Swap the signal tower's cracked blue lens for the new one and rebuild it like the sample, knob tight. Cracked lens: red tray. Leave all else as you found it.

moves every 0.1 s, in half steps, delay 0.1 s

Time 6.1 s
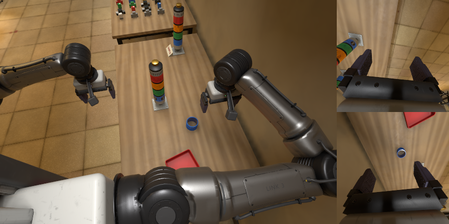C558 R536627335500600500402500479094e584604274 L426632349500600500402500480094e349597325

hold
R500496500 L500494500
R500482500e500482500 L500482500e500482500
R500466500e500464500 L500466500e500466500
R500452502e500456502 L500452502e500456500
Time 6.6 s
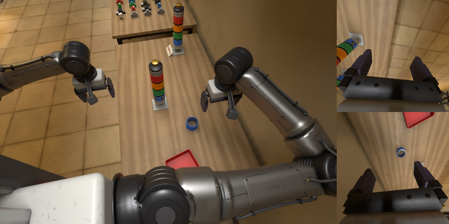C558 R536624335500600500402500479094e584603274 L426629349500600500402500480094e349596325

R500454500e500462502 L500454500e500458500
R500460500e500466502 L500460500e500460502
R500466500e500466500 L500466500e500466500
R500464500e500464500 L500466500e500466500
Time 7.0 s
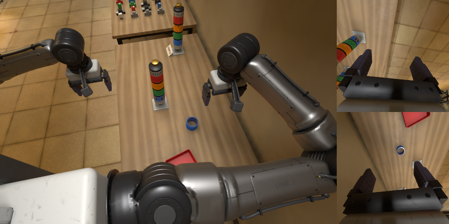C558 R536615335500600500402500479094e584594274 L426619349500600500402500480094e349587325

R500464500e500464500 L500466500e500466500
R500468500e500466500 L500468500e500466500
R500478500e500470498 L500476500e500472500
R500490500e499480496 Le498484500
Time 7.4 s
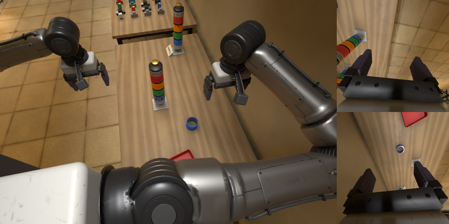C558 R536608335500600500402500479094e584585274 L426612349500600500402500480094e349578325

hold
hold
hold
L500498500
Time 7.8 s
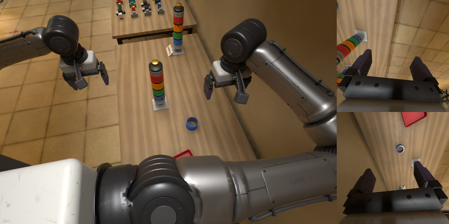C558 R536607335500600500402500479094e584584274 L426612349500600500402500480094e349577325

B500500498
B502500490
B504500478
B506500465
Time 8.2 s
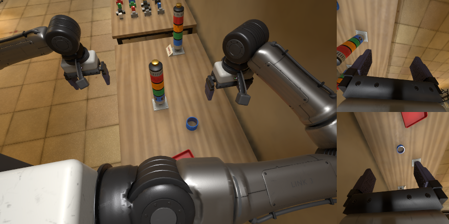C558 R538607334500600500402500481094e585584272 L428612350500600500402500482094e350577326

B508500452
B509501442
B511502434
B512502429
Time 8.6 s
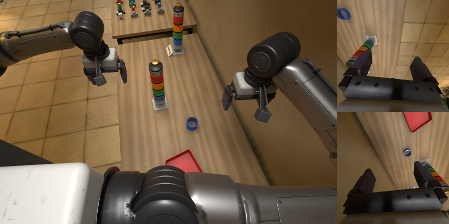C558 R550607321500600500400500496094e587584255 L445612353500600500400500496094e362577340

B513502425
B512503424
B512504424
B511504429
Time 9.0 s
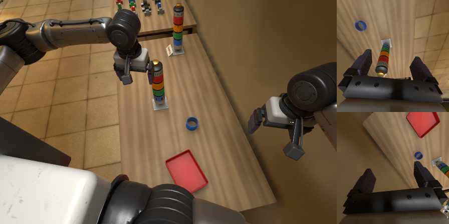C558 R565607296500600500402500521094e584584220 L471612353500600500402500522094e391577363

B510504435
B508504444
B506504453
B505503465
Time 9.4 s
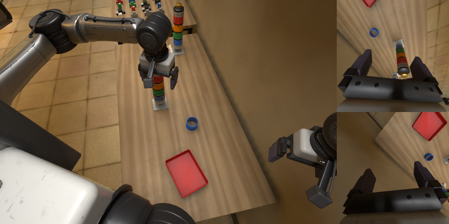C558 R571607276500600500408500538094e576584198 L488612349500600500408500538094e411577373

B503502478
hold
hold
hold
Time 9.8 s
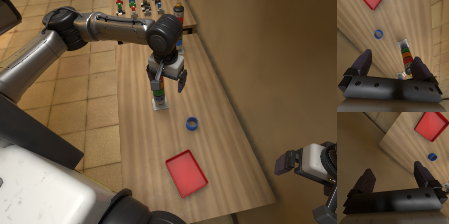C558 R572607272500600500409500542094e574584193 L492612348500600500409500542094e415577375

hold
hold
hold
R494508501496506503500 L498502502500508500477
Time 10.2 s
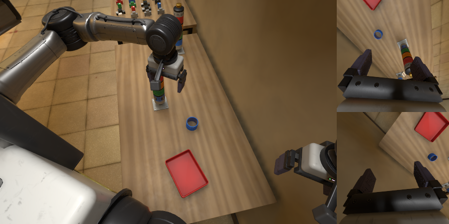C558 R572607272500600500409500542094e574584194 L492612348500600500409500542094e415577374

R486516501493516505500 L499504508500520500500
R476530500485528509500 L497506515500538500500
R464544503478540514500e510496523 L493510520500554500500
R452556505475550521500 L493512526500570500500
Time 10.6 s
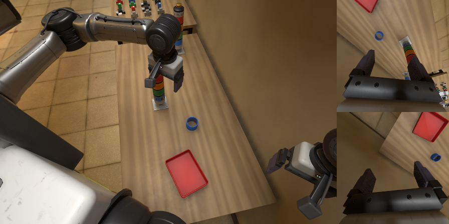C558 R567614272492599490419500559094e575583197 L491613351500600500423500564073e413578375

R447560508474556525500 L493514530500580500500
R445566508475560529500 L491514530500584500500
R443566508477562533500 L492514532500586500500
R441564511484562535500e498508502 L492514532500586500500
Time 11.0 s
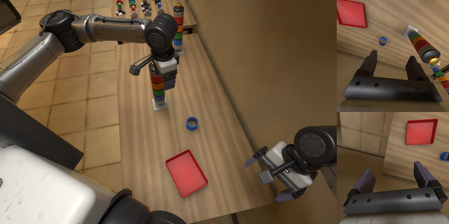C558 R555628274466592481452500588094e578581201 L489616357500600500474500597071e410580376

R441562513488562537500e495518495 L491516530500586500500e484500503
R444562514493562538500e489530486 L491512530500586500500
R444562516497562537500e486534478 L492508532500584500500
R444564518501562538500e482536471 L492506532500584500500
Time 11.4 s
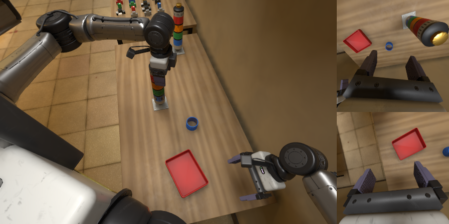C558 R544640276440579494490500600094e577584200 L487618363500600500529500596071e408580377

R445564520505562540500e478542467 L492502534500586500500
R447562524511560539500e475544466 L490498534500586498500
R450556529514558534500e472552467 L490496534500586498500
R455548543514548530500e476566482 L492496534502586500500
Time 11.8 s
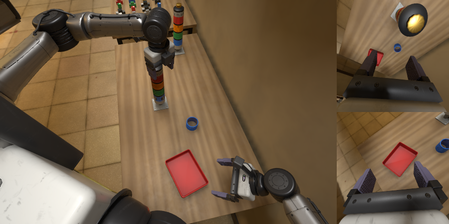C558 R532653280424559528534500594094e573591194 L485619371500600499580500560071e405580377

R460538558515538524500e471592495 L492496534502586500500
R465526576513524518500e461618507 L492496534500582500500
R465516586513514514500e461624530 L490496532500578500500
R465512596510508512500 L492498532500580500500
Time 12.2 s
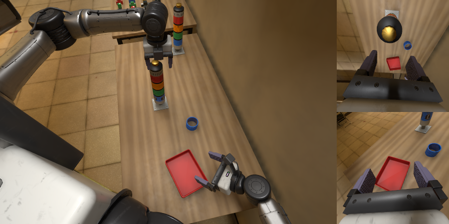C558 R522661296425541552557501582094e564617194 L483618378500600500600500495071e402579378

R468508601510506512500 L492496534500584500500
R468506605510506512500 L492496534500586500500
R466508604510506510500 L490496534500584500500
R464510604510506510500 L491498530500578498500e492492501
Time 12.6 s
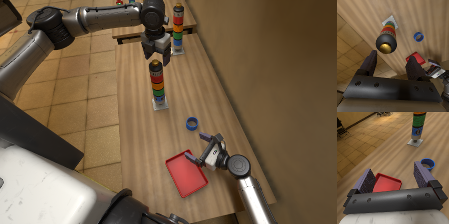C558 R516662315424531557560500580094e560633206 L481617385500600500582500443071e401579378

R466510602510504510500 L493498526500566498500
R468510601510504512500 L495498519502546500500
R468510601510506512500 L498500511502528500500
R468510601508506511500 L499500504500516500500
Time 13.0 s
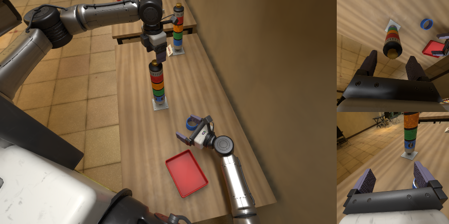C558 R508665338423519561562500578094e551648226 L480617390500600500552500414071e399578378

R468508603508506511500 L498500502500508500500
R468508603510506510500
R468510601510506510500
R470510593510506510500 L500500500
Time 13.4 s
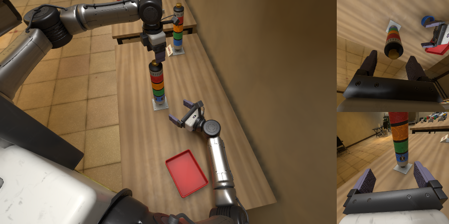C558 R500666360424509565565500576094e539657246 L480617390500600500547500412071e399578378

R476508580508506509500
R484506556505504505500
R492504532503504504500
R499504514
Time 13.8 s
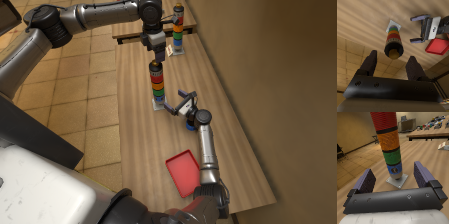C558 R495668375426501567567500574094e528660262 L480617391500600500547500412071e399578378

R499502508
R499500504502500500500
hold
hold
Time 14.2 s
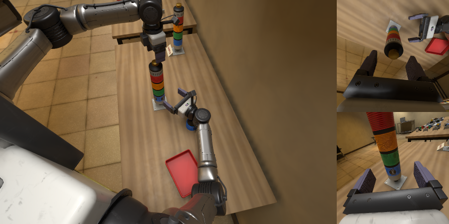C558 R495668377426500568568500574094e526660264 L480617390500600500547500412071e399578378

hold
hold
hold
R491500508 L500506498500500500471
R481502516 L497512496
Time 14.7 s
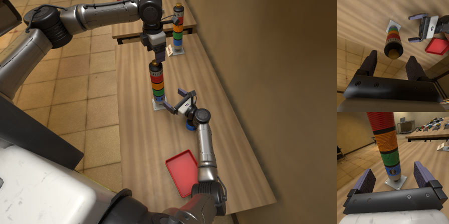C558 R495668377426500568568500574094e526660264 L480617390500600500547500412071e399578378

R462504527 L495524493
R446504538 L492530491
R439504544 L493532493
R441504545 L495528497500502500500
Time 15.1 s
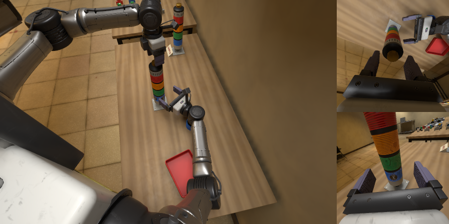C558 R486669383426500567567500574094e519660272 L479622389500600500547500412052e398581379

R450504540 L497520496
R461500533 L500512498500500500460
R476500523 L500504500500500500460
R486500515 L502500500500500500467
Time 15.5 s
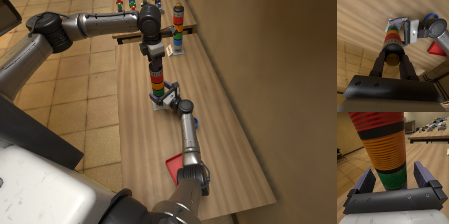C558 R475669391426500567567500574094e513658279 L478626388500600500547500412029e397583379

hold
R498500500
R500500500
hold
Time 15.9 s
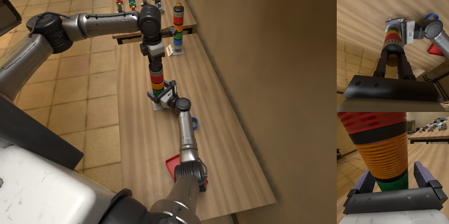C558 R474669392426500568568500574094e512658280 L478626388500600500547500411028e397583379

L500500500500492500500
L500500500500454500500
L500500500500410500500e500498500
L500500500500390500500
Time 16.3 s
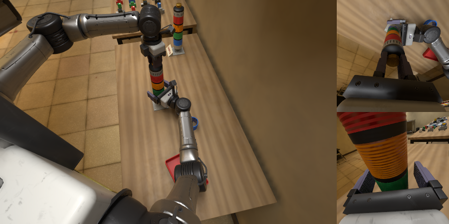C558 R474669392426500568568500574094e512658280 L478626388500600500565500424028e397583379

L500500500500388500500
L500500500500386500500
L500500500500386500500e500502500
L500500500500386500500
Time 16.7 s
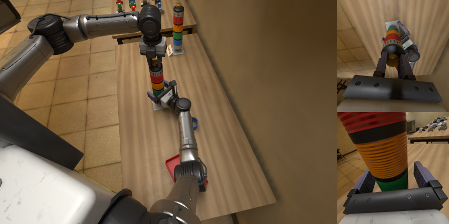C558 R474669392426500568568500574094e512657280 L478626388500600500600500497028e397584378

L500500500500388500500
L500500500500388500500
L500500500500388500500e500500500
L500500500500388500500
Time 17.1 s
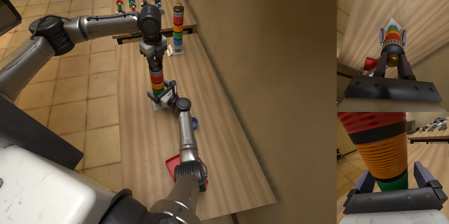C558 R474669392426500568568500574094e512658280 L478626388500600500569500572028e398585378

L498500500500388500500
L498500500500388500500
L498500500500388500500
L498500498500388500500e500502500
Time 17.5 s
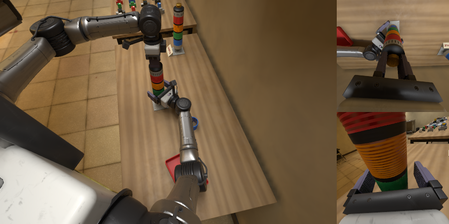C558 R475669392426500568568500574094e512658280 L479626388500600500493500600028e398586378

L500500498500386500500
L500500498500386500500
L500500498500388500500
L500500498500388500500e500502500
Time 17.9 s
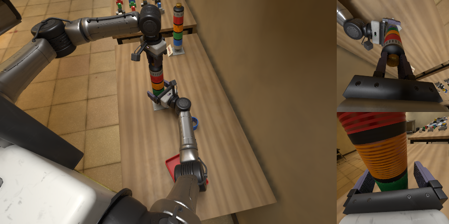C558 R474669392426500568568500574094e512658280 L478626389500600500415500553028e398588378

L500500498500388500500
L500500498500388500500
L500500498500388500500
L500500498500388500500
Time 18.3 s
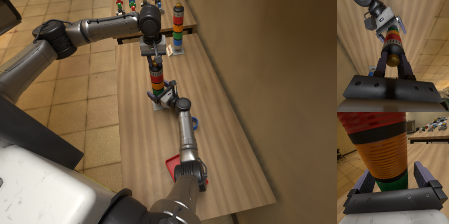C558 R474669392426500568568500574094e512658280 L478626389500600500401500483028e398589378

L500500498500388500500e500510498
L500500498500388500500
L500500498500396500500
L500500498500434500500e502502500
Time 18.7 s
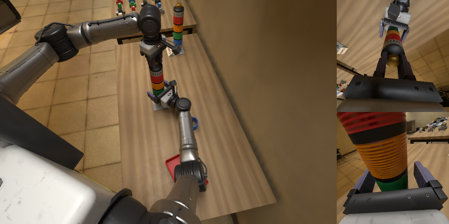C558 R474669392426500568568500574094e512657280 L478626388500600500445500416028e398592377

L500500498500476500500
hold
hold
L500500498500500500510
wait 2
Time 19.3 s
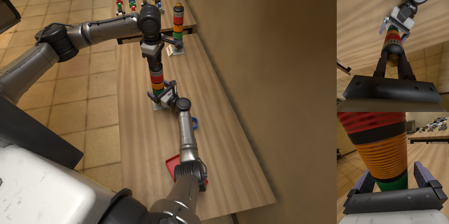C558 R474669392426500568568500574094e512657280 L478626388500600500463500407028e398592377

hold
hold
L500500502
L500500502500508500500
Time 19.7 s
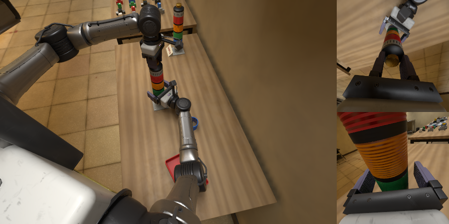C558 R474669392426500568568500574094e512657280 L478626388500600500463500407038e398592377

L500500500500546500500
L500500500500588500500
L500500500500608500500
L500500500500612500500e496486503
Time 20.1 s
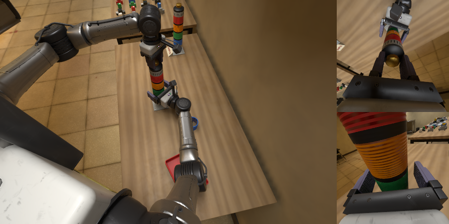C558 R474669392426500568568500574094e512657280 L478626388500600500435500424038e398591377

L500500500500612500500
L500500500500612500500
L500500500500612500500
L500500500500612500500
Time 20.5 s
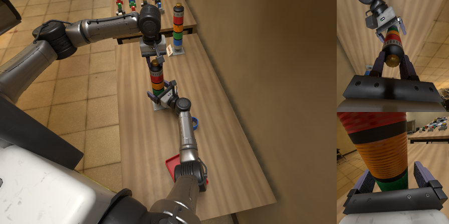C558 R474669392426500568568500574094e512658280 L478626388500600500400500507038e398589378

L500500500500614500500e500486502
L500500500500614500500
L500500502500612500500
L500500500500612500500
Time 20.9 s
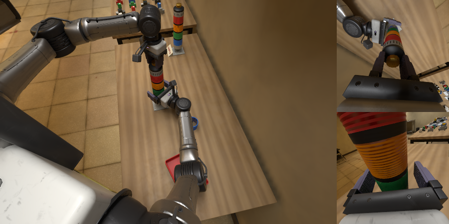C558 R474669392426500568568500574094e512657280 L478626388500600500431500572038e397587378

L500500500500612500500
L500500500500612500500e502488502
L500500500500612500500
L500500500500614500500
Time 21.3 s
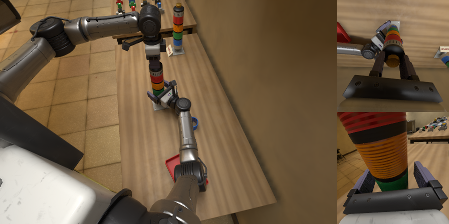C558 R474669392426500568568500574094e512658280 L478626388500600500506500600038e397586378

L500500500500614500500
L500500500500612500500
L500500500500612500500e498490500
L500500500500612500500
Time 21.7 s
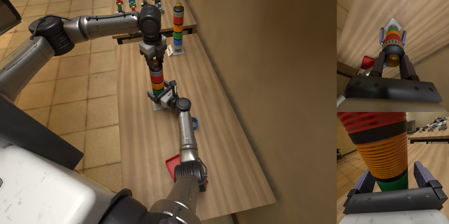C558 R474669392426500568568500574094e512657280 L478626388500600499584500554038e398585378

L500498500500612500500
L500500500500614498500
L500500500500612498500e496494501
Re508502499 L500500500500612500462
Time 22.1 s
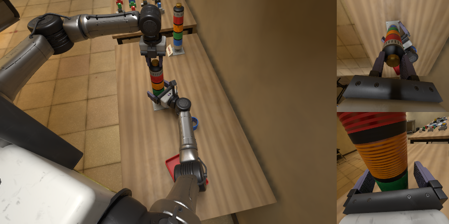C558 R474669392426500568568500574094e512657280 L478626388500600499596500473038e397584379

L500500500500612500500
L502500500500606500500
L500498500500568500500
hold
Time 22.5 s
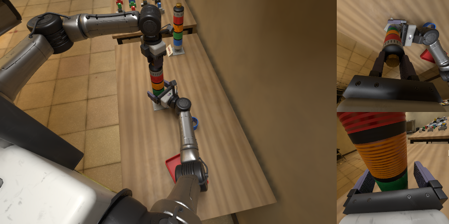C558 R474669392426500568568500574094e513657280 L478626388500600500556500417038e398583379

hold
hold
hold
hold
L500500500500454500500e498494500
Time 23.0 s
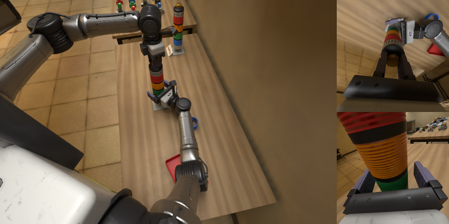C558 R474669392426500568568500574094e513657280 L478626388500600500547500412029e398583379

L500500500500408500500
L500500500500390500500
L500500500500388500500
L500502500500386500500e500502500
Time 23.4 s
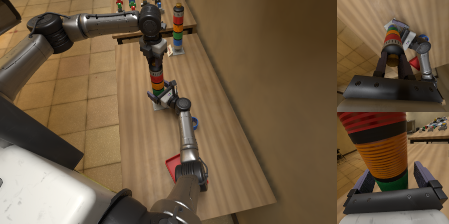C558 R474669392426500568568500574094e513657280 L478626388500600500590500457029e397583379

L500502500500386500500
L500502500500388500500
L500502500500388502500
L500502500500386502500e502500500
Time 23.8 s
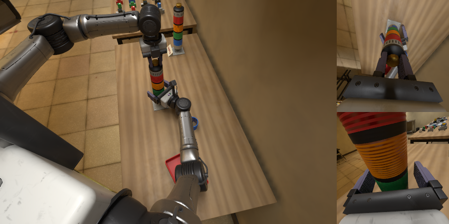C558 R474669392426500568568500574094e513657280 L478626388500600500593500538029e397584378

L500502500500388500500
L500502500500388500500
L500502500500386500500
L500502500500388500500
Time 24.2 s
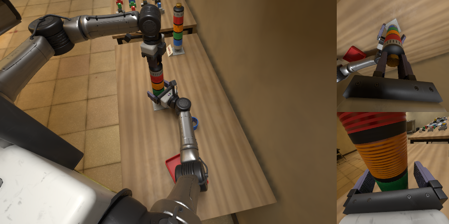C558 R474669392426500568568500574094e513657280 L478626388500600500524500597029e397586378

L500502500500388500500e502504500
L500502500500388500500
L500502500500388500500
L500502500500388500500
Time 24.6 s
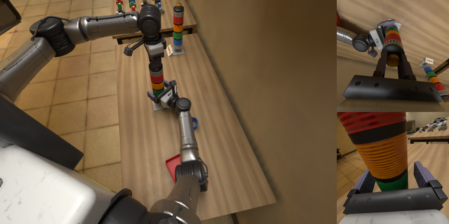C558 R474669392426500568568500574094e513657280 L478626388500600500445500583029e398587378

L500502500498386500500e504506499
L500502500498388500500
L500502500500388500500
L500502500500386500500
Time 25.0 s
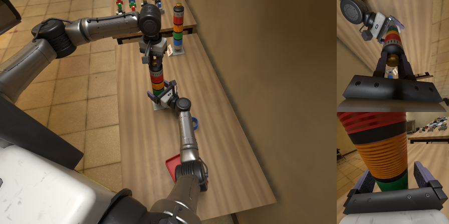C558 R474669392426500568568500574094e513657280 L478626388500600500401500515029e398589378

L500502500500388500500e502504500
L500502500500388500500
L500502500500388500510
L500502500500388500500
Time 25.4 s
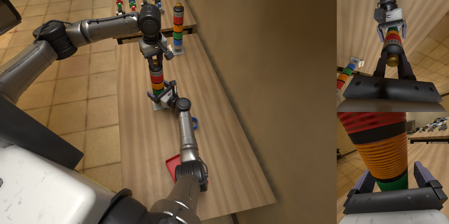C558 R474669392426500568568500574094e513657280 L478626388500600500416500445029e398590378

L500502500500402500500
L500502498500480500500
L500500498500562500500e498488502
L500498500500604500500
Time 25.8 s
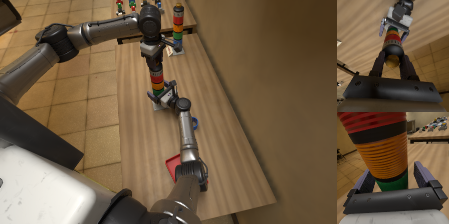C558 R474669392426500568568500574094e513657280 L478626388500600500442500418039e398592377

L500500502500612500500
L500500502500614500500
L500500500500614500500
L500500500500612500500e498484502
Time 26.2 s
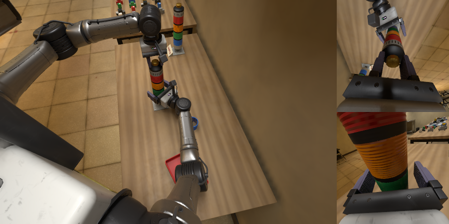C558 R474669392426500568568500574094e513657280 L478626388500600500400500498039e398590378

L500500500500612500500
L500498500500612500500
L500500500500612500500
L500500500500612500500
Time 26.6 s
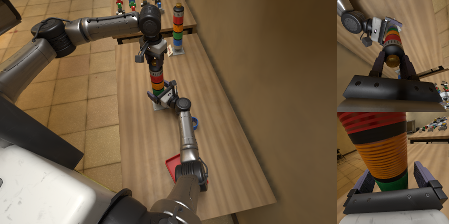C558 R474669392426500568568500574094e513657280 L478626388500600500431500572039e398587378

L500500500500612500500
L500500500500612500500e500486502
L500500500500612500500
L500500500500612500500
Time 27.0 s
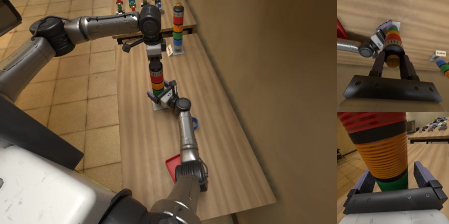C558 R474669392426500568568500574094e513658280 L478626388500600500496500600039e398586378

L500500500500612500500
L500500500500612500500
L500500500500612500500e496488501
L500500500500614500500
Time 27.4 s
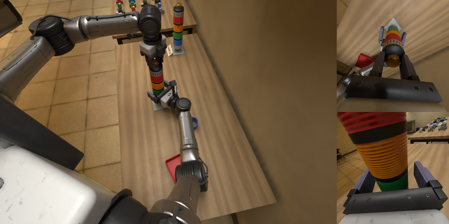C558 R474669392426500568568500574094e513658280 L478626388500600500571500570039e398585378

L500500500500612500500
L500502500500612500500
L500500500500612500500
L500500500500612500500
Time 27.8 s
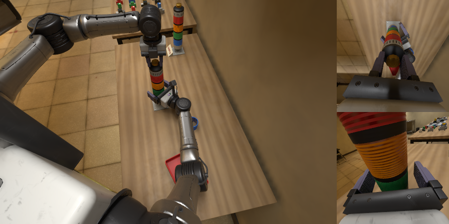C558 R474669392426500568568500574094e513657280 L478626388500600500600500494039e397584379

L500500500500612500461e496488501
L500500500500612500500
L500498500500604500500
L500500500500566500500
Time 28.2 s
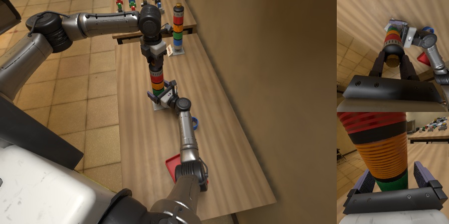C558 R474669392426500568568500574094e513657280 L478626388500600500563500423036e397582379

L500500500500526500500
hold
hold
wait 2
L500500500500454500500
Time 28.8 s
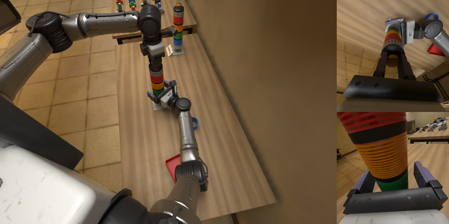C558 R474669392426500568568500574094e513657280 L478626388500600500546500411029e397582379

L500500500500406500500
L500500500500388500500e500502500
L500500500500388500500
L500500500500388500500
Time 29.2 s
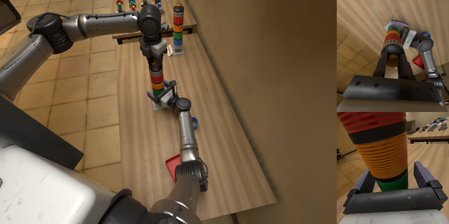C558 R474669392426500568568500574094e513657280 L478626388500600500585500448029e397583379

L500500500500388500500
L500500500500388500500e500502500
L500500500500388500500
L500500500500388500500
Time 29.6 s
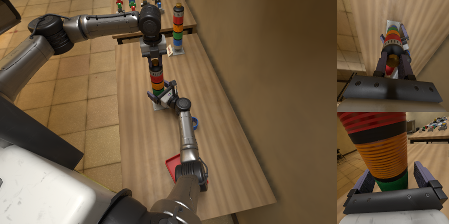C558 R474669392426500568568500574094e513657280 L478626388500600500596500528029e397584378

L500500500500386500500e500502500
L500500500500386500500
L500500500500388500500
L500500500500388500500
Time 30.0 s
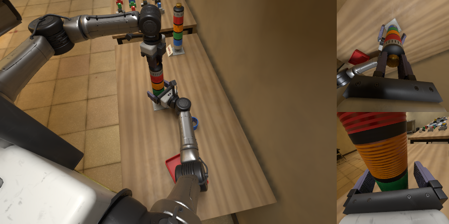C558 R474669392426500568568500574094e513657280 L478626388500600500544500590029e398585378

L500500500500388500500e502504500
L500500500500388500500
L500500498500388500500
L500500498500388500500
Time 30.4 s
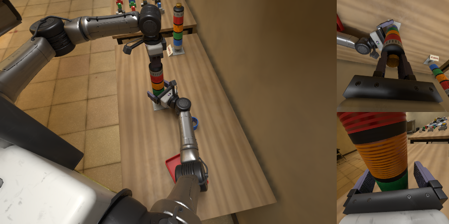C558 R474669392426500568568500574094e513657280 L478626388500600500463500593029e398587378

L500502498500388500500e502504500
L500502498500386500500
L500502498500386500500
L500502498500388500500
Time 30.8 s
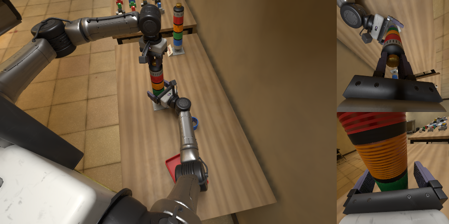C558 R474669392426500568568500574094e513657280 L478626389500600500406500535029e398588378

L500502498500388500500e502502500
L500502498500388500500
L500502498498388500510
L500502498498388500500
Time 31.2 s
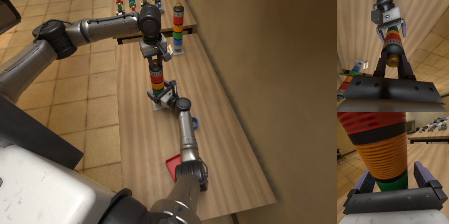C558 R474669392426500568568500574094e513657280 L478626389500600500411500454029e398589378

L500502498500402500500
L500502498500480500500
L500502498500564500500e500490502
L500500500500604500500
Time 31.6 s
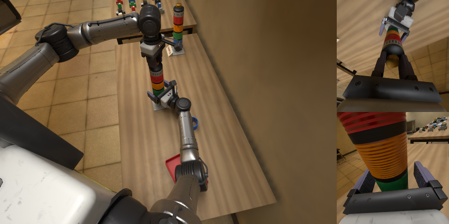C558 R474669392426500568568500574094e513657280 L478626388500600500449500414038e398592377

L500498502500612500500
L500500502500612500500
L500500500500612500500e498486502
L500500500500614500500
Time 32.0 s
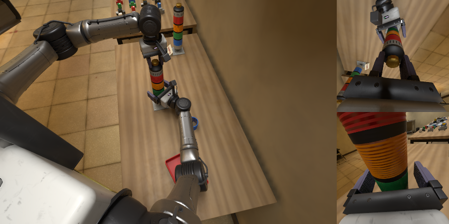C558 R474669392426500568568500574094e513657280 L478626388500600500401500487039e398589378

L500498500500612500500
L500500500500612500500
L500500500500612500500
L500500500500612500500e500486502
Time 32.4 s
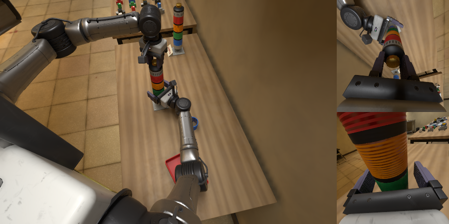C558 R474669392426500568568500574094e513657280 L478626388500600500417500556039e398588378

L500500500500612500500
L500498500500612500500
R500500500498500500500 L500500500500612500500
L500500500500612500500
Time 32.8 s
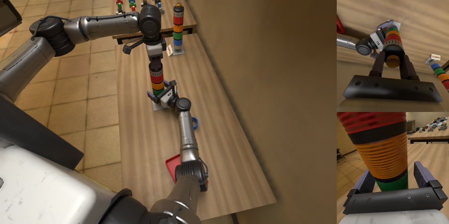C558 R474669392426500568568500574094e513658280 L478626388500600500496500600039e398586378

R500500500500500500460 L500500500500614500500e496490501
R500500500500500500460 L500500500500612500500
R500500500500500500460 L500500502500612500500
L500500500500612500500
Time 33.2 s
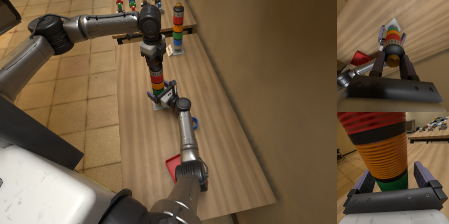C558 R474669392426500568568500574094e513657280 L478626388500600500564500577039e397585378

L500500500500612500500
R500500500500500500468 L500500500500612500500e496490501
L500500500500612500500
L500500500500614500500
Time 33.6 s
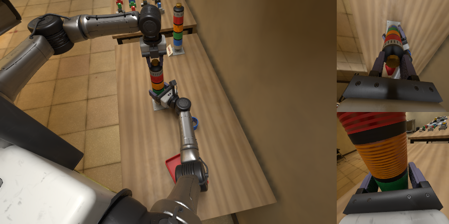C558 R474669392426500568568500574066e513657280 L478626388500600500600500505039e397584379

L500500500500614500461
L500500500500612500500
R500500500500500500493 L500500500500604500500e498492500
R500500500500500500504 L500500500500566500500
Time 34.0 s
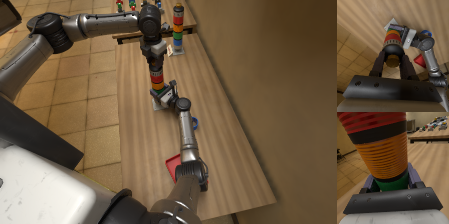C558 R474669392426500568568500574059e513657280 L478626388500600500563500422034e397583379

hold
hold
hold
hold
hold
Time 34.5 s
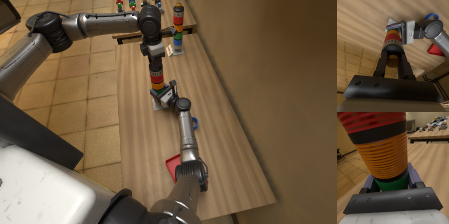C558 R474669392426500568568500574059e513657280 L478626388500600500547500412029e397582379

L500498500500454500500
L500498500500408500500
L500498500500390500500
L500498500500388500500e500502500
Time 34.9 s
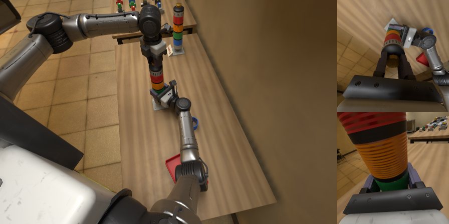C558 R474669392426500568568500574059e513657280 L478626388500600500579500439029e397583379

L500498500500386500500
L500498500500388500500
L500498500500388500500e500502500
L500498500500388500500
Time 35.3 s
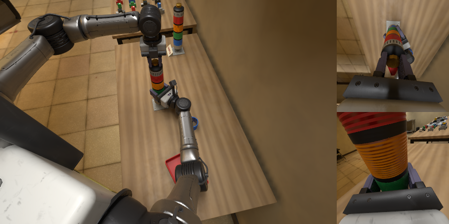C558 R474669392426500568568500574059e513657280 L478626388500600500596500528029e397584378

L500500500500388500500
L500500500500388500500e498498500
L500500500500388500500
L498500500500388500500
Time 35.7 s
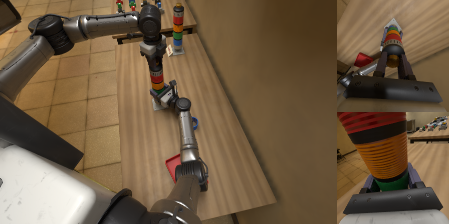C558 R474669392426500568568500574059e513657280 L479626388500600500544500590029e397585378

L498500500500388500500
L498500500500386500500
L498500498500386500500
L498500498500388500500e500502500
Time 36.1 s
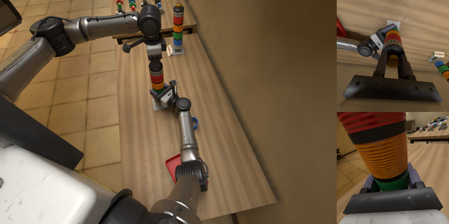C558 R474669392426500568568500574059e513657280 L479626388500600500463500593029e398587378

L498500498500388500500
L498500498498386500500
L500500498498386500500
L500500498500388500500e502504500
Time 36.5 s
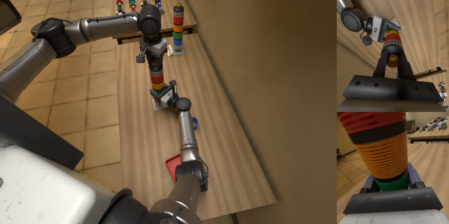C558 R474669392426500568568500574059e513657280 L478626389500600500410500544029e398588378

L500500498500388500500
L500500498498388500500
L500500498500388500500
L500500498500388500510e504504499
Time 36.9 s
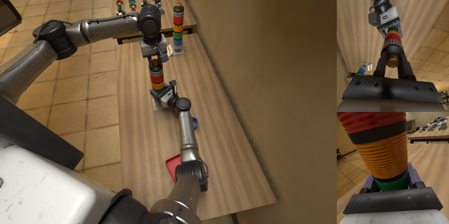C558 R474669392426500568568500574059e513657280 L478626389500600500407500463029e398589378

L500500498500388500500
L500500498500402500500
L500500500500480500500
L500500500500564500500
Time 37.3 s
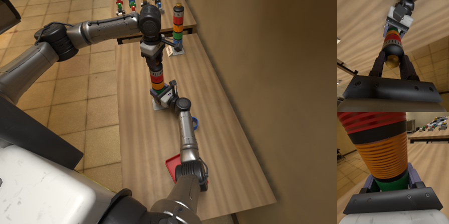C558 R474669392426500568568500574059e513657280 L478626388500600500449500414039e398591378

L500500500500604500500
L500500500498612500500e498486502
L500500500500612500500
L500500500500612500500
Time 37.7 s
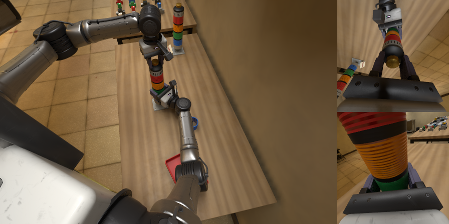C558 R474669392426500568568500574059e513657280 L478626388500600500406500466039e398590378

L500500500500614500500
L500500500500612500500e500486502
L500500500500612500500
L500500500500612500500
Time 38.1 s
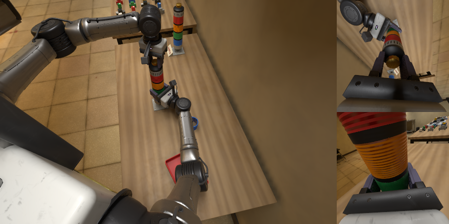C558 R474669392426500568568500574059e513657280 L478626388500600500412500547039e398588378

L500500500500612500500
L500500500500612500500
L500500500500614500500e496490501
L500500500500612500500
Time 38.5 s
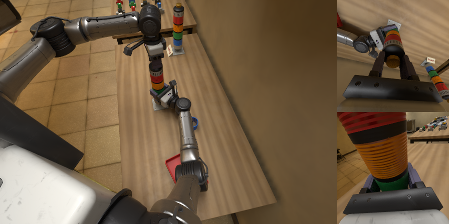C558 R474669392426500568568500574059e513657280 L478626388500600500486500599039e398586378

L500500500500612500500
L500500500500612500500
L500500500500614500500e502488502
L500500500500612500500
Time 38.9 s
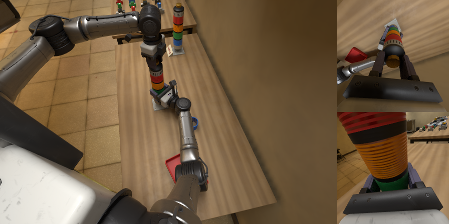C558 R474669392426500568568500574059e513657280 L478626388500600500555500583039e397585378

L500498500500612500500
L500500500500612500500
L500500500500612500500
L500500500500612500500e498492500
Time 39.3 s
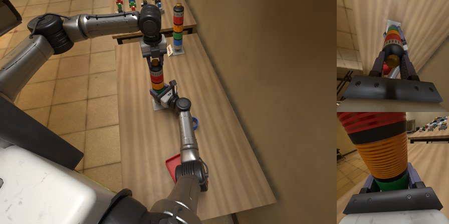C558 R474669392426500568568500574059e513657280 L478626388500600500600500504039e398584378

L500500500500612500500
L500500500500612500461
L500500500500612498500
L500500500500606498500
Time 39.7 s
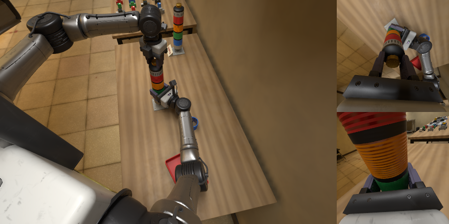C558 R474669392426500568568500574059e513657280 L478626388500600500577500437039e398583379

L498500500500566500500e498494500
L500500500500524500500
hold
hold
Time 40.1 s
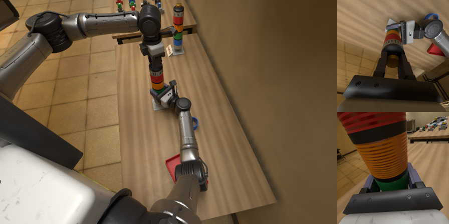C558 R474669392426500568568500574059e512657280 L478626388500600500546500411029e397582379

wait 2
L500500500500454500500
L500500500500406500500
L500498500500388500500e500502500
L500498500500388500500
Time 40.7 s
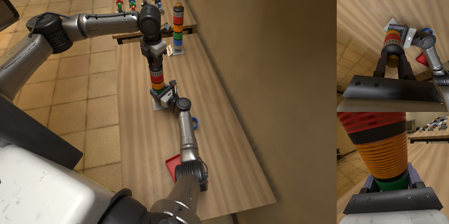C558 R474669392426500568568500574059e512657280 L478626388500600500585500448029e397583379

L500498500500388500500
L500498500500388500500e500502500
L500498500500386500500
L500498500498386500500
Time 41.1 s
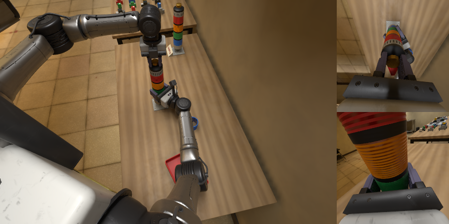C558 R474669392426500568568500574059e512657280 L478626388500600500598500518029e397584379

L500498500498388500500e500500500
L500498500500388500500
L498498500500388502500
L498498500500388502500
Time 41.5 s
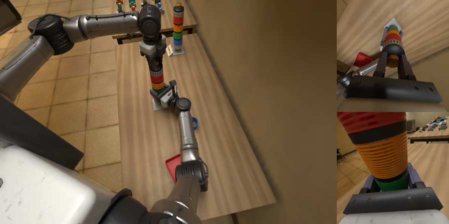C558 R474669392426500568568500574059e513657280 L479626388500600500553500585029e397585378

L498498500500388500500e500502500
L498498500500388500500
L498498498500388500500
L498498498498386500500
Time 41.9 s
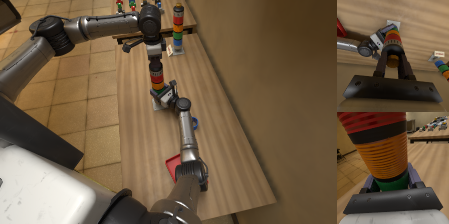C558 R474669392426500568568500574059e513657280 L479626388500600500473500596029e398586378

L498498498498388500500e500502500
L500498498500388500500
L500496498498386500500
L500496498498388500500
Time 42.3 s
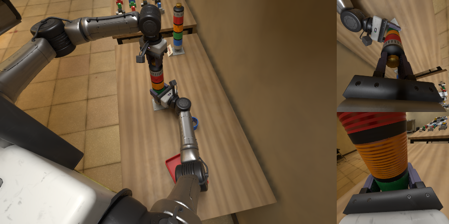C558 R474669392426500568568500574059e513657280 L478626389500600500406500535029e398588378

L500496498500388500500e500500500
L500496498500388500500
L500496498500388500500
L500496498500386500500
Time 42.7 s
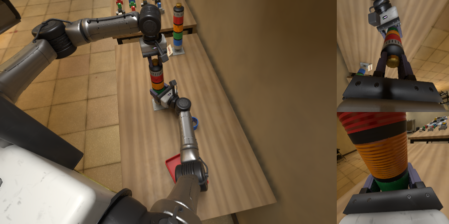C558 R474669392426500568568500574059e513657280 L478626389500600500407500464029e398589378

L500498498500386500500
L500500500500396500500e504506499
L500500500500434500500
hold
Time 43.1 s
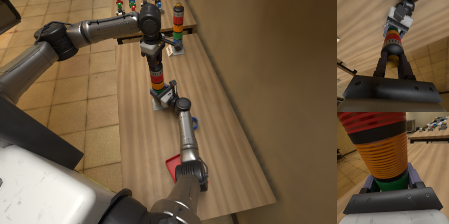C558 R474669392426500568568500574059e513657280 L478625388500600500459500409029e398591378

L500500500500496500500
hold
hold
L500494500
L500486500
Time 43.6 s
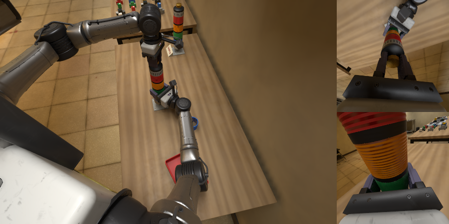C558 R474669392426500568568500574059e513657280 L478625388500600500463500407029e398591378

L495476505
L488470514500502500500
L472474534
L453484555500504500500
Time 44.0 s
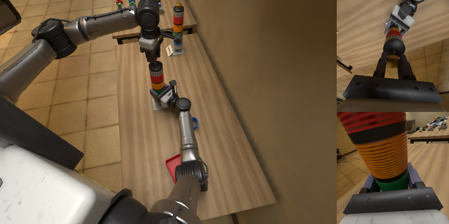C558 R474669392426500568568500574059e513657280 L475620392500600500462500407029e396588378

L440494572500506500500
L433500579500508500500
L436512575500508500500e458496504
L445528565500506500500e466500502
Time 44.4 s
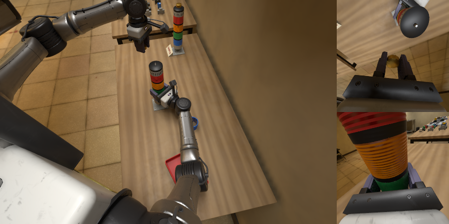C558 R474669392426500568568500574059e513657280 L464619406500600500458500409029e389587379

L458554550500506500500
L472580534500508500500
L482598522500508500500
L485604517502506500500
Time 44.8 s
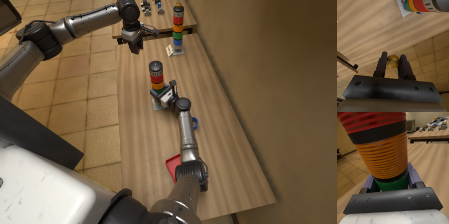C558 R474669392426500568568500574059e513657280 L455635416500600499453499412029e383593378

L485606517502506500500
L485606517500508500500e502542489
L485606517500508500500e506540489
L485606517502506500500e512540490
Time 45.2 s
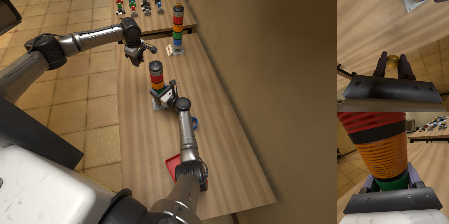C558 R474669392426500568568500574059e513657280 L452656419500600499449499414029e383601377

L487606517502506500500
L487604517500508500500
L486602515500508500500
L490598512
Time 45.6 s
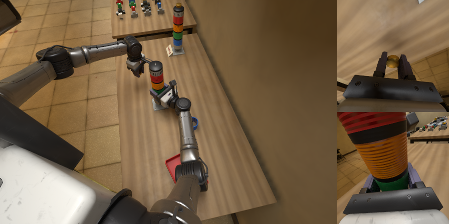C558 R474669392426500568568500574059e513657280 L449679423500600499444499417029e387610374

L494586509502502500500
L497572505500502500500
L498554502
L500540500
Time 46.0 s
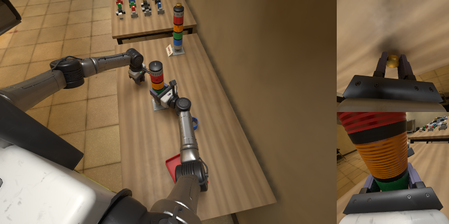C558 R474669392426500568568500574059e513657280 L447696424500600499442499418029e395619369

L500524502502500500500
L502514500502500500514
L500506500
hold
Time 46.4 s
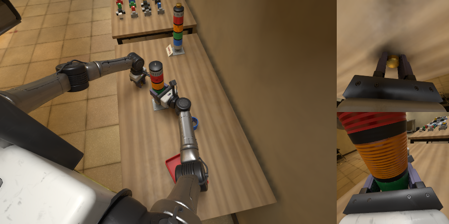C558 R474669392426500568568500574059e513657280 L447701424500600500442500418029e399622367

hold
hold
hold
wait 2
R500496500 L500492500
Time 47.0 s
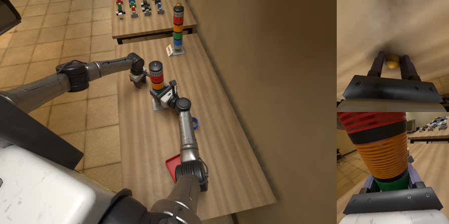C558 R474669392426500568568500574059e513657280 L447701424500600500442500418043e399622367

R500492500 L500484500
R500482500 L500474500498500498500
R500474502 L504464497497500496500
R502464502 L507458493495500493500e466480514
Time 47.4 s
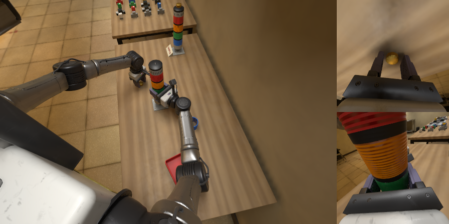C558 R474667392426500568568500574059e514657280 L447697424501600499442500418043e397621368

R502456502 L510456486492500487540e464480515
R500448502 L514462477484498481540
R500446502 L519468470481498473540
R500446500 L520474466479498471540
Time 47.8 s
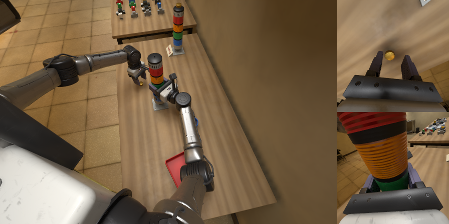C558 R474658392426500568568500574059e518656280 L450689420512599491443500418051e389618370

R500446500 L523474467478498469538
R502446500 L524474467478498467500
R502448500 L522474465478498467500
R500448500 L522472463478498467500
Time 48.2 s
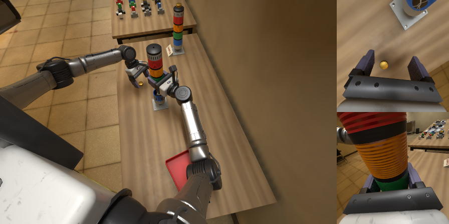C558 R475646392426500568568500574059e523653281 L455683413535591477444500417087e382620369

R500446502 L520472466478498467500
R500446502 L522474465478498469500
R500446500 L522474465478498469500
R502446500 L522472465480498467500
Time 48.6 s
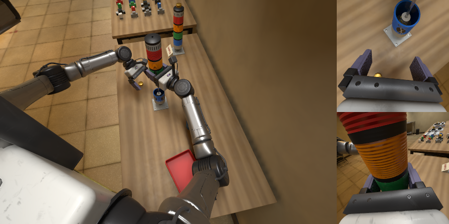C558 R474635392426500568568500574059e528650283 L459677405555576464445500416094e377625366

R500448502e527476513 L519472468480498469500
R500448502 L515476473483498473500e488518488
R502448502 L514480479486498478500
R500454500 L510486486489498484500
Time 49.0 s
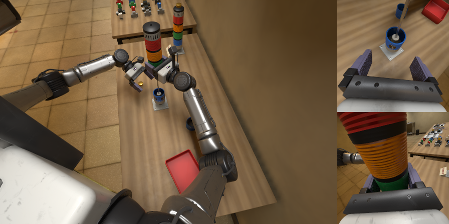C558 R474623392426500568568500574059e535643287 L464671398571555456447500415094e374630362

R500464500 L506490491492500489500
R500474500
R500484502
R500492502 L500500500
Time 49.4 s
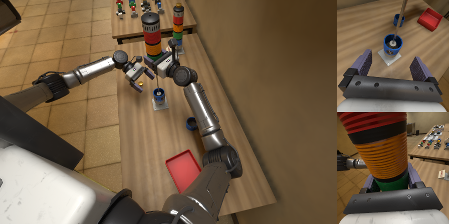C558 R475617392426500568568500574059e536641288 L465670397574550454447500415094e374632361

hold
hold
hold
R505498503 L506502497
R511498506 L513506492
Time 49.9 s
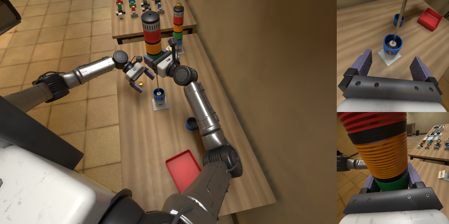C558 R475617393426500568568500574059e537641288 L465670397573550454447500415094e374632361

R520498509 L526512485
R529500513 L537516479
R538500519 L546520473
R547498524 L549520469
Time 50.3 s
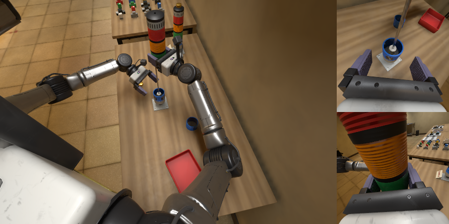C558 R479617395426500568568500574059e537640289 L471673393573550454447500415094e377633361

R549498526 L548520471
R552500527 L540518474500500500460
R552500527 L527512483
R554498527500502500500 L516508489
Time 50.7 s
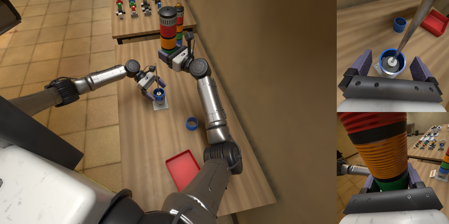C558 R490617401426500568568500574059e537638291 L480677387573550454447500415094e383636359

R554498527 L508504497
R552500527
R552498527
R552498527
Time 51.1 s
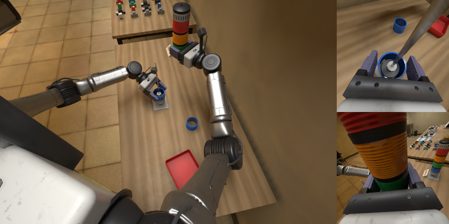C558 R501617406426500568568500574059e537635295 L482677386573550454447500415065e385637358

R551498525
R547500524
R540498521
R532498519
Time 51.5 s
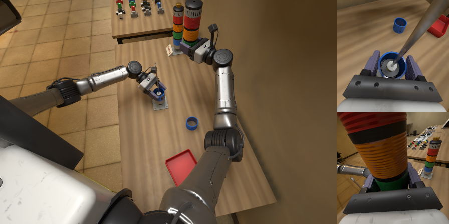C558 R512617412427500568568500573059e537630299 L482677386573550454447500415060e385637358

R523498512
R514500508
R507500505
R502498502
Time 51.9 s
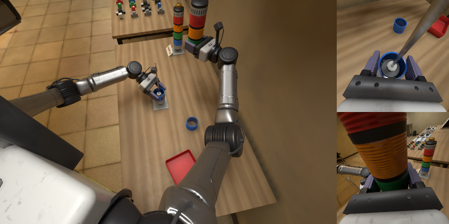C558 R516617414427500568568500573059e537626302 L482677386573550454447500415060e385637358

hold
hold
L500494500
L500484500
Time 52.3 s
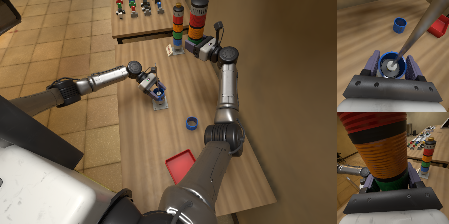C558 R516617414427500568568500573059e537626303 L482677386573550454447500415060e385637358

L500466502
L500446502
L500422502e474468523
L500406500
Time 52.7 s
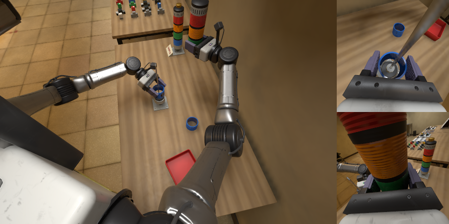C558 R516617414427500568568500573059e537626303 L482666386573550454447500415060e381633361

L500396502
L500394500
L500390500
L500392500
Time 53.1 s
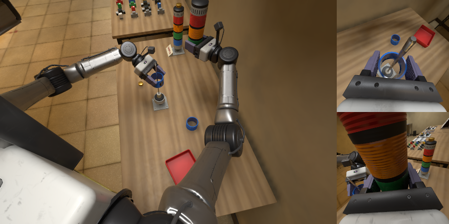C558 R516617414427500568568500573059e537626302 L481643386573550454447500415060e377625366

L500390500
L502392500
L503398495
L505408485e502456520
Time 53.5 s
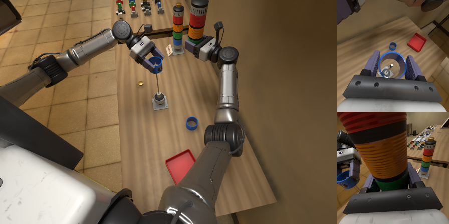C558 R516617414427500568568500573059e537626302 L482620386573550454447500415060e377615371

L512428465500502500500
L519452446500504500500
L525486426500504498500
L527514416500506498500
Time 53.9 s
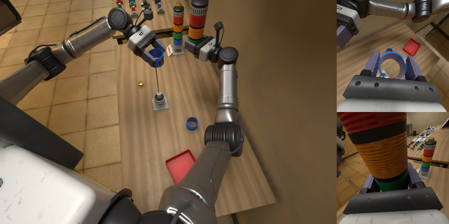C558 R516617414427500568568500573059e537626303 L485610375573550453446500416060e378611373

L529538411500506500500
L527550414500506500500
L526562418500506500500
L526568420500506500500
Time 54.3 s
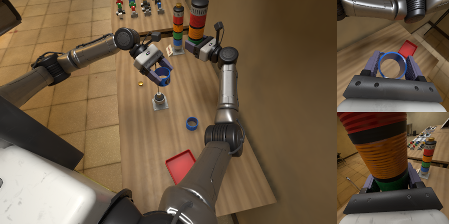C558 R516617414427500568568500573059e537626303 L491618359571550450442500418060e380616371

L526570422500506500500
L524570422500506500500
L524568422500506500500
L526568420500506500500
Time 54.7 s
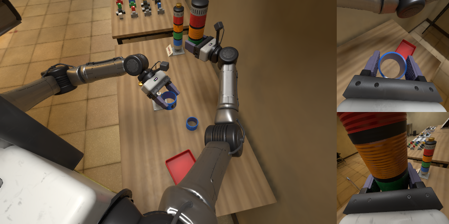C558 R516617414427500568568500573059e537626303 L496633342568550447439500421060e384626366

L526570420500506500500e528536473
L524570420500506500500
L524568422500506500500
L524568422500506500500
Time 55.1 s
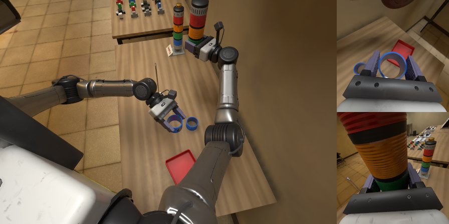C558 R516617414427500568568500573059e537626303 L503650322566550443435500424060e392636358

L524568422500506500500
L524570422500506500500
L524568422500506500500
L524568422500506500500
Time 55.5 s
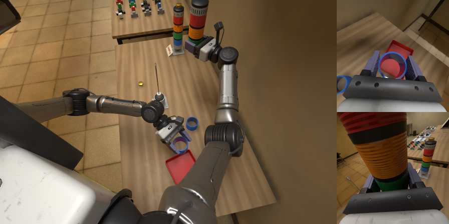C558 R516617414427500568568500573059e537626303 L508663308563550441432500427060e397643351

L524560431500506500500
L520550441e528520466
L512534463500502500500
L505520481
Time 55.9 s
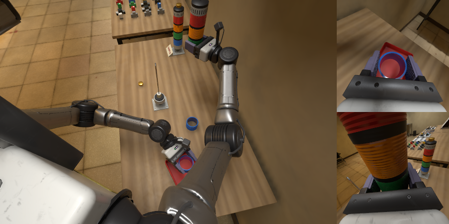C558 R516617414427500568568500573059e537626303 L513676293561549438429500430060e405650341

L502510491
L503504493
L502502498
hold
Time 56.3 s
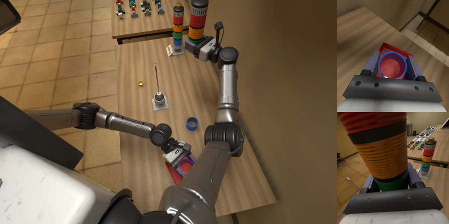C558 R516617414427500568568500573059e537626303 L513677291561549438429500430060e406651340

hold
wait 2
L505506493
L510518486
L513538481
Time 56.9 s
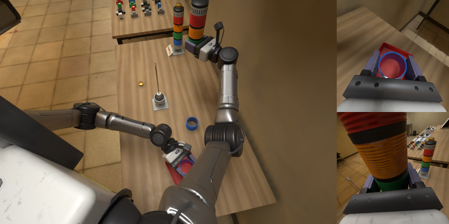C558 R516617414427500568568500573059e537626302 L513678291561549438429500430060e406651339

L513552483
L508556490
L504550497502500500500
L500534500
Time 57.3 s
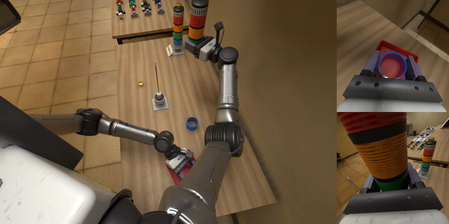C558 R516617414427500568568500573059e537626302 L516689287561549438429500430060e409655332

L500516502500500502510
L500506502500500502508
hold
hold
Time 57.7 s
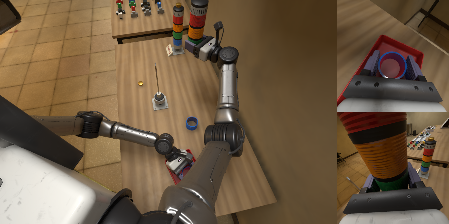C558 R516617414427500568568500573059e537626303 L516693287560550438429500430069e409655331

hold
hold
hold
hold
L500488500
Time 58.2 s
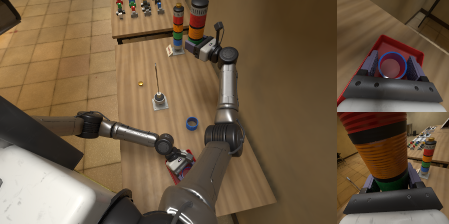C558 R516617414427500568568500573059e537626302 L516693287560550438429500430068e409655331

L500474502
L499456508e496486523
L499444516500496500526e494484532
L496444535500490498500e484484533
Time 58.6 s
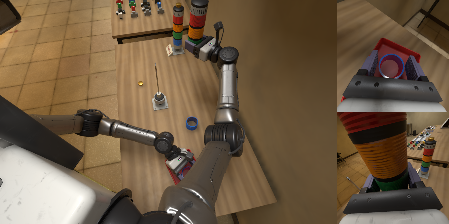C558 R516617414427500568568500573059e537626302 L516686288561550439429500430068e408653336

L494452556500484498500
L490472581500476500500
L490488599500472500500
L497496608500470500500
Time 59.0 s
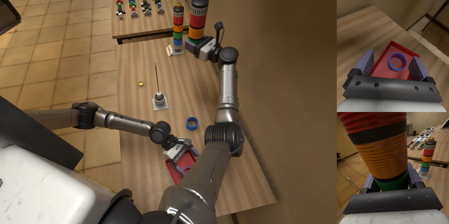C558 R516617414427500568568500573059e537626302 L514678302569550448440500420094e401651342

L508498608500470500500e477490520
L522500608500470500500e495486517
L530500608500472500500e508486513
L535500605500472500500e518488509
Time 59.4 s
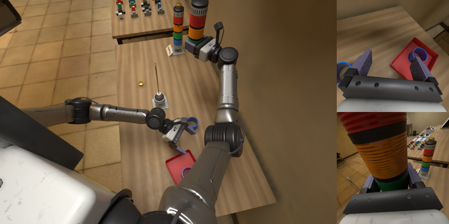C558 R516617414427500568568500573059e537626302 L516677325579550464458500409094e399648345

L537500603500472500500e526488509
L535498593500476500500
L530498578500480500500
L520500555502486500500
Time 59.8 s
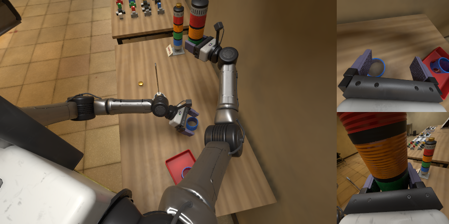C558 R516617414427500568568500573059e537626302 L523677344584550477474499403094e403646347

L512500530502492500500
R500500500 L505500515500494500500
L503500508
hold
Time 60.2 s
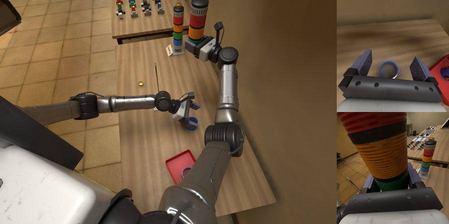C558 R516617414427500568568500573059e537626303 L526677353585550484482500402094e406645347

L500500502
hold
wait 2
L500510500
L498522500
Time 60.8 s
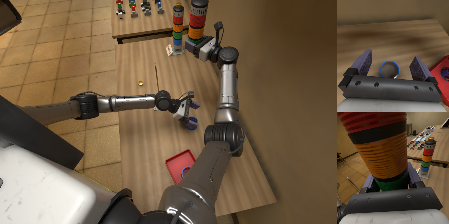C558 R516617414427500568568500573059e537626303 L526677353585550484482500402094e406645347

L498542498
L496556499
L496558501e507510484
L496550503500500500460
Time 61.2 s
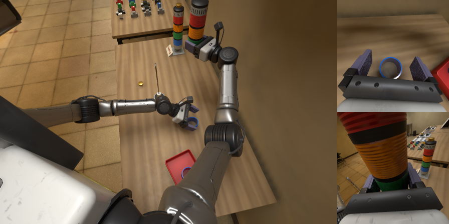C558 R516617414427500568568500573059e537626303 L525687353585550484482500402094e407647344

L498532502
L500518500
hold
L500502502
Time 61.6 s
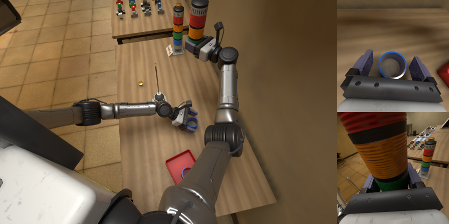C558 R516617414427500568568500573059e537626303 L525693353585550484482500402085e409649342

hold
hold
hold
hold
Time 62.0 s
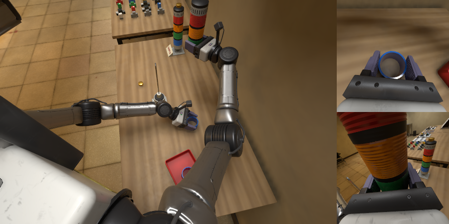C558 R516617414427500568568500573059e537626303 L525693353585550484482500402059e409649341

L500490500
L500478500
L498458502
L497440505500502500500
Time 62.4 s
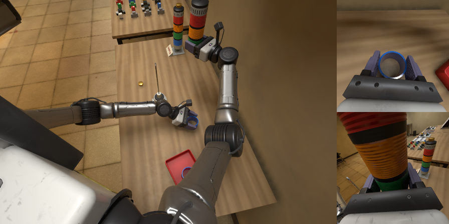C558 R516617414427500568568500573059e537626303 L524690353585550484482500402059e408648342

L493420507500504500500e481474538
L492406510500506500500e479468542
L486398513500510500500e480464544
L484396511500510500500e481462542
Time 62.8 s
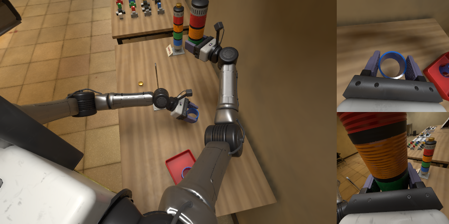C558 R516617414427500568568500573059e537626303 L523673355584550482479500402059e404643350

L484396513500510500500e483458542
L484396513500510500500e487456539
L482394513500510498500e489454539
L482394513500510498500
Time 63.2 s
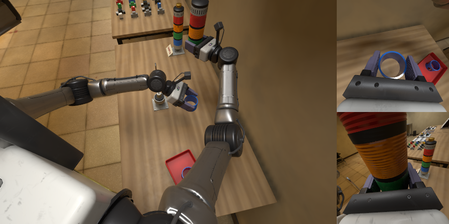C558 R516617414427500568568500573059e537626303 L519650357583550476472500404059e400635358

L482398513500512500500
L484396513500510500500
L484396513500510500500
L482400515500510500500
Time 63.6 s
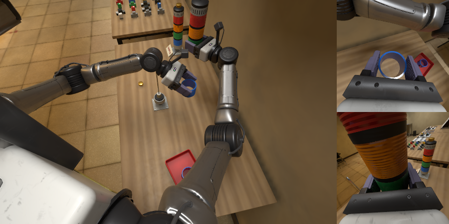C558 R516617414427500568568500573059e537626303 L515625360581550469464500407059e398622367

L475410519500510500500e493450526
L468426524500510500500e484456523
L458448536500510500500
L449470544500508500500
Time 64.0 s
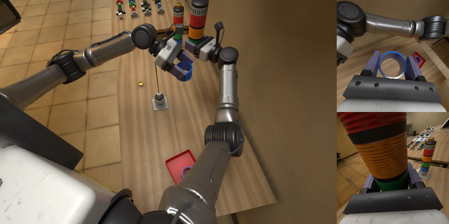C558 R516617414427500568568500573059e536626303 L509610364579550464458500409059e397614371

L440486550500508500500
L435496555500508500500
L431500557500508500500
L433500557498508500500
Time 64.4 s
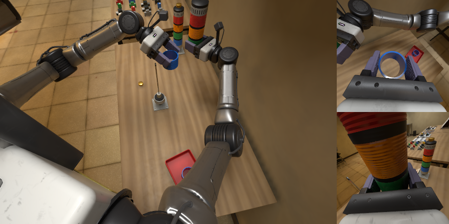C558 R516617414427500568568500573059e537626303 L495607375576550459453500412059e388612373

L442500549498508500500
L451500542500506500500
L465500529502504500500
L479500518
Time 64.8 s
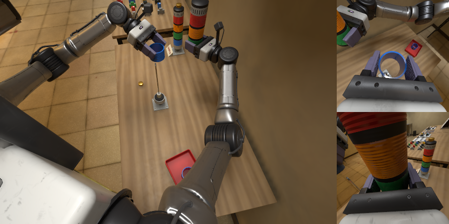C558 R516617414427500568568500573059e537626303 L483607385574550455448500414059e380612373

L492500510500502500500
hold
hold
hold
L500510500
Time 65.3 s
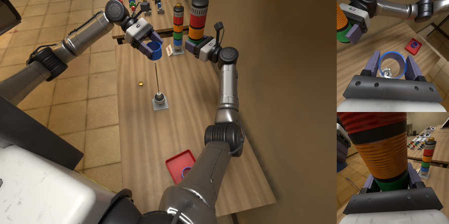C558 R516617414427500568568500573059e537626303 L481607387574550454447500415059e379611373

L500522500
L500546500
L500568500
L500588500
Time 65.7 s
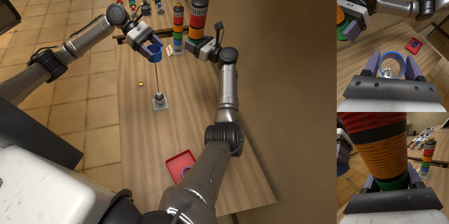C558 R516617414427500568568500573059e537626303 L481614387574550454447500415059e378616371

L500600500
L500608500e496540478
L500610500
L500610500
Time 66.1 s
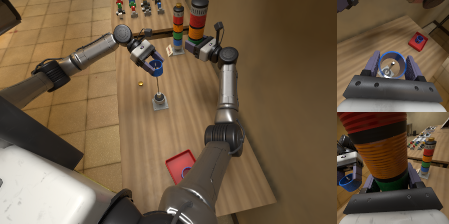C558 R516617414427500568568500573059e537626303 L481633387574550454447500415059e377623367

L502610500
L500606500
L500602502
L500588502
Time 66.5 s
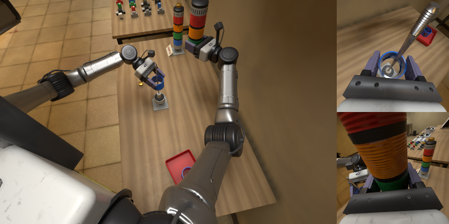C558 R516617414427500568568500573059e537626303 L481659386574550454447500415059e381634360

L500572500
L500552502
L500536502
L500524502
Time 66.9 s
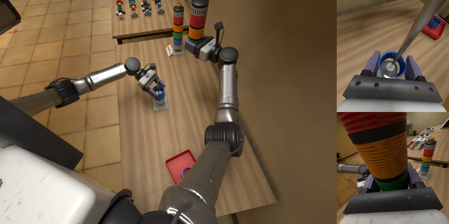C558 R516617414427500568568500573059e536626303 L481673387574550454447500415059e384638357

L500518500
L500512500
L500508500
hold
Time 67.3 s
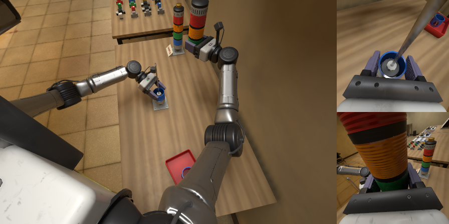C558 R516617414427500568568500573059e536626303 L481677387574550454447500415059e385638357

hold
L500500500500498500510
L500500500500498500509
L500500500500500500500
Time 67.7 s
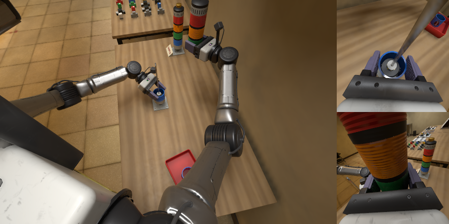C558 R516617414427500568568500573059e536626303 L481677387574550455448500415059e385639357

hold
hold
hold
L500500502500500500512
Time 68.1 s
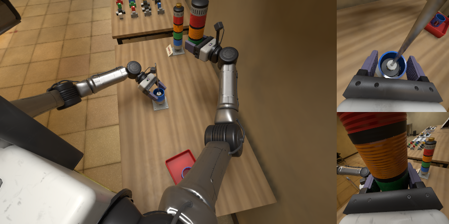C558 R516617414427500568568500573059e536626303 L481677387574550455448500415068e385639357

L495498505
L486492511
R496498499 L469486520
R489498496 L455484531502500502500e468482516
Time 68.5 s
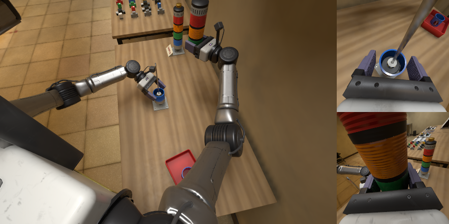C558 R516617414427500568568500573059e537626303 L479676388574550455448500415080e384638357

R480500491 L445492543508502513500
R471500487 L441502555515502524472
R462498481 L441518566526502540500
R457498477 L440534574536504554500
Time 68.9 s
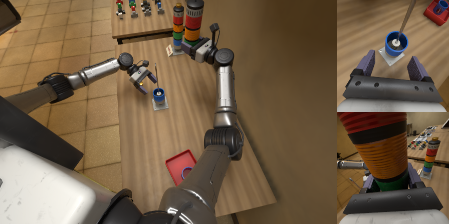C558 R511617412427500568568500573059e537629300 L467676398566562458447500415080e378633361

R451498474e506522477 L440544582544504565500
R449498475e506520477 L440548586547504571500
R449498475 L447542579544504565500
R448500473 L455534567538504554500
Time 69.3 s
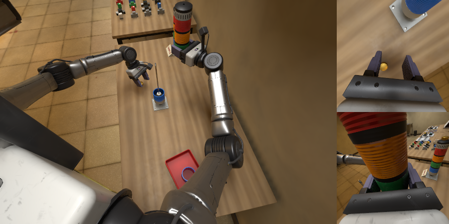C558 R501617406427500568568500573059e537634295 L454685415526595482444500417052e383622368

R448500473 L467524545527504538500
R448500473 L482514526516502523500
R449498475 L492506514508500513500
R449498475 L498504509505500505500
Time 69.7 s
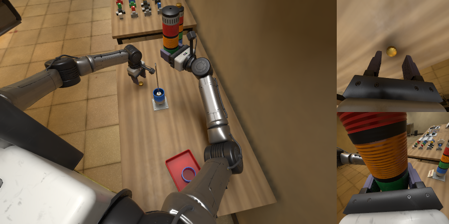C558 R489617400427500568568500573059e537638291 L448689424502600499443500418052e391618370

R449498475 L499502504502500502500
R451500474
R460500479
R469498485
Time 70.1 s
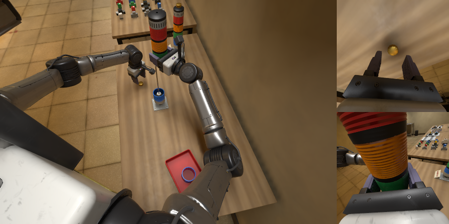C558 R479617395427500568568500573059e537640289 L447690424500600500443500418052e392618370

R478498490
R485498495
R493498497
hold
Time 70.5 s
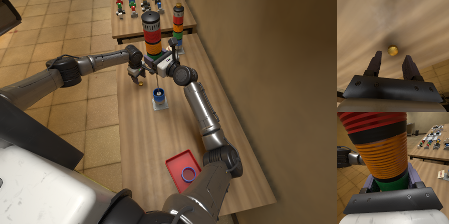C558 R474617393427500568568500573059e537641288 L447690424500600500443500418052e392618370

hold
L500500500
L500502500500500500490
R500502502 L500508500
R500506500 L500516500
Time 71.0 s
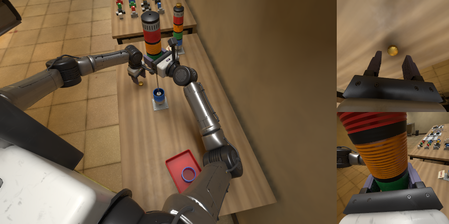C558 R474617393427500568568500573059e537641288 L447690424500600500443500418052e392619370

R500510500 L500528500
R502512500 L502540500
R502514500 L502540500
R500514500 L500532500
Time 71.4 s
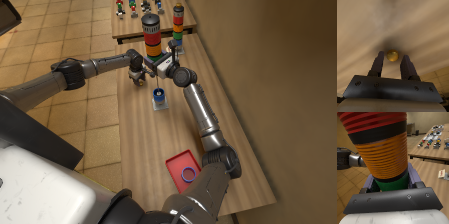C558 R475619392427500568568500573059e536642287 L447698424500600500443500418042e397622368

R500512500 L498522500
R500508502 L500512500
hold
L500500502
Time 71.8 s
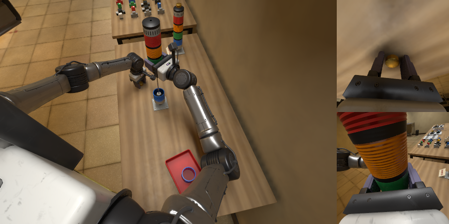C558 R475622392427500568568500573059e535643287 L447701424500600500443500418042e399623367

L498500502500500500460
R500498500 L500500502500500500460
L502498502500500500460
hold
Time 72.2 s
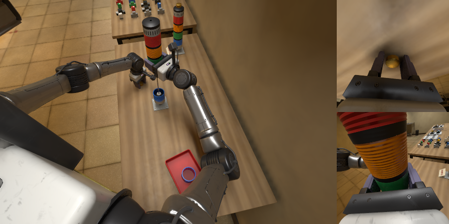C558 R475622392427500568568500573059e535643287 L447701424500600500443500418032e399623366

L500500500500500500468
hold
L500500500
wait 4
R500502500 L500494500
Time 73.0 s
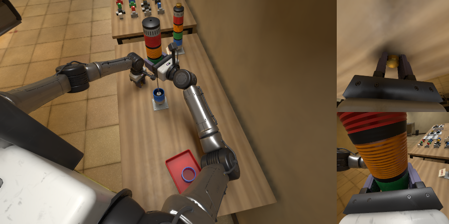C558 R475621392427500568568500573059e535643287 L447701424500600500443500418029e399623366

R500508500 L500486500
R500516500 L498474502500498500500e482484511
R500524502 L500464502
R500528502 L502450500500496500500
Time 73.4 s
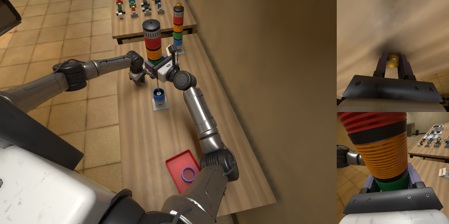C558 R475625392427500568568500573059e534645286 L447696424500600500443500418029e395620368

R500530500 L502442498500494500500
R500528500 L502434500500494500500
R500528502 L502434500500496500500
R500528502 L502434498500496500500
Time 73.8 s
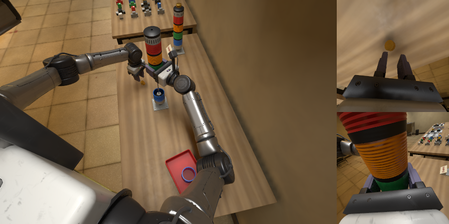C558 R474631392427500568568500573059e531647284 L448683424500600500446501416018e388615371

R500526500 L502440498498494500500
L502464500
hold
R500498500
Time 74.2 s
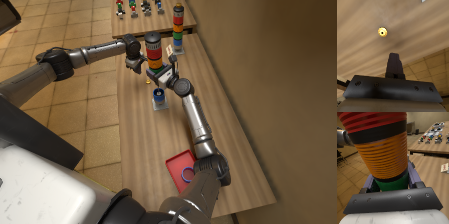C558 R474635392427500568568500573059e529649283 L448674424500600500449500414000e386612373

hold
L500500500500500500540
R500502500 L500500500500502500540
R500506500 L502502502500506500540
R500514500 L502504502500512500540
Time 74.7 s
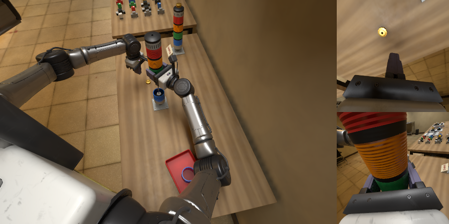C558 R475635392427500568568500573059e529649283 L448674424500600500448500415001e386612373

R500522500 L504506501502516502540
R500526502 L506508501502522502537
R500528502 L508510501500528502500
R500528500 L509512502500530502500
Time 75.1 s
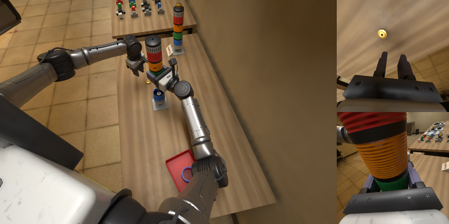C558 R474640392427500568568500573059e526651282 L449676424499600501436500423037e388613373

R500528500 L509512502502532502500
R500528500 L508512501502532502500
R500528500 L508512501502532500500
R500528502 L509512502502532500500
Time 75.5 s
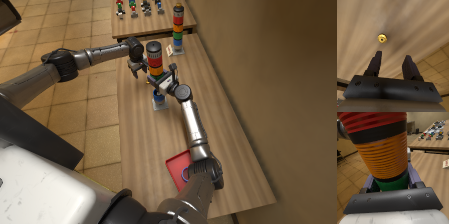C558 R474646392427500568568500573059e524653281 L450678424498600502422500438052e390613372

R500528502 L509512502502532502500
R500528500 L509512502502532502500
R500528500 L509512502502532502500
R500528500 L509512502502532502500
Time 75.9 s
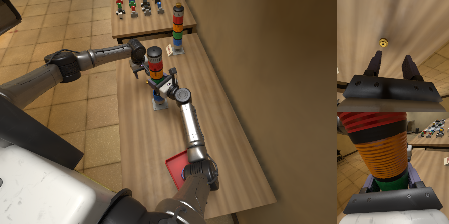C558 R474653392427500568568500573059e520655280 L452681425498600504408500461052e393614372

R500528500 L509512502502532500500
R502528500 L509512502502532500500
R500528502 L508512501502532500500e508496501
R500528502 L511510502502532500500
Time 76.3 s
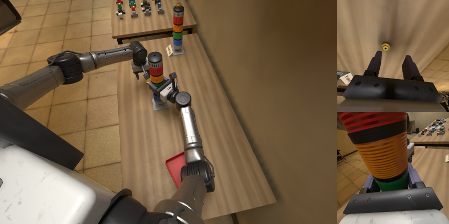C558 R475658392427500568568500573059e518656280 L454684425499600505402500481052e395615371

R500528502 L511510504504532499500
R500526500 L509512502504532499500
R500526500 L508512501502530500500
R500524500 L508508501502526500500
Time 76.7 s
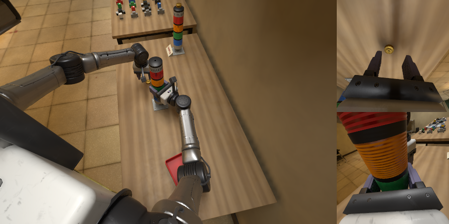C558 R474665392427500568568500573059e514657280 L456687425501600508400500508052e398615371

R500518502 L506506501502520500500
R500514500 L502506502500512500500
R500508500 L502504502500508500500
hold
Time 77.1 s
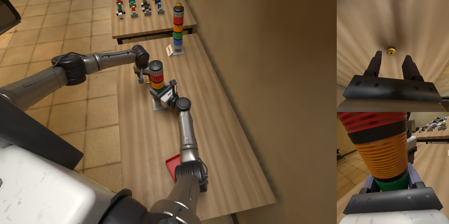C558 R474669392427500568568500573059e512658280 L457688425502600508402500521052e399616370

hold
hold
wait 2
L500508500
L502518500500502502500
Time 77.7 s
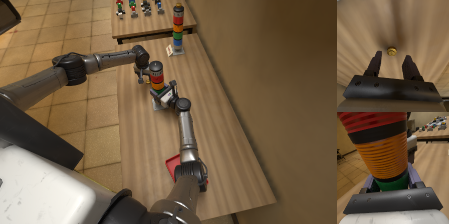C558 R474669392427500568568500573059e512658280 L457688425502600508403500522052e399616370

L502534500
L502544500500500500491
L500546502
L503536504
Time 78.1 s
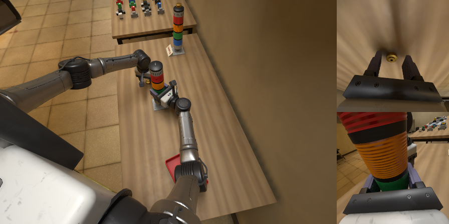C558 R474669392427500568568500573059e512658280 L458697425502600508403500523047e405620367

L502524502
L500514502
hold
hold
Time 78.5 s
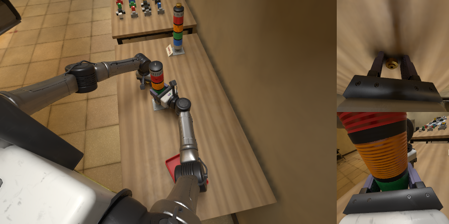C558 R474669392427500568568500573059e512658280 L458701426502600508403500523043e409621365

hold
L500498500500500500460
L500500500500500500460
L500500500500500500460
L502500500500500500463
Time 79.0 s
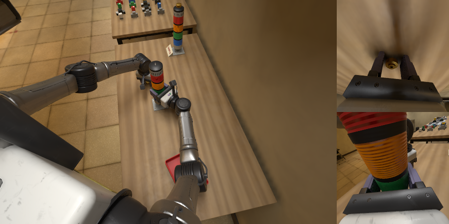C558 R474669392427500568568500573059e512658280 L458701426502600508403500523032e409621365

hold
hold
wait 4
L500492500
L500482500
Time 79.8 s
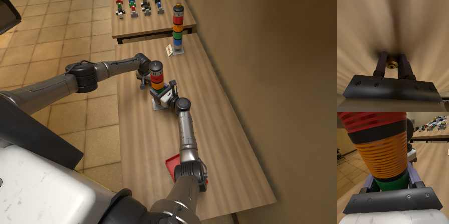C558 R474669392427500568568500573059e512658280 L458701426502600508403500523029e409621365

L498468498500498500500
L495458497498494500500
L490458492492480501500
L487462486486462501500e475480517
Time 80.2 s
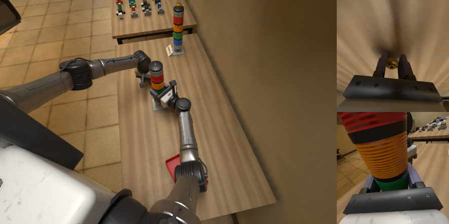C558 R474669392427500568568500573059e512658280 L457695425501600508402500521029e403619368

L484472481480444500500
L480484477473430499500
L479492475468424494500
L479494475468424490500
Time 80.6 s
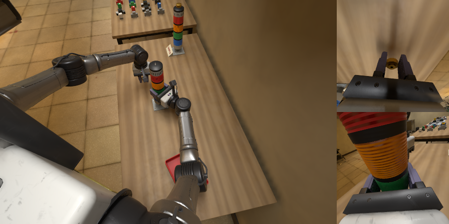C558 R474669392427500568568500573059e512658280 L454689421501600494402500482029e398617370

L482492479467430484500
L489492482467438477500
L493494485466446472500
L496494487467452465500e449524489
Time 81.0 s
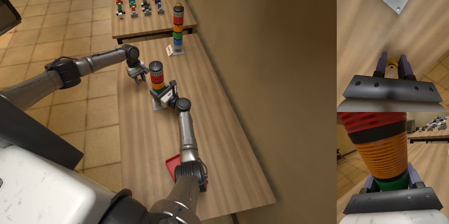C558 R474669392427500568568500573059e512658280 L451687416521594475424500435029e389621369

L494492487471456463500
L494490489472458460500
L496490491476458456500
L497492492480456455500
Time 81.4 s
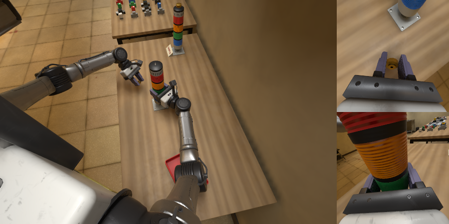C558 R474669392427500568568500573059e512658280 L449685413555577468450500413029e377627365

L495492493484456456500
L495494495488460455500
L495504497491466461500
L496520499495474470500
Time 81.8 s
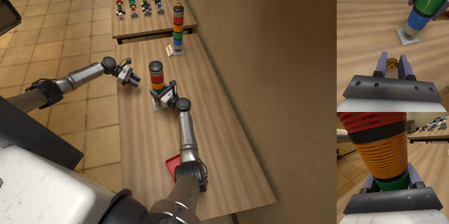C558 R474669392427500568568500573059e512658280 L448684412587547485483500401029e364640353

L498534498499484482500
L500542500500492490500
L500540502
L500530502
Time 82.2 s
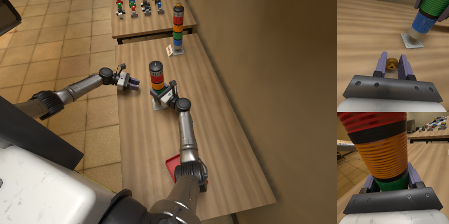C558 R474669392427500568568500573059e512658280 L448691412593536494494500400029e368645348

L500518502
L500508500500500500513
L500502500
hold
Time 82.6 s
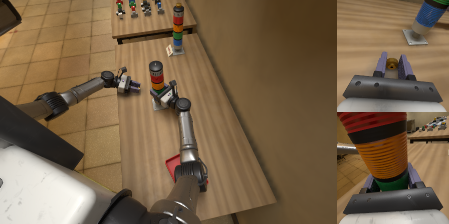C558 R474669392427500568568500573059e512658280 L448695412593536494494500400029e370646348

hold
hold
hold
hold
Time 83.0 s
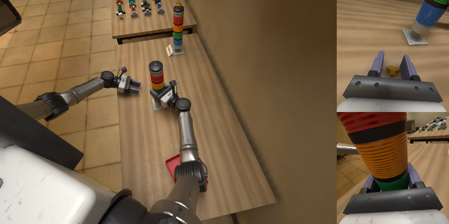C558 R474669392427500568568500573059e512658280 L448695412593536494494500400042e369646348

hold
hold
L500492500
L500480500
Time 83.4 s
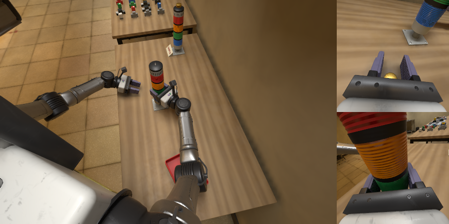C558 R474669392427500568568500573059e512658280 L448695412593536494494500400042e369646348

L494464501
L488452502e458482506
L472448503
L458452504
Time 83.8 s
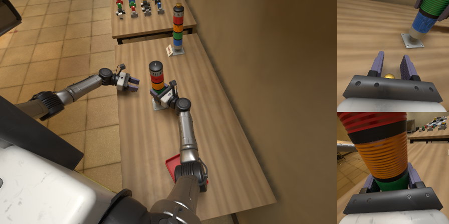C558 R475669392427500568568500573059e512658280 L446686412593536494494500400042e361643349

L460468503
L474482501
L486490501500500500500
L492494501
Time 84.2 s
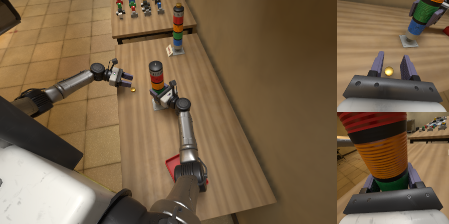C558 R474669392427500568568500573059e512658280 L439680412593536494494500400042e355641348

hold
L498500500
hold
hold
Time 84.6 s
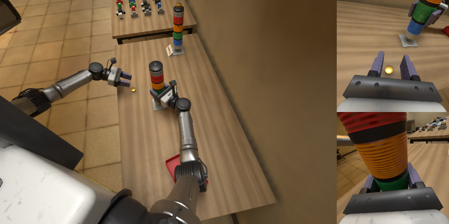C558 R475669392427500568568500573059e512658280 L438680412593536494494500400042e354640348

hold
L502502500499502506510
L502504500501504516500
L502504500503506528500
L500508500505508540500
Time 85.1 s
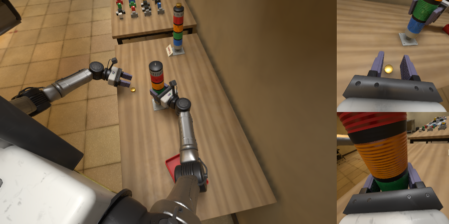C558 R474669392427500568568500573059e512658280 L438680412591541493492500400042e353639349

L500510500508512553500
L500512500509516561500
L498514500512516565500
L498518500514516567500
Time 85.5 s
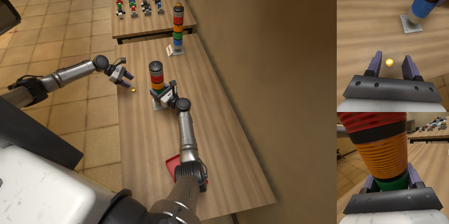C558 R474669392427500568568500573059e512658280 L438683412565575489482500402052e355627360

L496520501516518566500
L498522502518518564500
L498520502516516556500
L498516502514514544500
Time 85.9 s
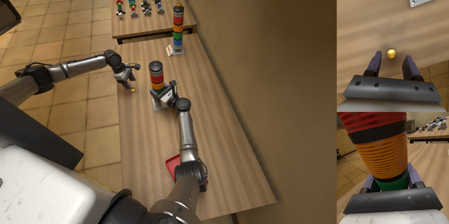C558 R474669392427500568568500573059e512658280 L437687412521598494470500405052e367622366

L496512503512510530500e533488512
L498508502507506517500
L500502502503504508500
L500502500501502504500
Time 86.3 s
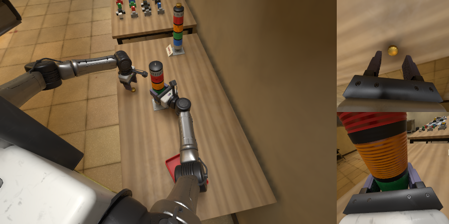C558 R474669392427500568568500573059e512658280 L437689413502600500464500407052e371620368

L500500500500500502500
L500500500
hold
hold
L500508500500500500490
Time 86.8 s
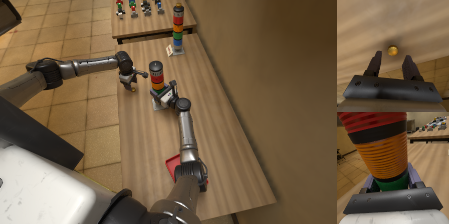C558 R474669392427500568568500573059e512658280 L437690413500600500463500407052e372620368

L500518500
L502530500
L502540500
L502540500
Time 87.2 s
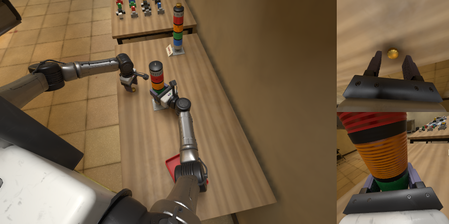C558 R474669392427500568568500573059e512658280 L437694413500600500463500407048e373622368

L500534500
L500520502
L500512502
hold
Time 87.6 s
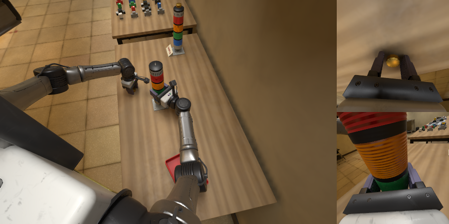C558 R474669392427500568568500573059e512658280 L437701413500600500463500407042e376625366

hold
L500500500500500500460
L500500500500500500460
L500500500500500500460
hold
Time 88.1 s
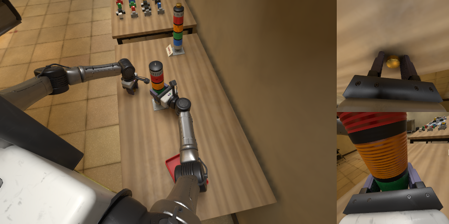C558 R474669392427500568568500573059e512658280 L437701413500600500463500407042e377625366

L498498500500500500462
hold
L500500502
hold
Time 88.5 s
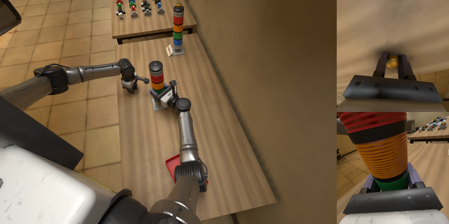C558 R474669392427500568568500573059e512658280 L437701413500600500463500407029e376625366

hold
hold
hold
L500490500
L500478500
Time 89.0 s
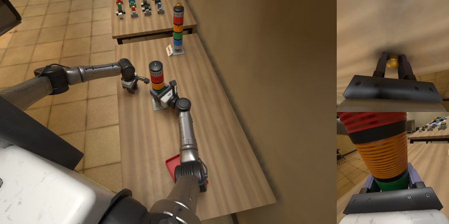C558 R474669392427500568568500573059e512658280 L437701413500600500463500407029e377625366

L502458502
L505442503e484470515
L507424507
L510410510
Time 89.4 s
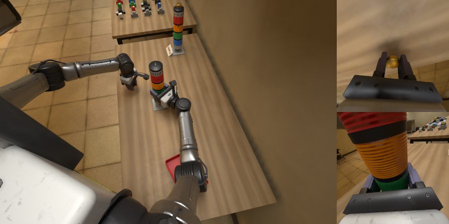C558 R474669392427500568568500573059e512658280 L438691413500600500463500407029e374622368

L516404511
L518402511
L519402513
L519402513e508454519
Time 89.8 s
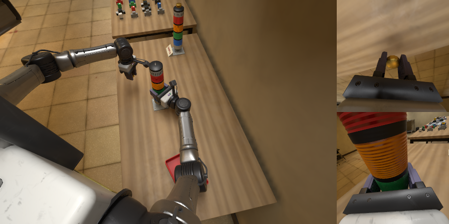C558 R474669392427500568568500573059e512658280 L441668416500600500463500407029e372612372

L519402513e509450519
L519402515
L519400513
L519402513
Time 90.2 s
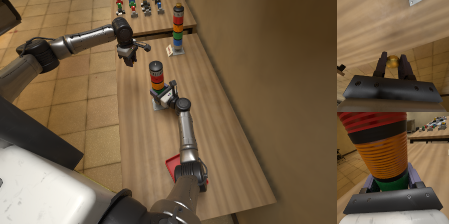C558 R474669392427500568568500573059e512658280 L445649418500600500463500407029e374604375

L519402513
L519404513
L517412513e526450511
L514426510
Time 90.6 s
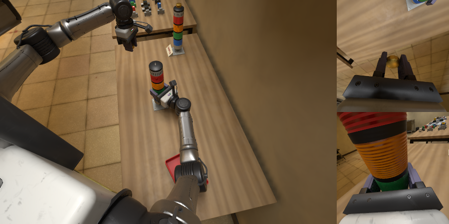C558 R474669392427500568568500573059e512658280 L449626421500600500463500407029e380592378

L509446506
L507466505
hold
L500496500
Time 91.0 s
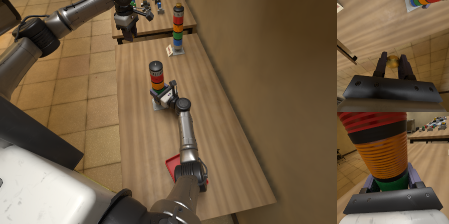C558 R474669392427500568568500573059e512658280 L450618422500600500463500407029e383587379

L500500500
hold
R500500502500500500535 L502500500
L506500491
R500500500 L517500481
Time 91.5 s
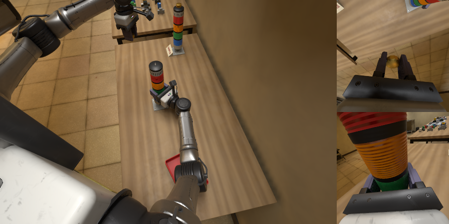C558 R474669392427500568568500573059e512658280 L451618422500600500463500407029e383587379

L532498462
L547498445
L556498431
L563498423e534504498
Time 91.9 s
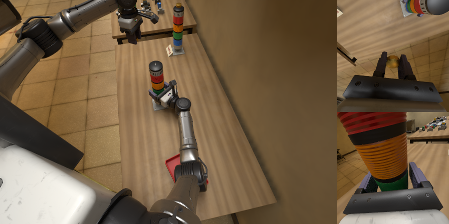C558 R474669392427500568568500573078e512658280 L457618414500600500463500407029e385589379

L565498421e540504497
R502500500 L563498423e546504496
R505500495 L558504428
R512498490 L548510440
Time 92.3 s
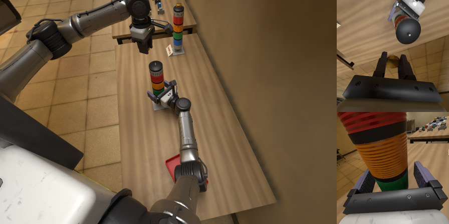C558 R475669392427500568568500573094e512658280 L471617398500600500463500407029e394590378

R521498480 L532518462
R529496472 L518524478
R538494465 L508524490
R545494457 L502522498
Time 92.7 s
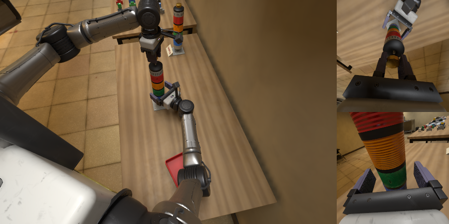C558 R480669388427500568568500573094e517659274 L479622389500600500463500407029e400593377

R549494455 L500518500
R547494455e541502456 L500514500
R542494462 L500508500
R535496469 L500506502
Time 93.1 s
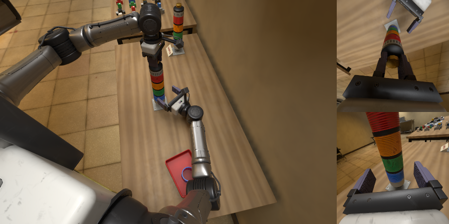C558 R489668379427500568568500573094e523660266 L479625388500600500463500407029e399595377

R522496478
R516496487
R509498494
hold
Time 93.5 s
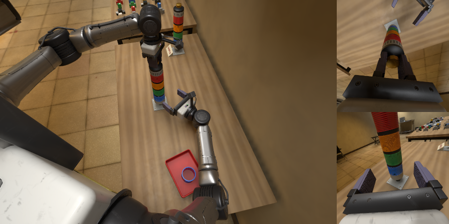C558 R495667374427500568568500573094e528660261 L478626388500600500463500407029e399595377

hold
hold
L500502500
L500504500500508500500
L500504500500546500500
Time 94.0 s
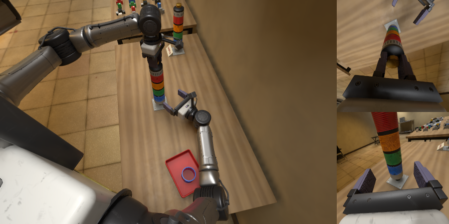C558 R495667374427500568568500573094e528660261 L478626388500600500463500407029e399595377

L500504500500588500500e496488503
L500504502500608500500
L500504502500612500500
L500504502500614500500
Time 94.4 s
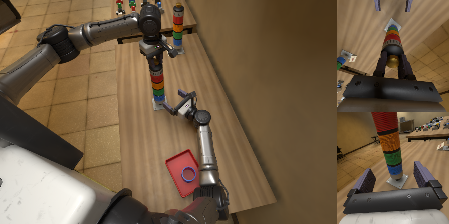C558 R495667374427500568568500573094e528660261 L478626388500600500410500456029e399593377

L500504502500614500500e496486503
L502504502500614500500
L502504502500614500500
L502504502500614500500
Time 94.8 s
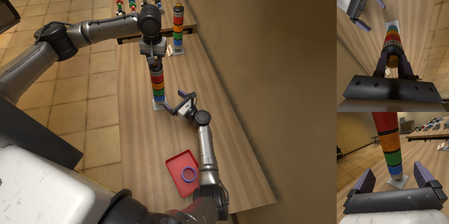C558 R495667374427500568568500573094e528660261 L478626388500600500404500527029e398591378

L502504502500614500500
L502504502500614500500e498486502
L502504502500614500500
L502504502500612500500
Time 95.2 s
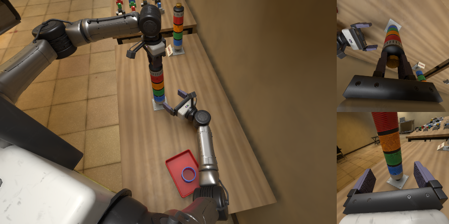C558 R495667374427500568568500573094e528660261 L478626388500600500456500590029e398589378

L502504502500614500500
L502504500500614500500
L502504500500614500500e496492501
L502504500500614500500
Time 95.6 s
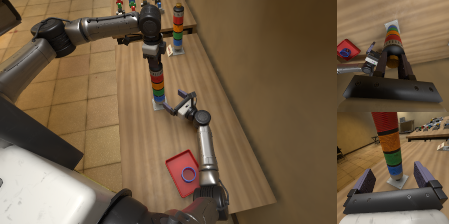C558 R495667374427500568568500573094e528660261 L478626388500600500546500589029e398587378

L502504500500614500500
L502504500500614500500
L502502500500614500500
L502502500500614500500e498492500
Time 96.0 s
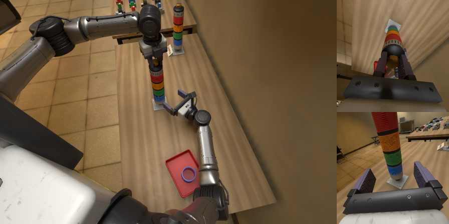C558 R495667374427500568568500573094e528660261 L478626388500600500594500535029e398586378

L502502500500614500500
L502502500500614500500
L502502500500612500500
L502502500500612500500e502488502
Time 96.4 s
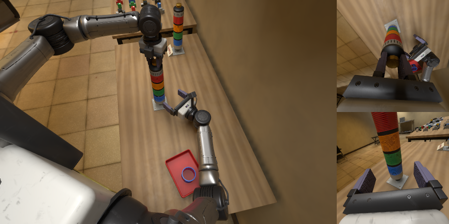C558 R495667374427500568568500573094e528660261 L478626388500600500589500454029e397585378

L500502500500604500500
L500502500500566500500
hold
L500502500500504500500
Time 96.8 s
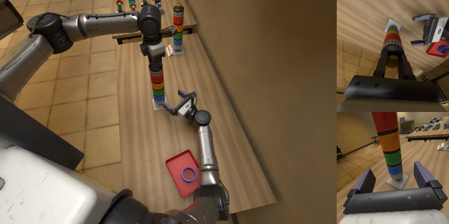C558 R495667374427500568568500573094e528661261 L478626388500600500547500412029e397583379

hold
L500502500500500500510
hold
hold
hold
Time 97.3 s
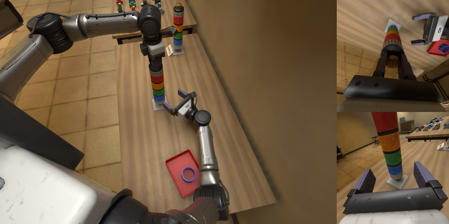C558 R495667374427500568568500573094e528660261 L478626388500600500547500411034e397583379

hold
hold
L500500500500492500500
L500500500500454500500
L500500500500412500500
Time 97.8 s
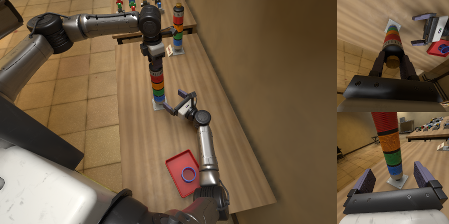C558 R495667374427500568568500573094e528660261 L478626388500600500552500415039e397584379

L500500500500392502500
L500502500500388502500e504500499
L500500500500388500500
L500500500500386500500
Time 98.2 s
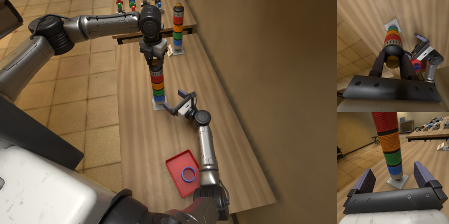C558 R495667374427500568568500573094e528660261 L478626388499600500594500467039e398585378

L500502500500388500500
L500500500500388500500
L500500500500388500500e500500500
L500500500500388500500
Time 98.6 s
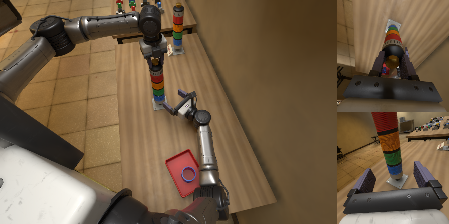C558 R495667374427500568568500573094e528660261 L478626389500600500588500548039e398586378

L500500500500388500500
L500500500500388500500
L500500500500388500500
L500500500500386500500
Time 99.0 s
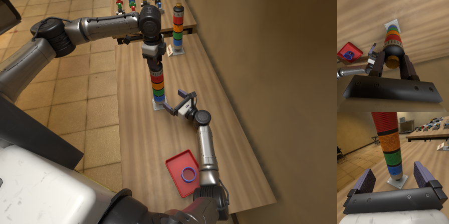C558 R495667374427500568568500573094e528660261 L478626389500600500514500599039e398588378

L500500500500388500500e500502500
L500500500500388500500
L500500500500388500500
L500500500500388500500
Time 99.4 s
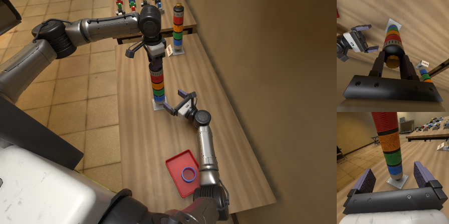C558 R495667374427500568568500573094e528660261 L478626389500600500444500583039e398589378

L500500500500388500500
L500500500500386500500e504504499
L500500500500386500500
L500500500500388500500
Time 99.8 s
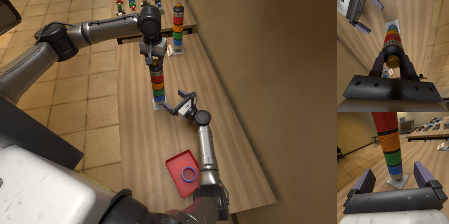C558 R495667374427500568568500573094e528660261 L478626389500600500400500503039e398591378

L500502500500388500500
L500500500500388500461
L500498500500388500500e502510498
L500500500500396500500
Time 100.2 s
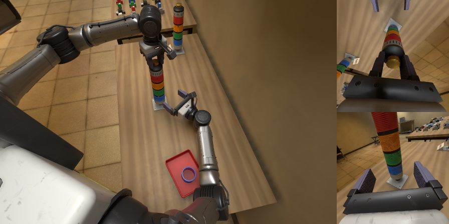C558 R495667374427500568568500573094e528660261 L478626389500600500430500429039e399594377

L500500500500434500500
L500502500500476500500
hold
hold
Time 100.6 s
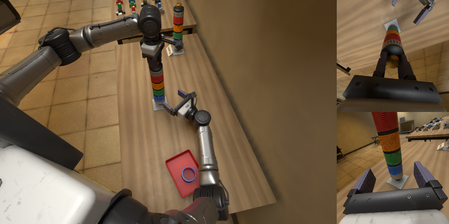C558 R495667374427500568568500573094e528660261 L478626388500600500463500407029e399595377

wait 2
L502500500500546500500
L502500500500592500500e496486503
L502500500500612498500
L502500500500614498500
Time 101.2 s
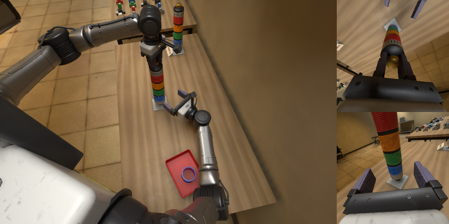C558 R495667374427500568568500573094e528660261 L478626389500600500428500430029e399593377

L502500500500614500500
L500500500500612500500e494486503
L500500500500612498500
L500500500500612500500
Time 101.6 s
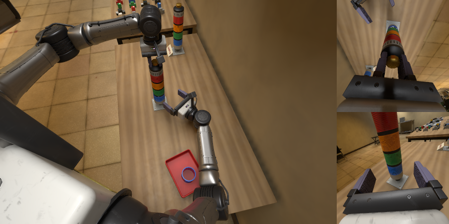C558 R495667374427500568568500573094e528660261 L478626389500600500400500497029e398592377

L500500500500614500500e498486502
L500500500500614500500
L500500500500612500500
L500500500500612500500
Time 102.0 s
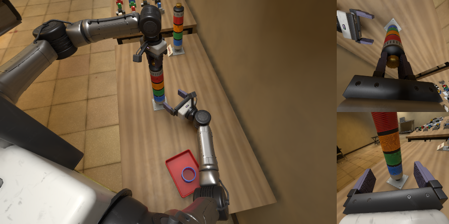C558 R495667374427500568568500573094e528660261 L478626389500600500431500572029e398589378

L500500500500612500500
L500500500500612500500e500486502
L500500500500612500500
L500500500500614500500
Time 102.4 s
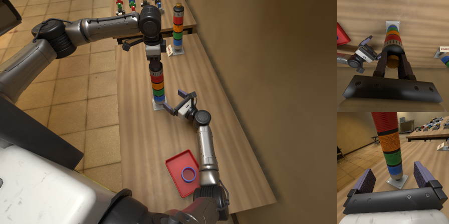C558 R495667374427500568568500573094e528660261 L479626388500600500516500599029e398587378

L500500500500614500500
L500500502500612500500
L500500502500612500500
L500500502500612500500e502488502
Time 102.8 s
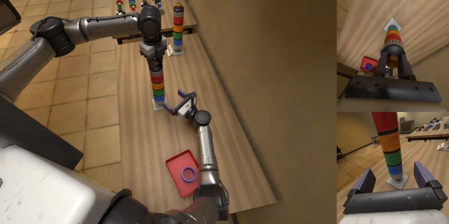C558 R495667374427500568568500573094e528660261 L478626388500600500578500562029e398586378

L500500502500612500500
L500500502500612500500
L500500502500612500500
L500500502500614500510
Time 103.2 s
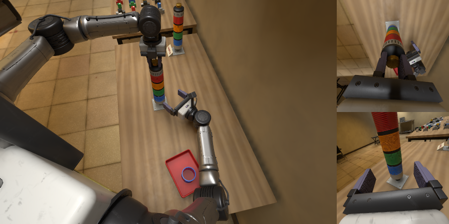C558 R495667374427500568568500573094e528660261 L478626388500600500597500474029e397585378

L500500502500612500500e504490501
L500500502500598500500
L500500502500520500500
L500500502500436500500
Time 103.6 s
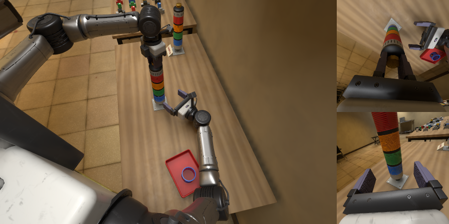C558 R495667374427500568568500573094e528660261 L478626388500600500556500417030e397584379

L500500500500396500500
L500500498500388502500e504500499
L502500498500388500500
L502500500500388500500
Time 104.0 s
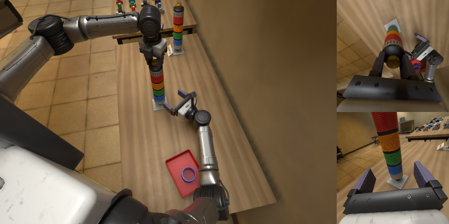C558 R495667374427500568568500573094e528660261 L478627388500600500594500467039e397585378

L500502500500388500500
L500498500500388500500e500502500
L500500500500388500500
L500500502500388500500
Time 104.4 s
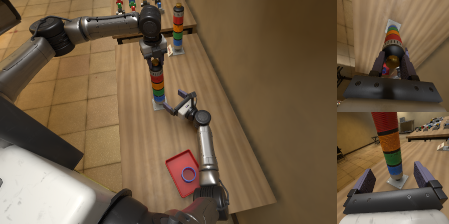C558 R495667374427500568568500573094e528660261 L479626388500600500582500557039e398586378

L500500500500388500500
L500500500500388500500e500500500
L500500500500388500500
L500500500500388500500
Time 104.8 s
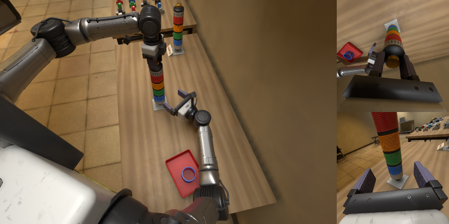C558 R495667374427500568568500573094e528660261 L479626388500600500513500599039e398587378

L500500500498388500500
L500500500500386500500
L500500500500388500500e502504500
L500500500500388500500
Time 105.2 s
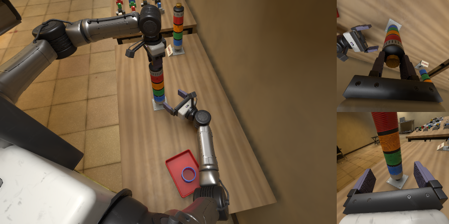C558 R495667374427500568568500573094e528660261 L478626389500600500435500576039e398589378

L500500500500388500500
L500502500500388500500
L500500500500388500500
L500500500500388500500e498506498
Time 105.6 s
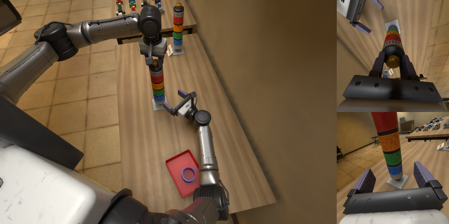C558 R495667374427500568568500573094e528660261 L478626389500600500400500504039e398592377

L500500500500386500500
L500500500500388500461
L500500500500388500500
L500500500500396500500
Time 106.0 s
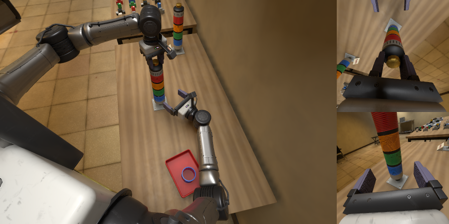C558 R495667374427500568568500573094e528660261 L478626389500600500430500429038e399594377

L500500500500434500500e502502500
L500500500500476500500
hold
hold
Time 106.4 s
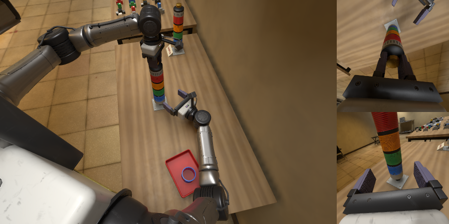C558 R495667374427500568568500573094e528660261 L478626388500600500463500407029e399595377

hold
hold
L502500500500546500500
L502500500500592500500
L500500500500610500500
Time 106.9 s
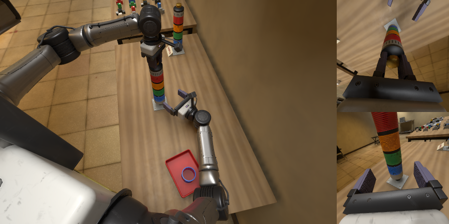C558 R495667374427500568568500573094e528660261 L478626388500600500443500418029e399594377

L500500500500612500500
L500500500500614500500e494484503
L500500500500612500500
L500500500500612500500
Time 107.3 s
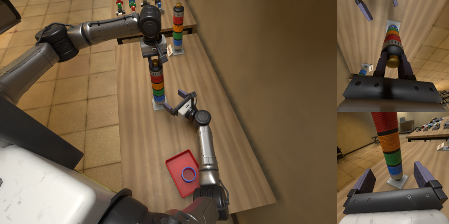C558 R495667374427500568568500573094e528660261 L478626389500600500401500487029e398592377

L500500500500612500500
L500500500500612500500
L500500500500612500500e496484503
L500500500500612500500
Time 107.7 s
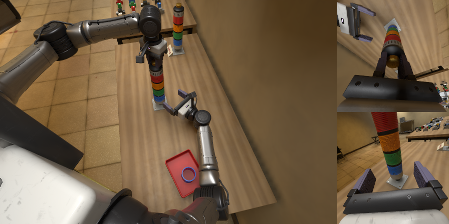C558 R495667374427500568568500573094e528660261 L478626389500600500423500564029e398590378

L500500500500612500500
L500500500500614500500
L500500500500612500500
L500500500500612500500
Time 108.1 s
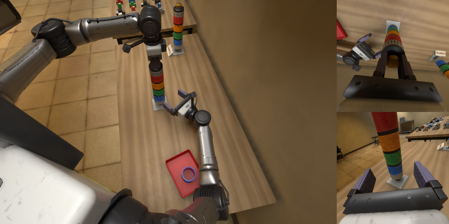C558 R495667374427500568568500573094e528660261 L478626388500600500496500600029e398588378

L500500500500612500500e500486502
L500500500500612500500
L500500500500612500500
L500500502500612500500
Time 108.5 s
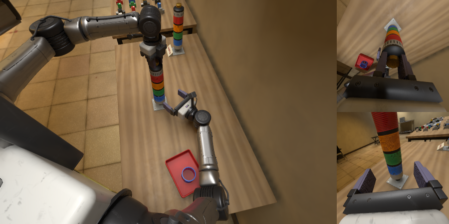C558 R495667374427500568568500573094e528660261 L478626388500600500578500563029e397586378

L500500502500614500500
L500500502500614500500
L500500502500612502500e498488500
L500500502500612502500
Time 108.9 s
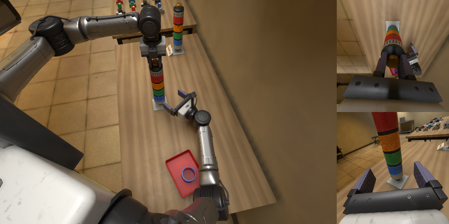C558 R495667374427500568568500573094e528660261 L478626388500600500599500484029e397585378

L500500502500612500510
L500500502500612500500
L500500502500598500500
L500498502500520500500e500496500
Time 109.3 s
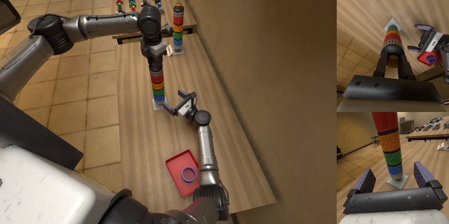C558 R495667374427500568568500573094e528660261 L478627388500600500564500423029e397584378

L500498502500436500500
L502500500500396500500
L500502498500388500500e500504500
L500500498500388500500
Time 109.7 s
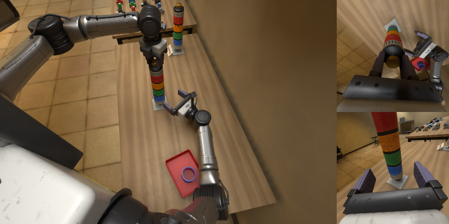C558 R495667374427500568568500573094e527660261 L478627388500600500594500467039e397585378

L500500500500388500500
L502500500500386500500
L500500500500386500500e500502500
L500500500500388500500
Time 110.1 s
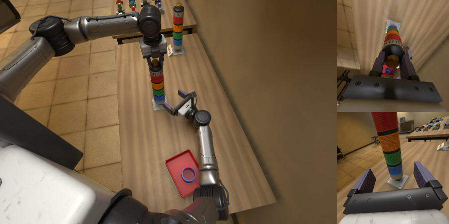C558 R495667374427500568568500573094e528660261 L479626388500600500592500539039e397586378

L500500500500390500500
L500500500498388500500
L500500500498388500500e502502500
L500500500500388500500
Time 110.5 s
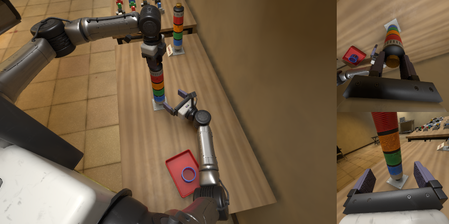C558 R495667374427500568568500573094e528660261 L478626388500600500534500594039e398587378

L500500500500388500500
L500502500500388500500
L500500500500388500500e502504500
L500500500500388500500
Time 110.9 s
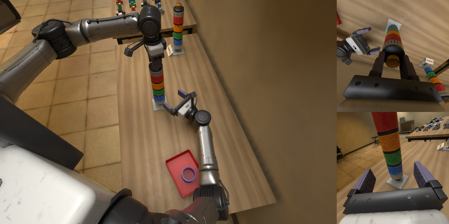C558 R495667374427500568568500573094e528660261 L479626388500600500453500588039e398589378

L498500500500388500500
L500500500500388500500
L500500500500388500500
L500500500500388500500e504504499
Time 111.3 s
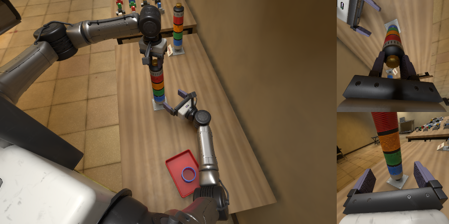C558 R495667374427500568568500573094e528660261 L478626388500600500403500525039e398590378

L500500500500388500500
L500500500500386500500
L500500500500388500461
L500500500500388500500e502510498
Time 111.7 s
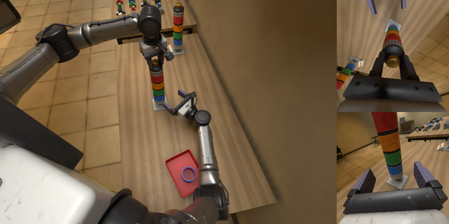C558 R495667374427500568568500573094e528660261 L478627389500600500417500444039e399592377

L502500500500396498500
L500500500500434500500
L500500500500476500500
hold
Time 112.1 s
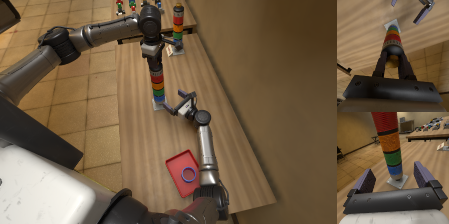C558 R495667374427500568568500573094e528660261 L478626388500600500463500407030e399595377

hold
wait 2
L500500500500546500500
L500500500500592500500
L500500500500610500500e499482504
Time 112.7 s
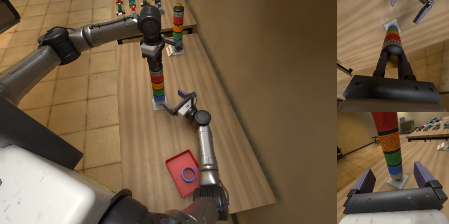C558 R495667374427500568568500573094e528660261 L478626388500600500443500418029e399594377

L500500500500612500500
L500500500500612500500
L500500500500612500500
L500500500500612500500
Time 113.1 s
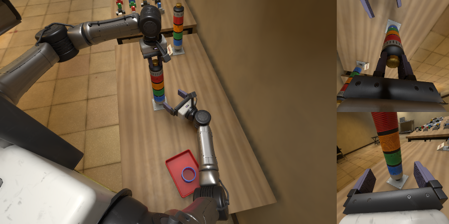C558 R495667374427500568568500573094e528660261 L478627388500600500403500476029e398592377

L500498500500614500500e498486502
L500498500500614500500
L500498500500612500500
L500498500500612500500
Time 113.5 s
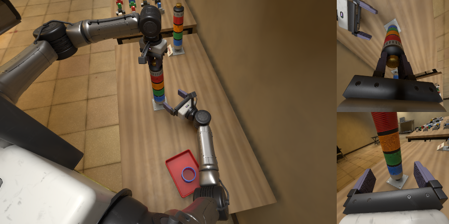C558 R495667374427500568568500573094e528660261 L478627388500600500424500565029e398589378

L500498500500612500500e498486502
L500498500500614500500
L500498500500612500500
L500498500500612500500
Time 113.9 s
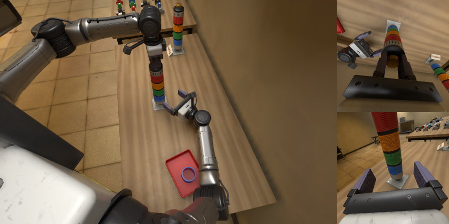C558 R495667374427500568568500573094e528660261 L478627388500600500486500599029e398588378

L500498500500612500500
L500498500500612500500e502486502
L500498500500612500500
L500498500500612500500
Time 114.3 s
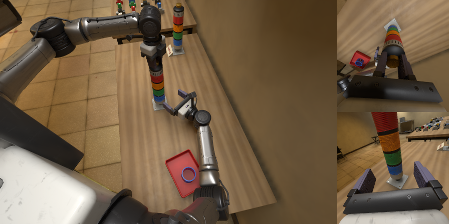C558 R495667374427500568568500573094e528660261 L478627388500600500564500577029e398586378

L500498502500612500500
L500498502500614500500
L500498502500612500500e498492500
L500498502500612500500
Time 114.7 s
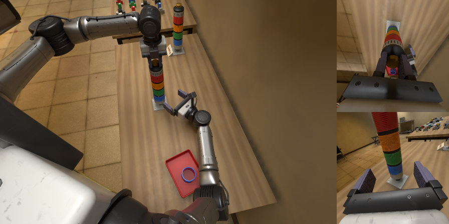C558 R495667374427500568568500573094e528660261 L478627388500600500600500494029e397585378

L500498502500612500510
L500498502500612500500
L500498502500598500500e502488502
L500498502500520500500
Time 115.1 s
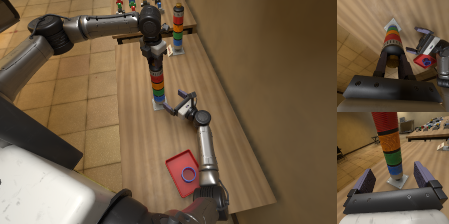C558 R495667374427500568568500573094e528660261 L478627388500600500571500429029e397585378

L500498500500436502500
L500500498500396500500
L500502498500388500500
L500502500500388500500
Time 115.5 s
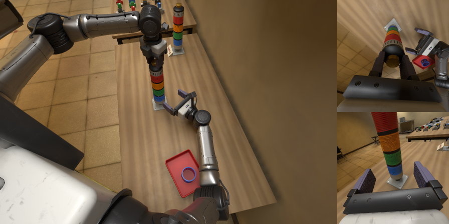C558 R495667374427500568568500573094e528660261 L479626389500600500585500448039e397584379

L502500500500388500500e502498500
L500500500500388500500
L500500500500388500500
L500502500500386500500
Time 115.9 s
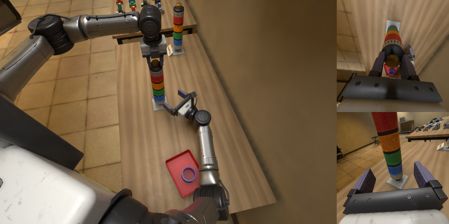C558 R495667374427500568568500573094e528660261 L479626389500600500596500528039e397585378

L500498500500388500500
L500500500500388500500
L500500500500388500500e502502500
L500500500500388500500
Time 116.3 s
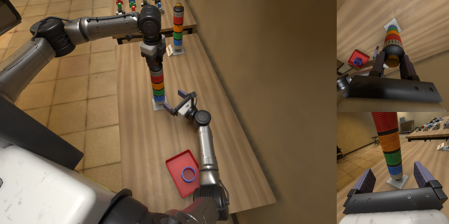C558 R495667374427500568568500573094e528660261 L478626389500600500543500590039e398587378

L500500500500388500500
L500502500498388500500
L500500500500388500500e502504500
L500500500500386500500
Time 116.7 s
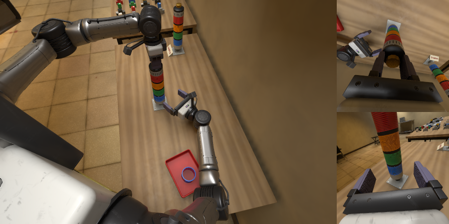C558 R495667374427500568568500573094e528660261 L479626389500600500453500588039e398589378

L500500500500386500500
L500500500500388500500
L500500500500388500500e502504500
L500500500500388500500
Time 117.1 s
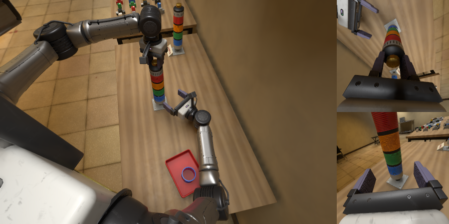C558 R495667374427500568568500573094e528660261 L479626389500600500406500534039e398590378

L498500500500388500500
L500500500500388500500
L500500500500388500461
L500500500500388500500e502510498
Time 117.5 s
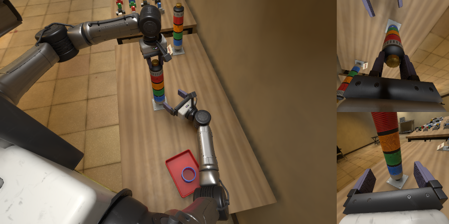C558 R495667374427500568568500573094e528660261 L478626389500600500417500445039e399593377

L500500500500396500500
L500500500500434500500
L502500500500476500500
hold
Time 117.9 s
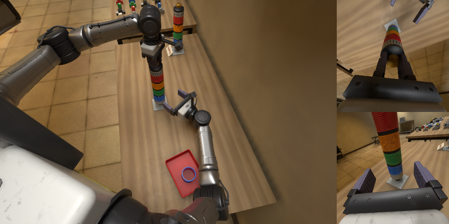C558 R495667374427500568568500573094e528660261 L478626388500600500463500407029e399595377

hold
hold
hold
L502500500500546500500
L502500500500592500500e496486503
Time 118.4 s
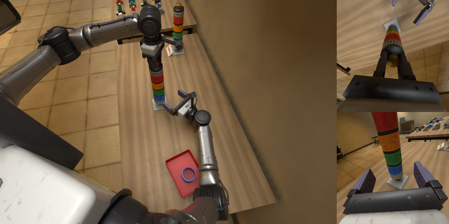C558 R495667374427500568568500573094e528660261 L478626388500600500452500412029e399594377

L500500500500612500500
L500500500500614500500
L500500500500614500500
L500500500500612500500e496486503
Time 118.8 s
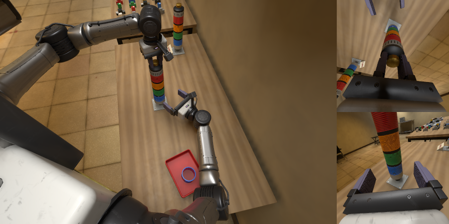C558 R495667374427500568568500573094e528660261 L478626389500600500403500477029e398592377

L500500500500612500500
L500500500500612500500
L500500500500612500500
L500500500500612500500e500488502
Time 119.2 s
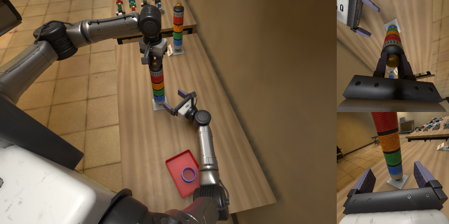C558 R495667374427500568568500573094e528660261 L478626389500600500412500547029e398590378

L500500500500612500500
L500500500500612500500
L500500500500612500500
L500500500500612500500e500486502
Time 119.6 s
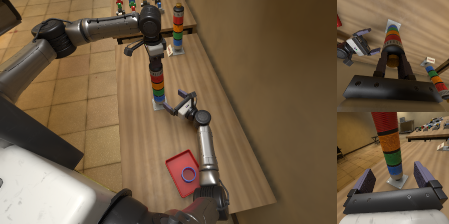C558 R495667374427500568568500573094e528660261 L478626388500600500485500599029e398588378

L500500500500614500500
L500500500500612500500
L500500500500612500500
L500500500500612500500
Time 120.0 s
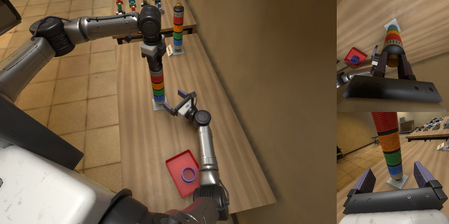C558 R495667374427500568568500573094e528660261 L478626388500600500555500584029e398586378

L500500502500614500500
L500500502500614500500e502488502
L500500502500612500500
L500500502500612500500
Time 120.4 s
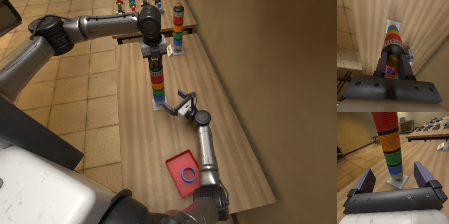C558 R495667374427500568568500573094e528660261 L478626388500600500600500505029e397585378

L500500502500612500500
L500500502500612500510
L500500502500612500500e498488500
L500500502502598500500
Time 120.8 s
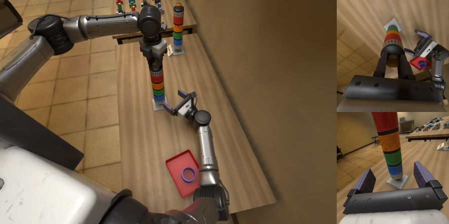C558 R495667374427500568568500573094e528660261 L478626388500600500571500429034e397584379

L500500500502524500500
L500500498500442500500
L500500500500402500500
L500500500500394500500
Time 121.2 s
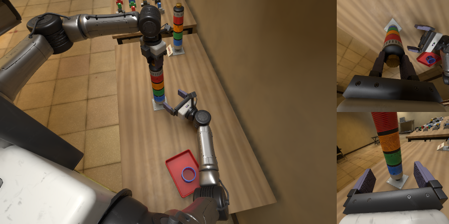C558 R495667374427500568568500573094e528660261 L478626388500600500578500437039e397584379

L502500500500394500500e504504499
L502500500500394500500
L500500500500394500500
L500500500500394500500e502504500
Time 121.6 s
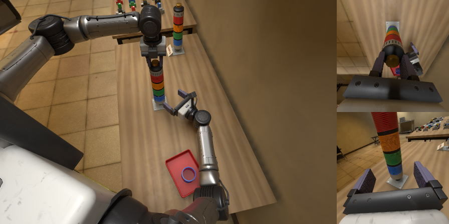C558 R495667374427500568568500573094e528660261 L479626388500600500598500521039e398586378

L500500500500394500500
L500500500500394500500
L498500500500394500500e500502500
L500500500500396500500
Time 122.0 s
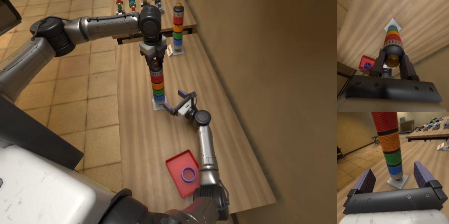C558 R495667374427500568568500573094e528660261 L478626388500600500554500584039e398586378

L500500500500394500500
L500500500500394500462
L500500500500394500500e502504500
L500500500500400500500
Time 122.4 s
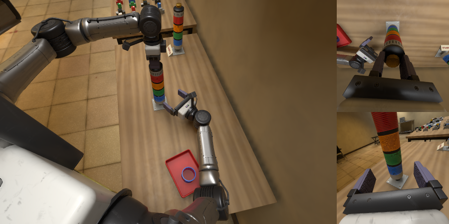C558 R495667374427500568568500573094e528660261 L478626389500600500489500599039e398588378

L500500500500438500500
L500500500500478500500
hold
hold
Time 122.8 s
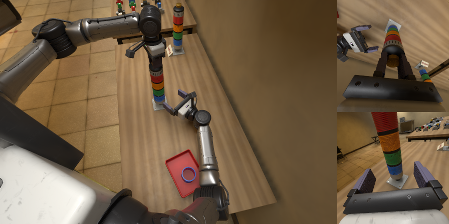C558 R495667374427500568568500573094e528660261 L478626388500600500453500588029e398588378

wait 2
L500500500500544500500
L500500500500588500500
L500500500500606500500e500486502
L500500500500606500500
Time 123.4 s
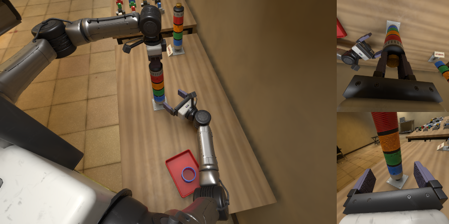C558 R495667374427500568568500573094e528660261 L478626388500600500503500600029e398587378

L500500500500608500500
L500500500500608500500
L500500500500608500500
L500500502500608500500
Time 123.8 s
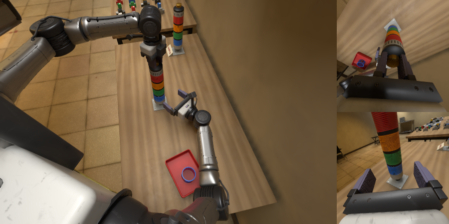C558 R495667374427500568568500573094e528660261 L478626388500600500566500575029e398586378

L500500502500608500500e496490501
L500500502500608500500
L500500502500608500500
L500500500500610500500
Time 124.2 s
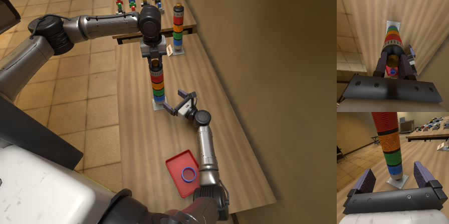C558 R495667374427500568568500573094e528660261 L478626389500600500600500496030e397585378

L500500500500612500500
L500500500500602500500e498492500
L500500500500566500500
hold
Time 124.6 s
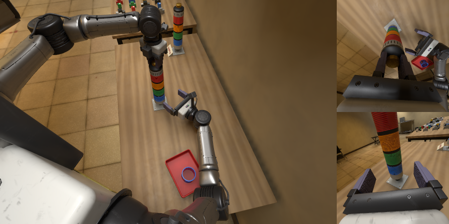C558 R495667374427500568568500573094e528660261 L479626389500600500578500437030e397584378

hold
hold
L500500500500500500514
hold
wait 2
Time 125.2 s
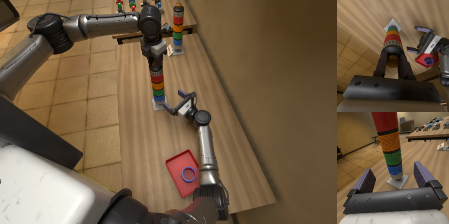C558 R495667374427500568568500573094e527659261 L479626389500600500574500433031e398584378

hold
hold
L500494498
L500486498
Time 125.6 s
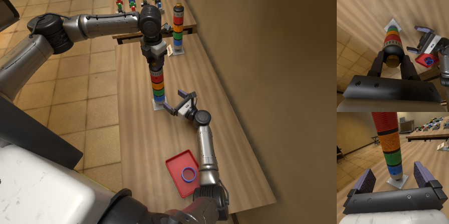C558 R495667374427500568568500573094e527659261 L479626389500600500574500433043e398584378

L494476503
L489464508
L475458517500500500540
L458456526500500500540
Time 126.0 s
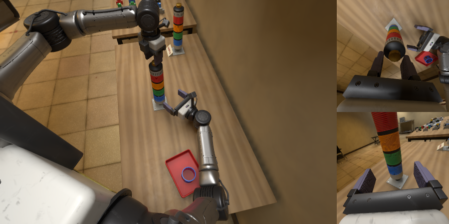C558 R495667374427500568568500573094e527659261 L477620389500600500574500433043e396581379

L439464535500500500540
L427474544500500500540
Re500502500 L423482545500500500540e435486502
L430486541500500500540
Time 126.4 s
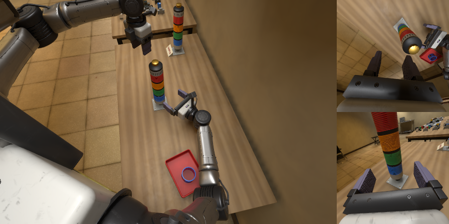C558 R495667374427500568568500573094e527660261 L461613399500600500574500433061e382577380

L447490532500500500533
L465494521
L482496511
hold
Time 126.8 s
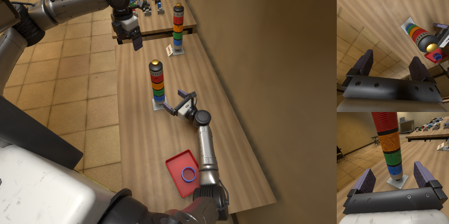C558 R495667374427500568568500573094e527660261 L453611403500600500574500433094e375576379

hold
L500500500
hold
hold
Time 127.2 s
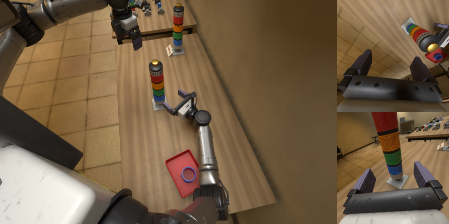C558 R495667374427500568568500573094e527660261 L453611404500600500574500433094e375576379

hold
hold
hold
hold
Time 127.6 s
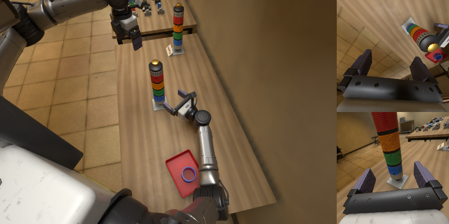C558 R495667374427500568568500573094e527660261 L452611404500600500574500433094e375576379

done
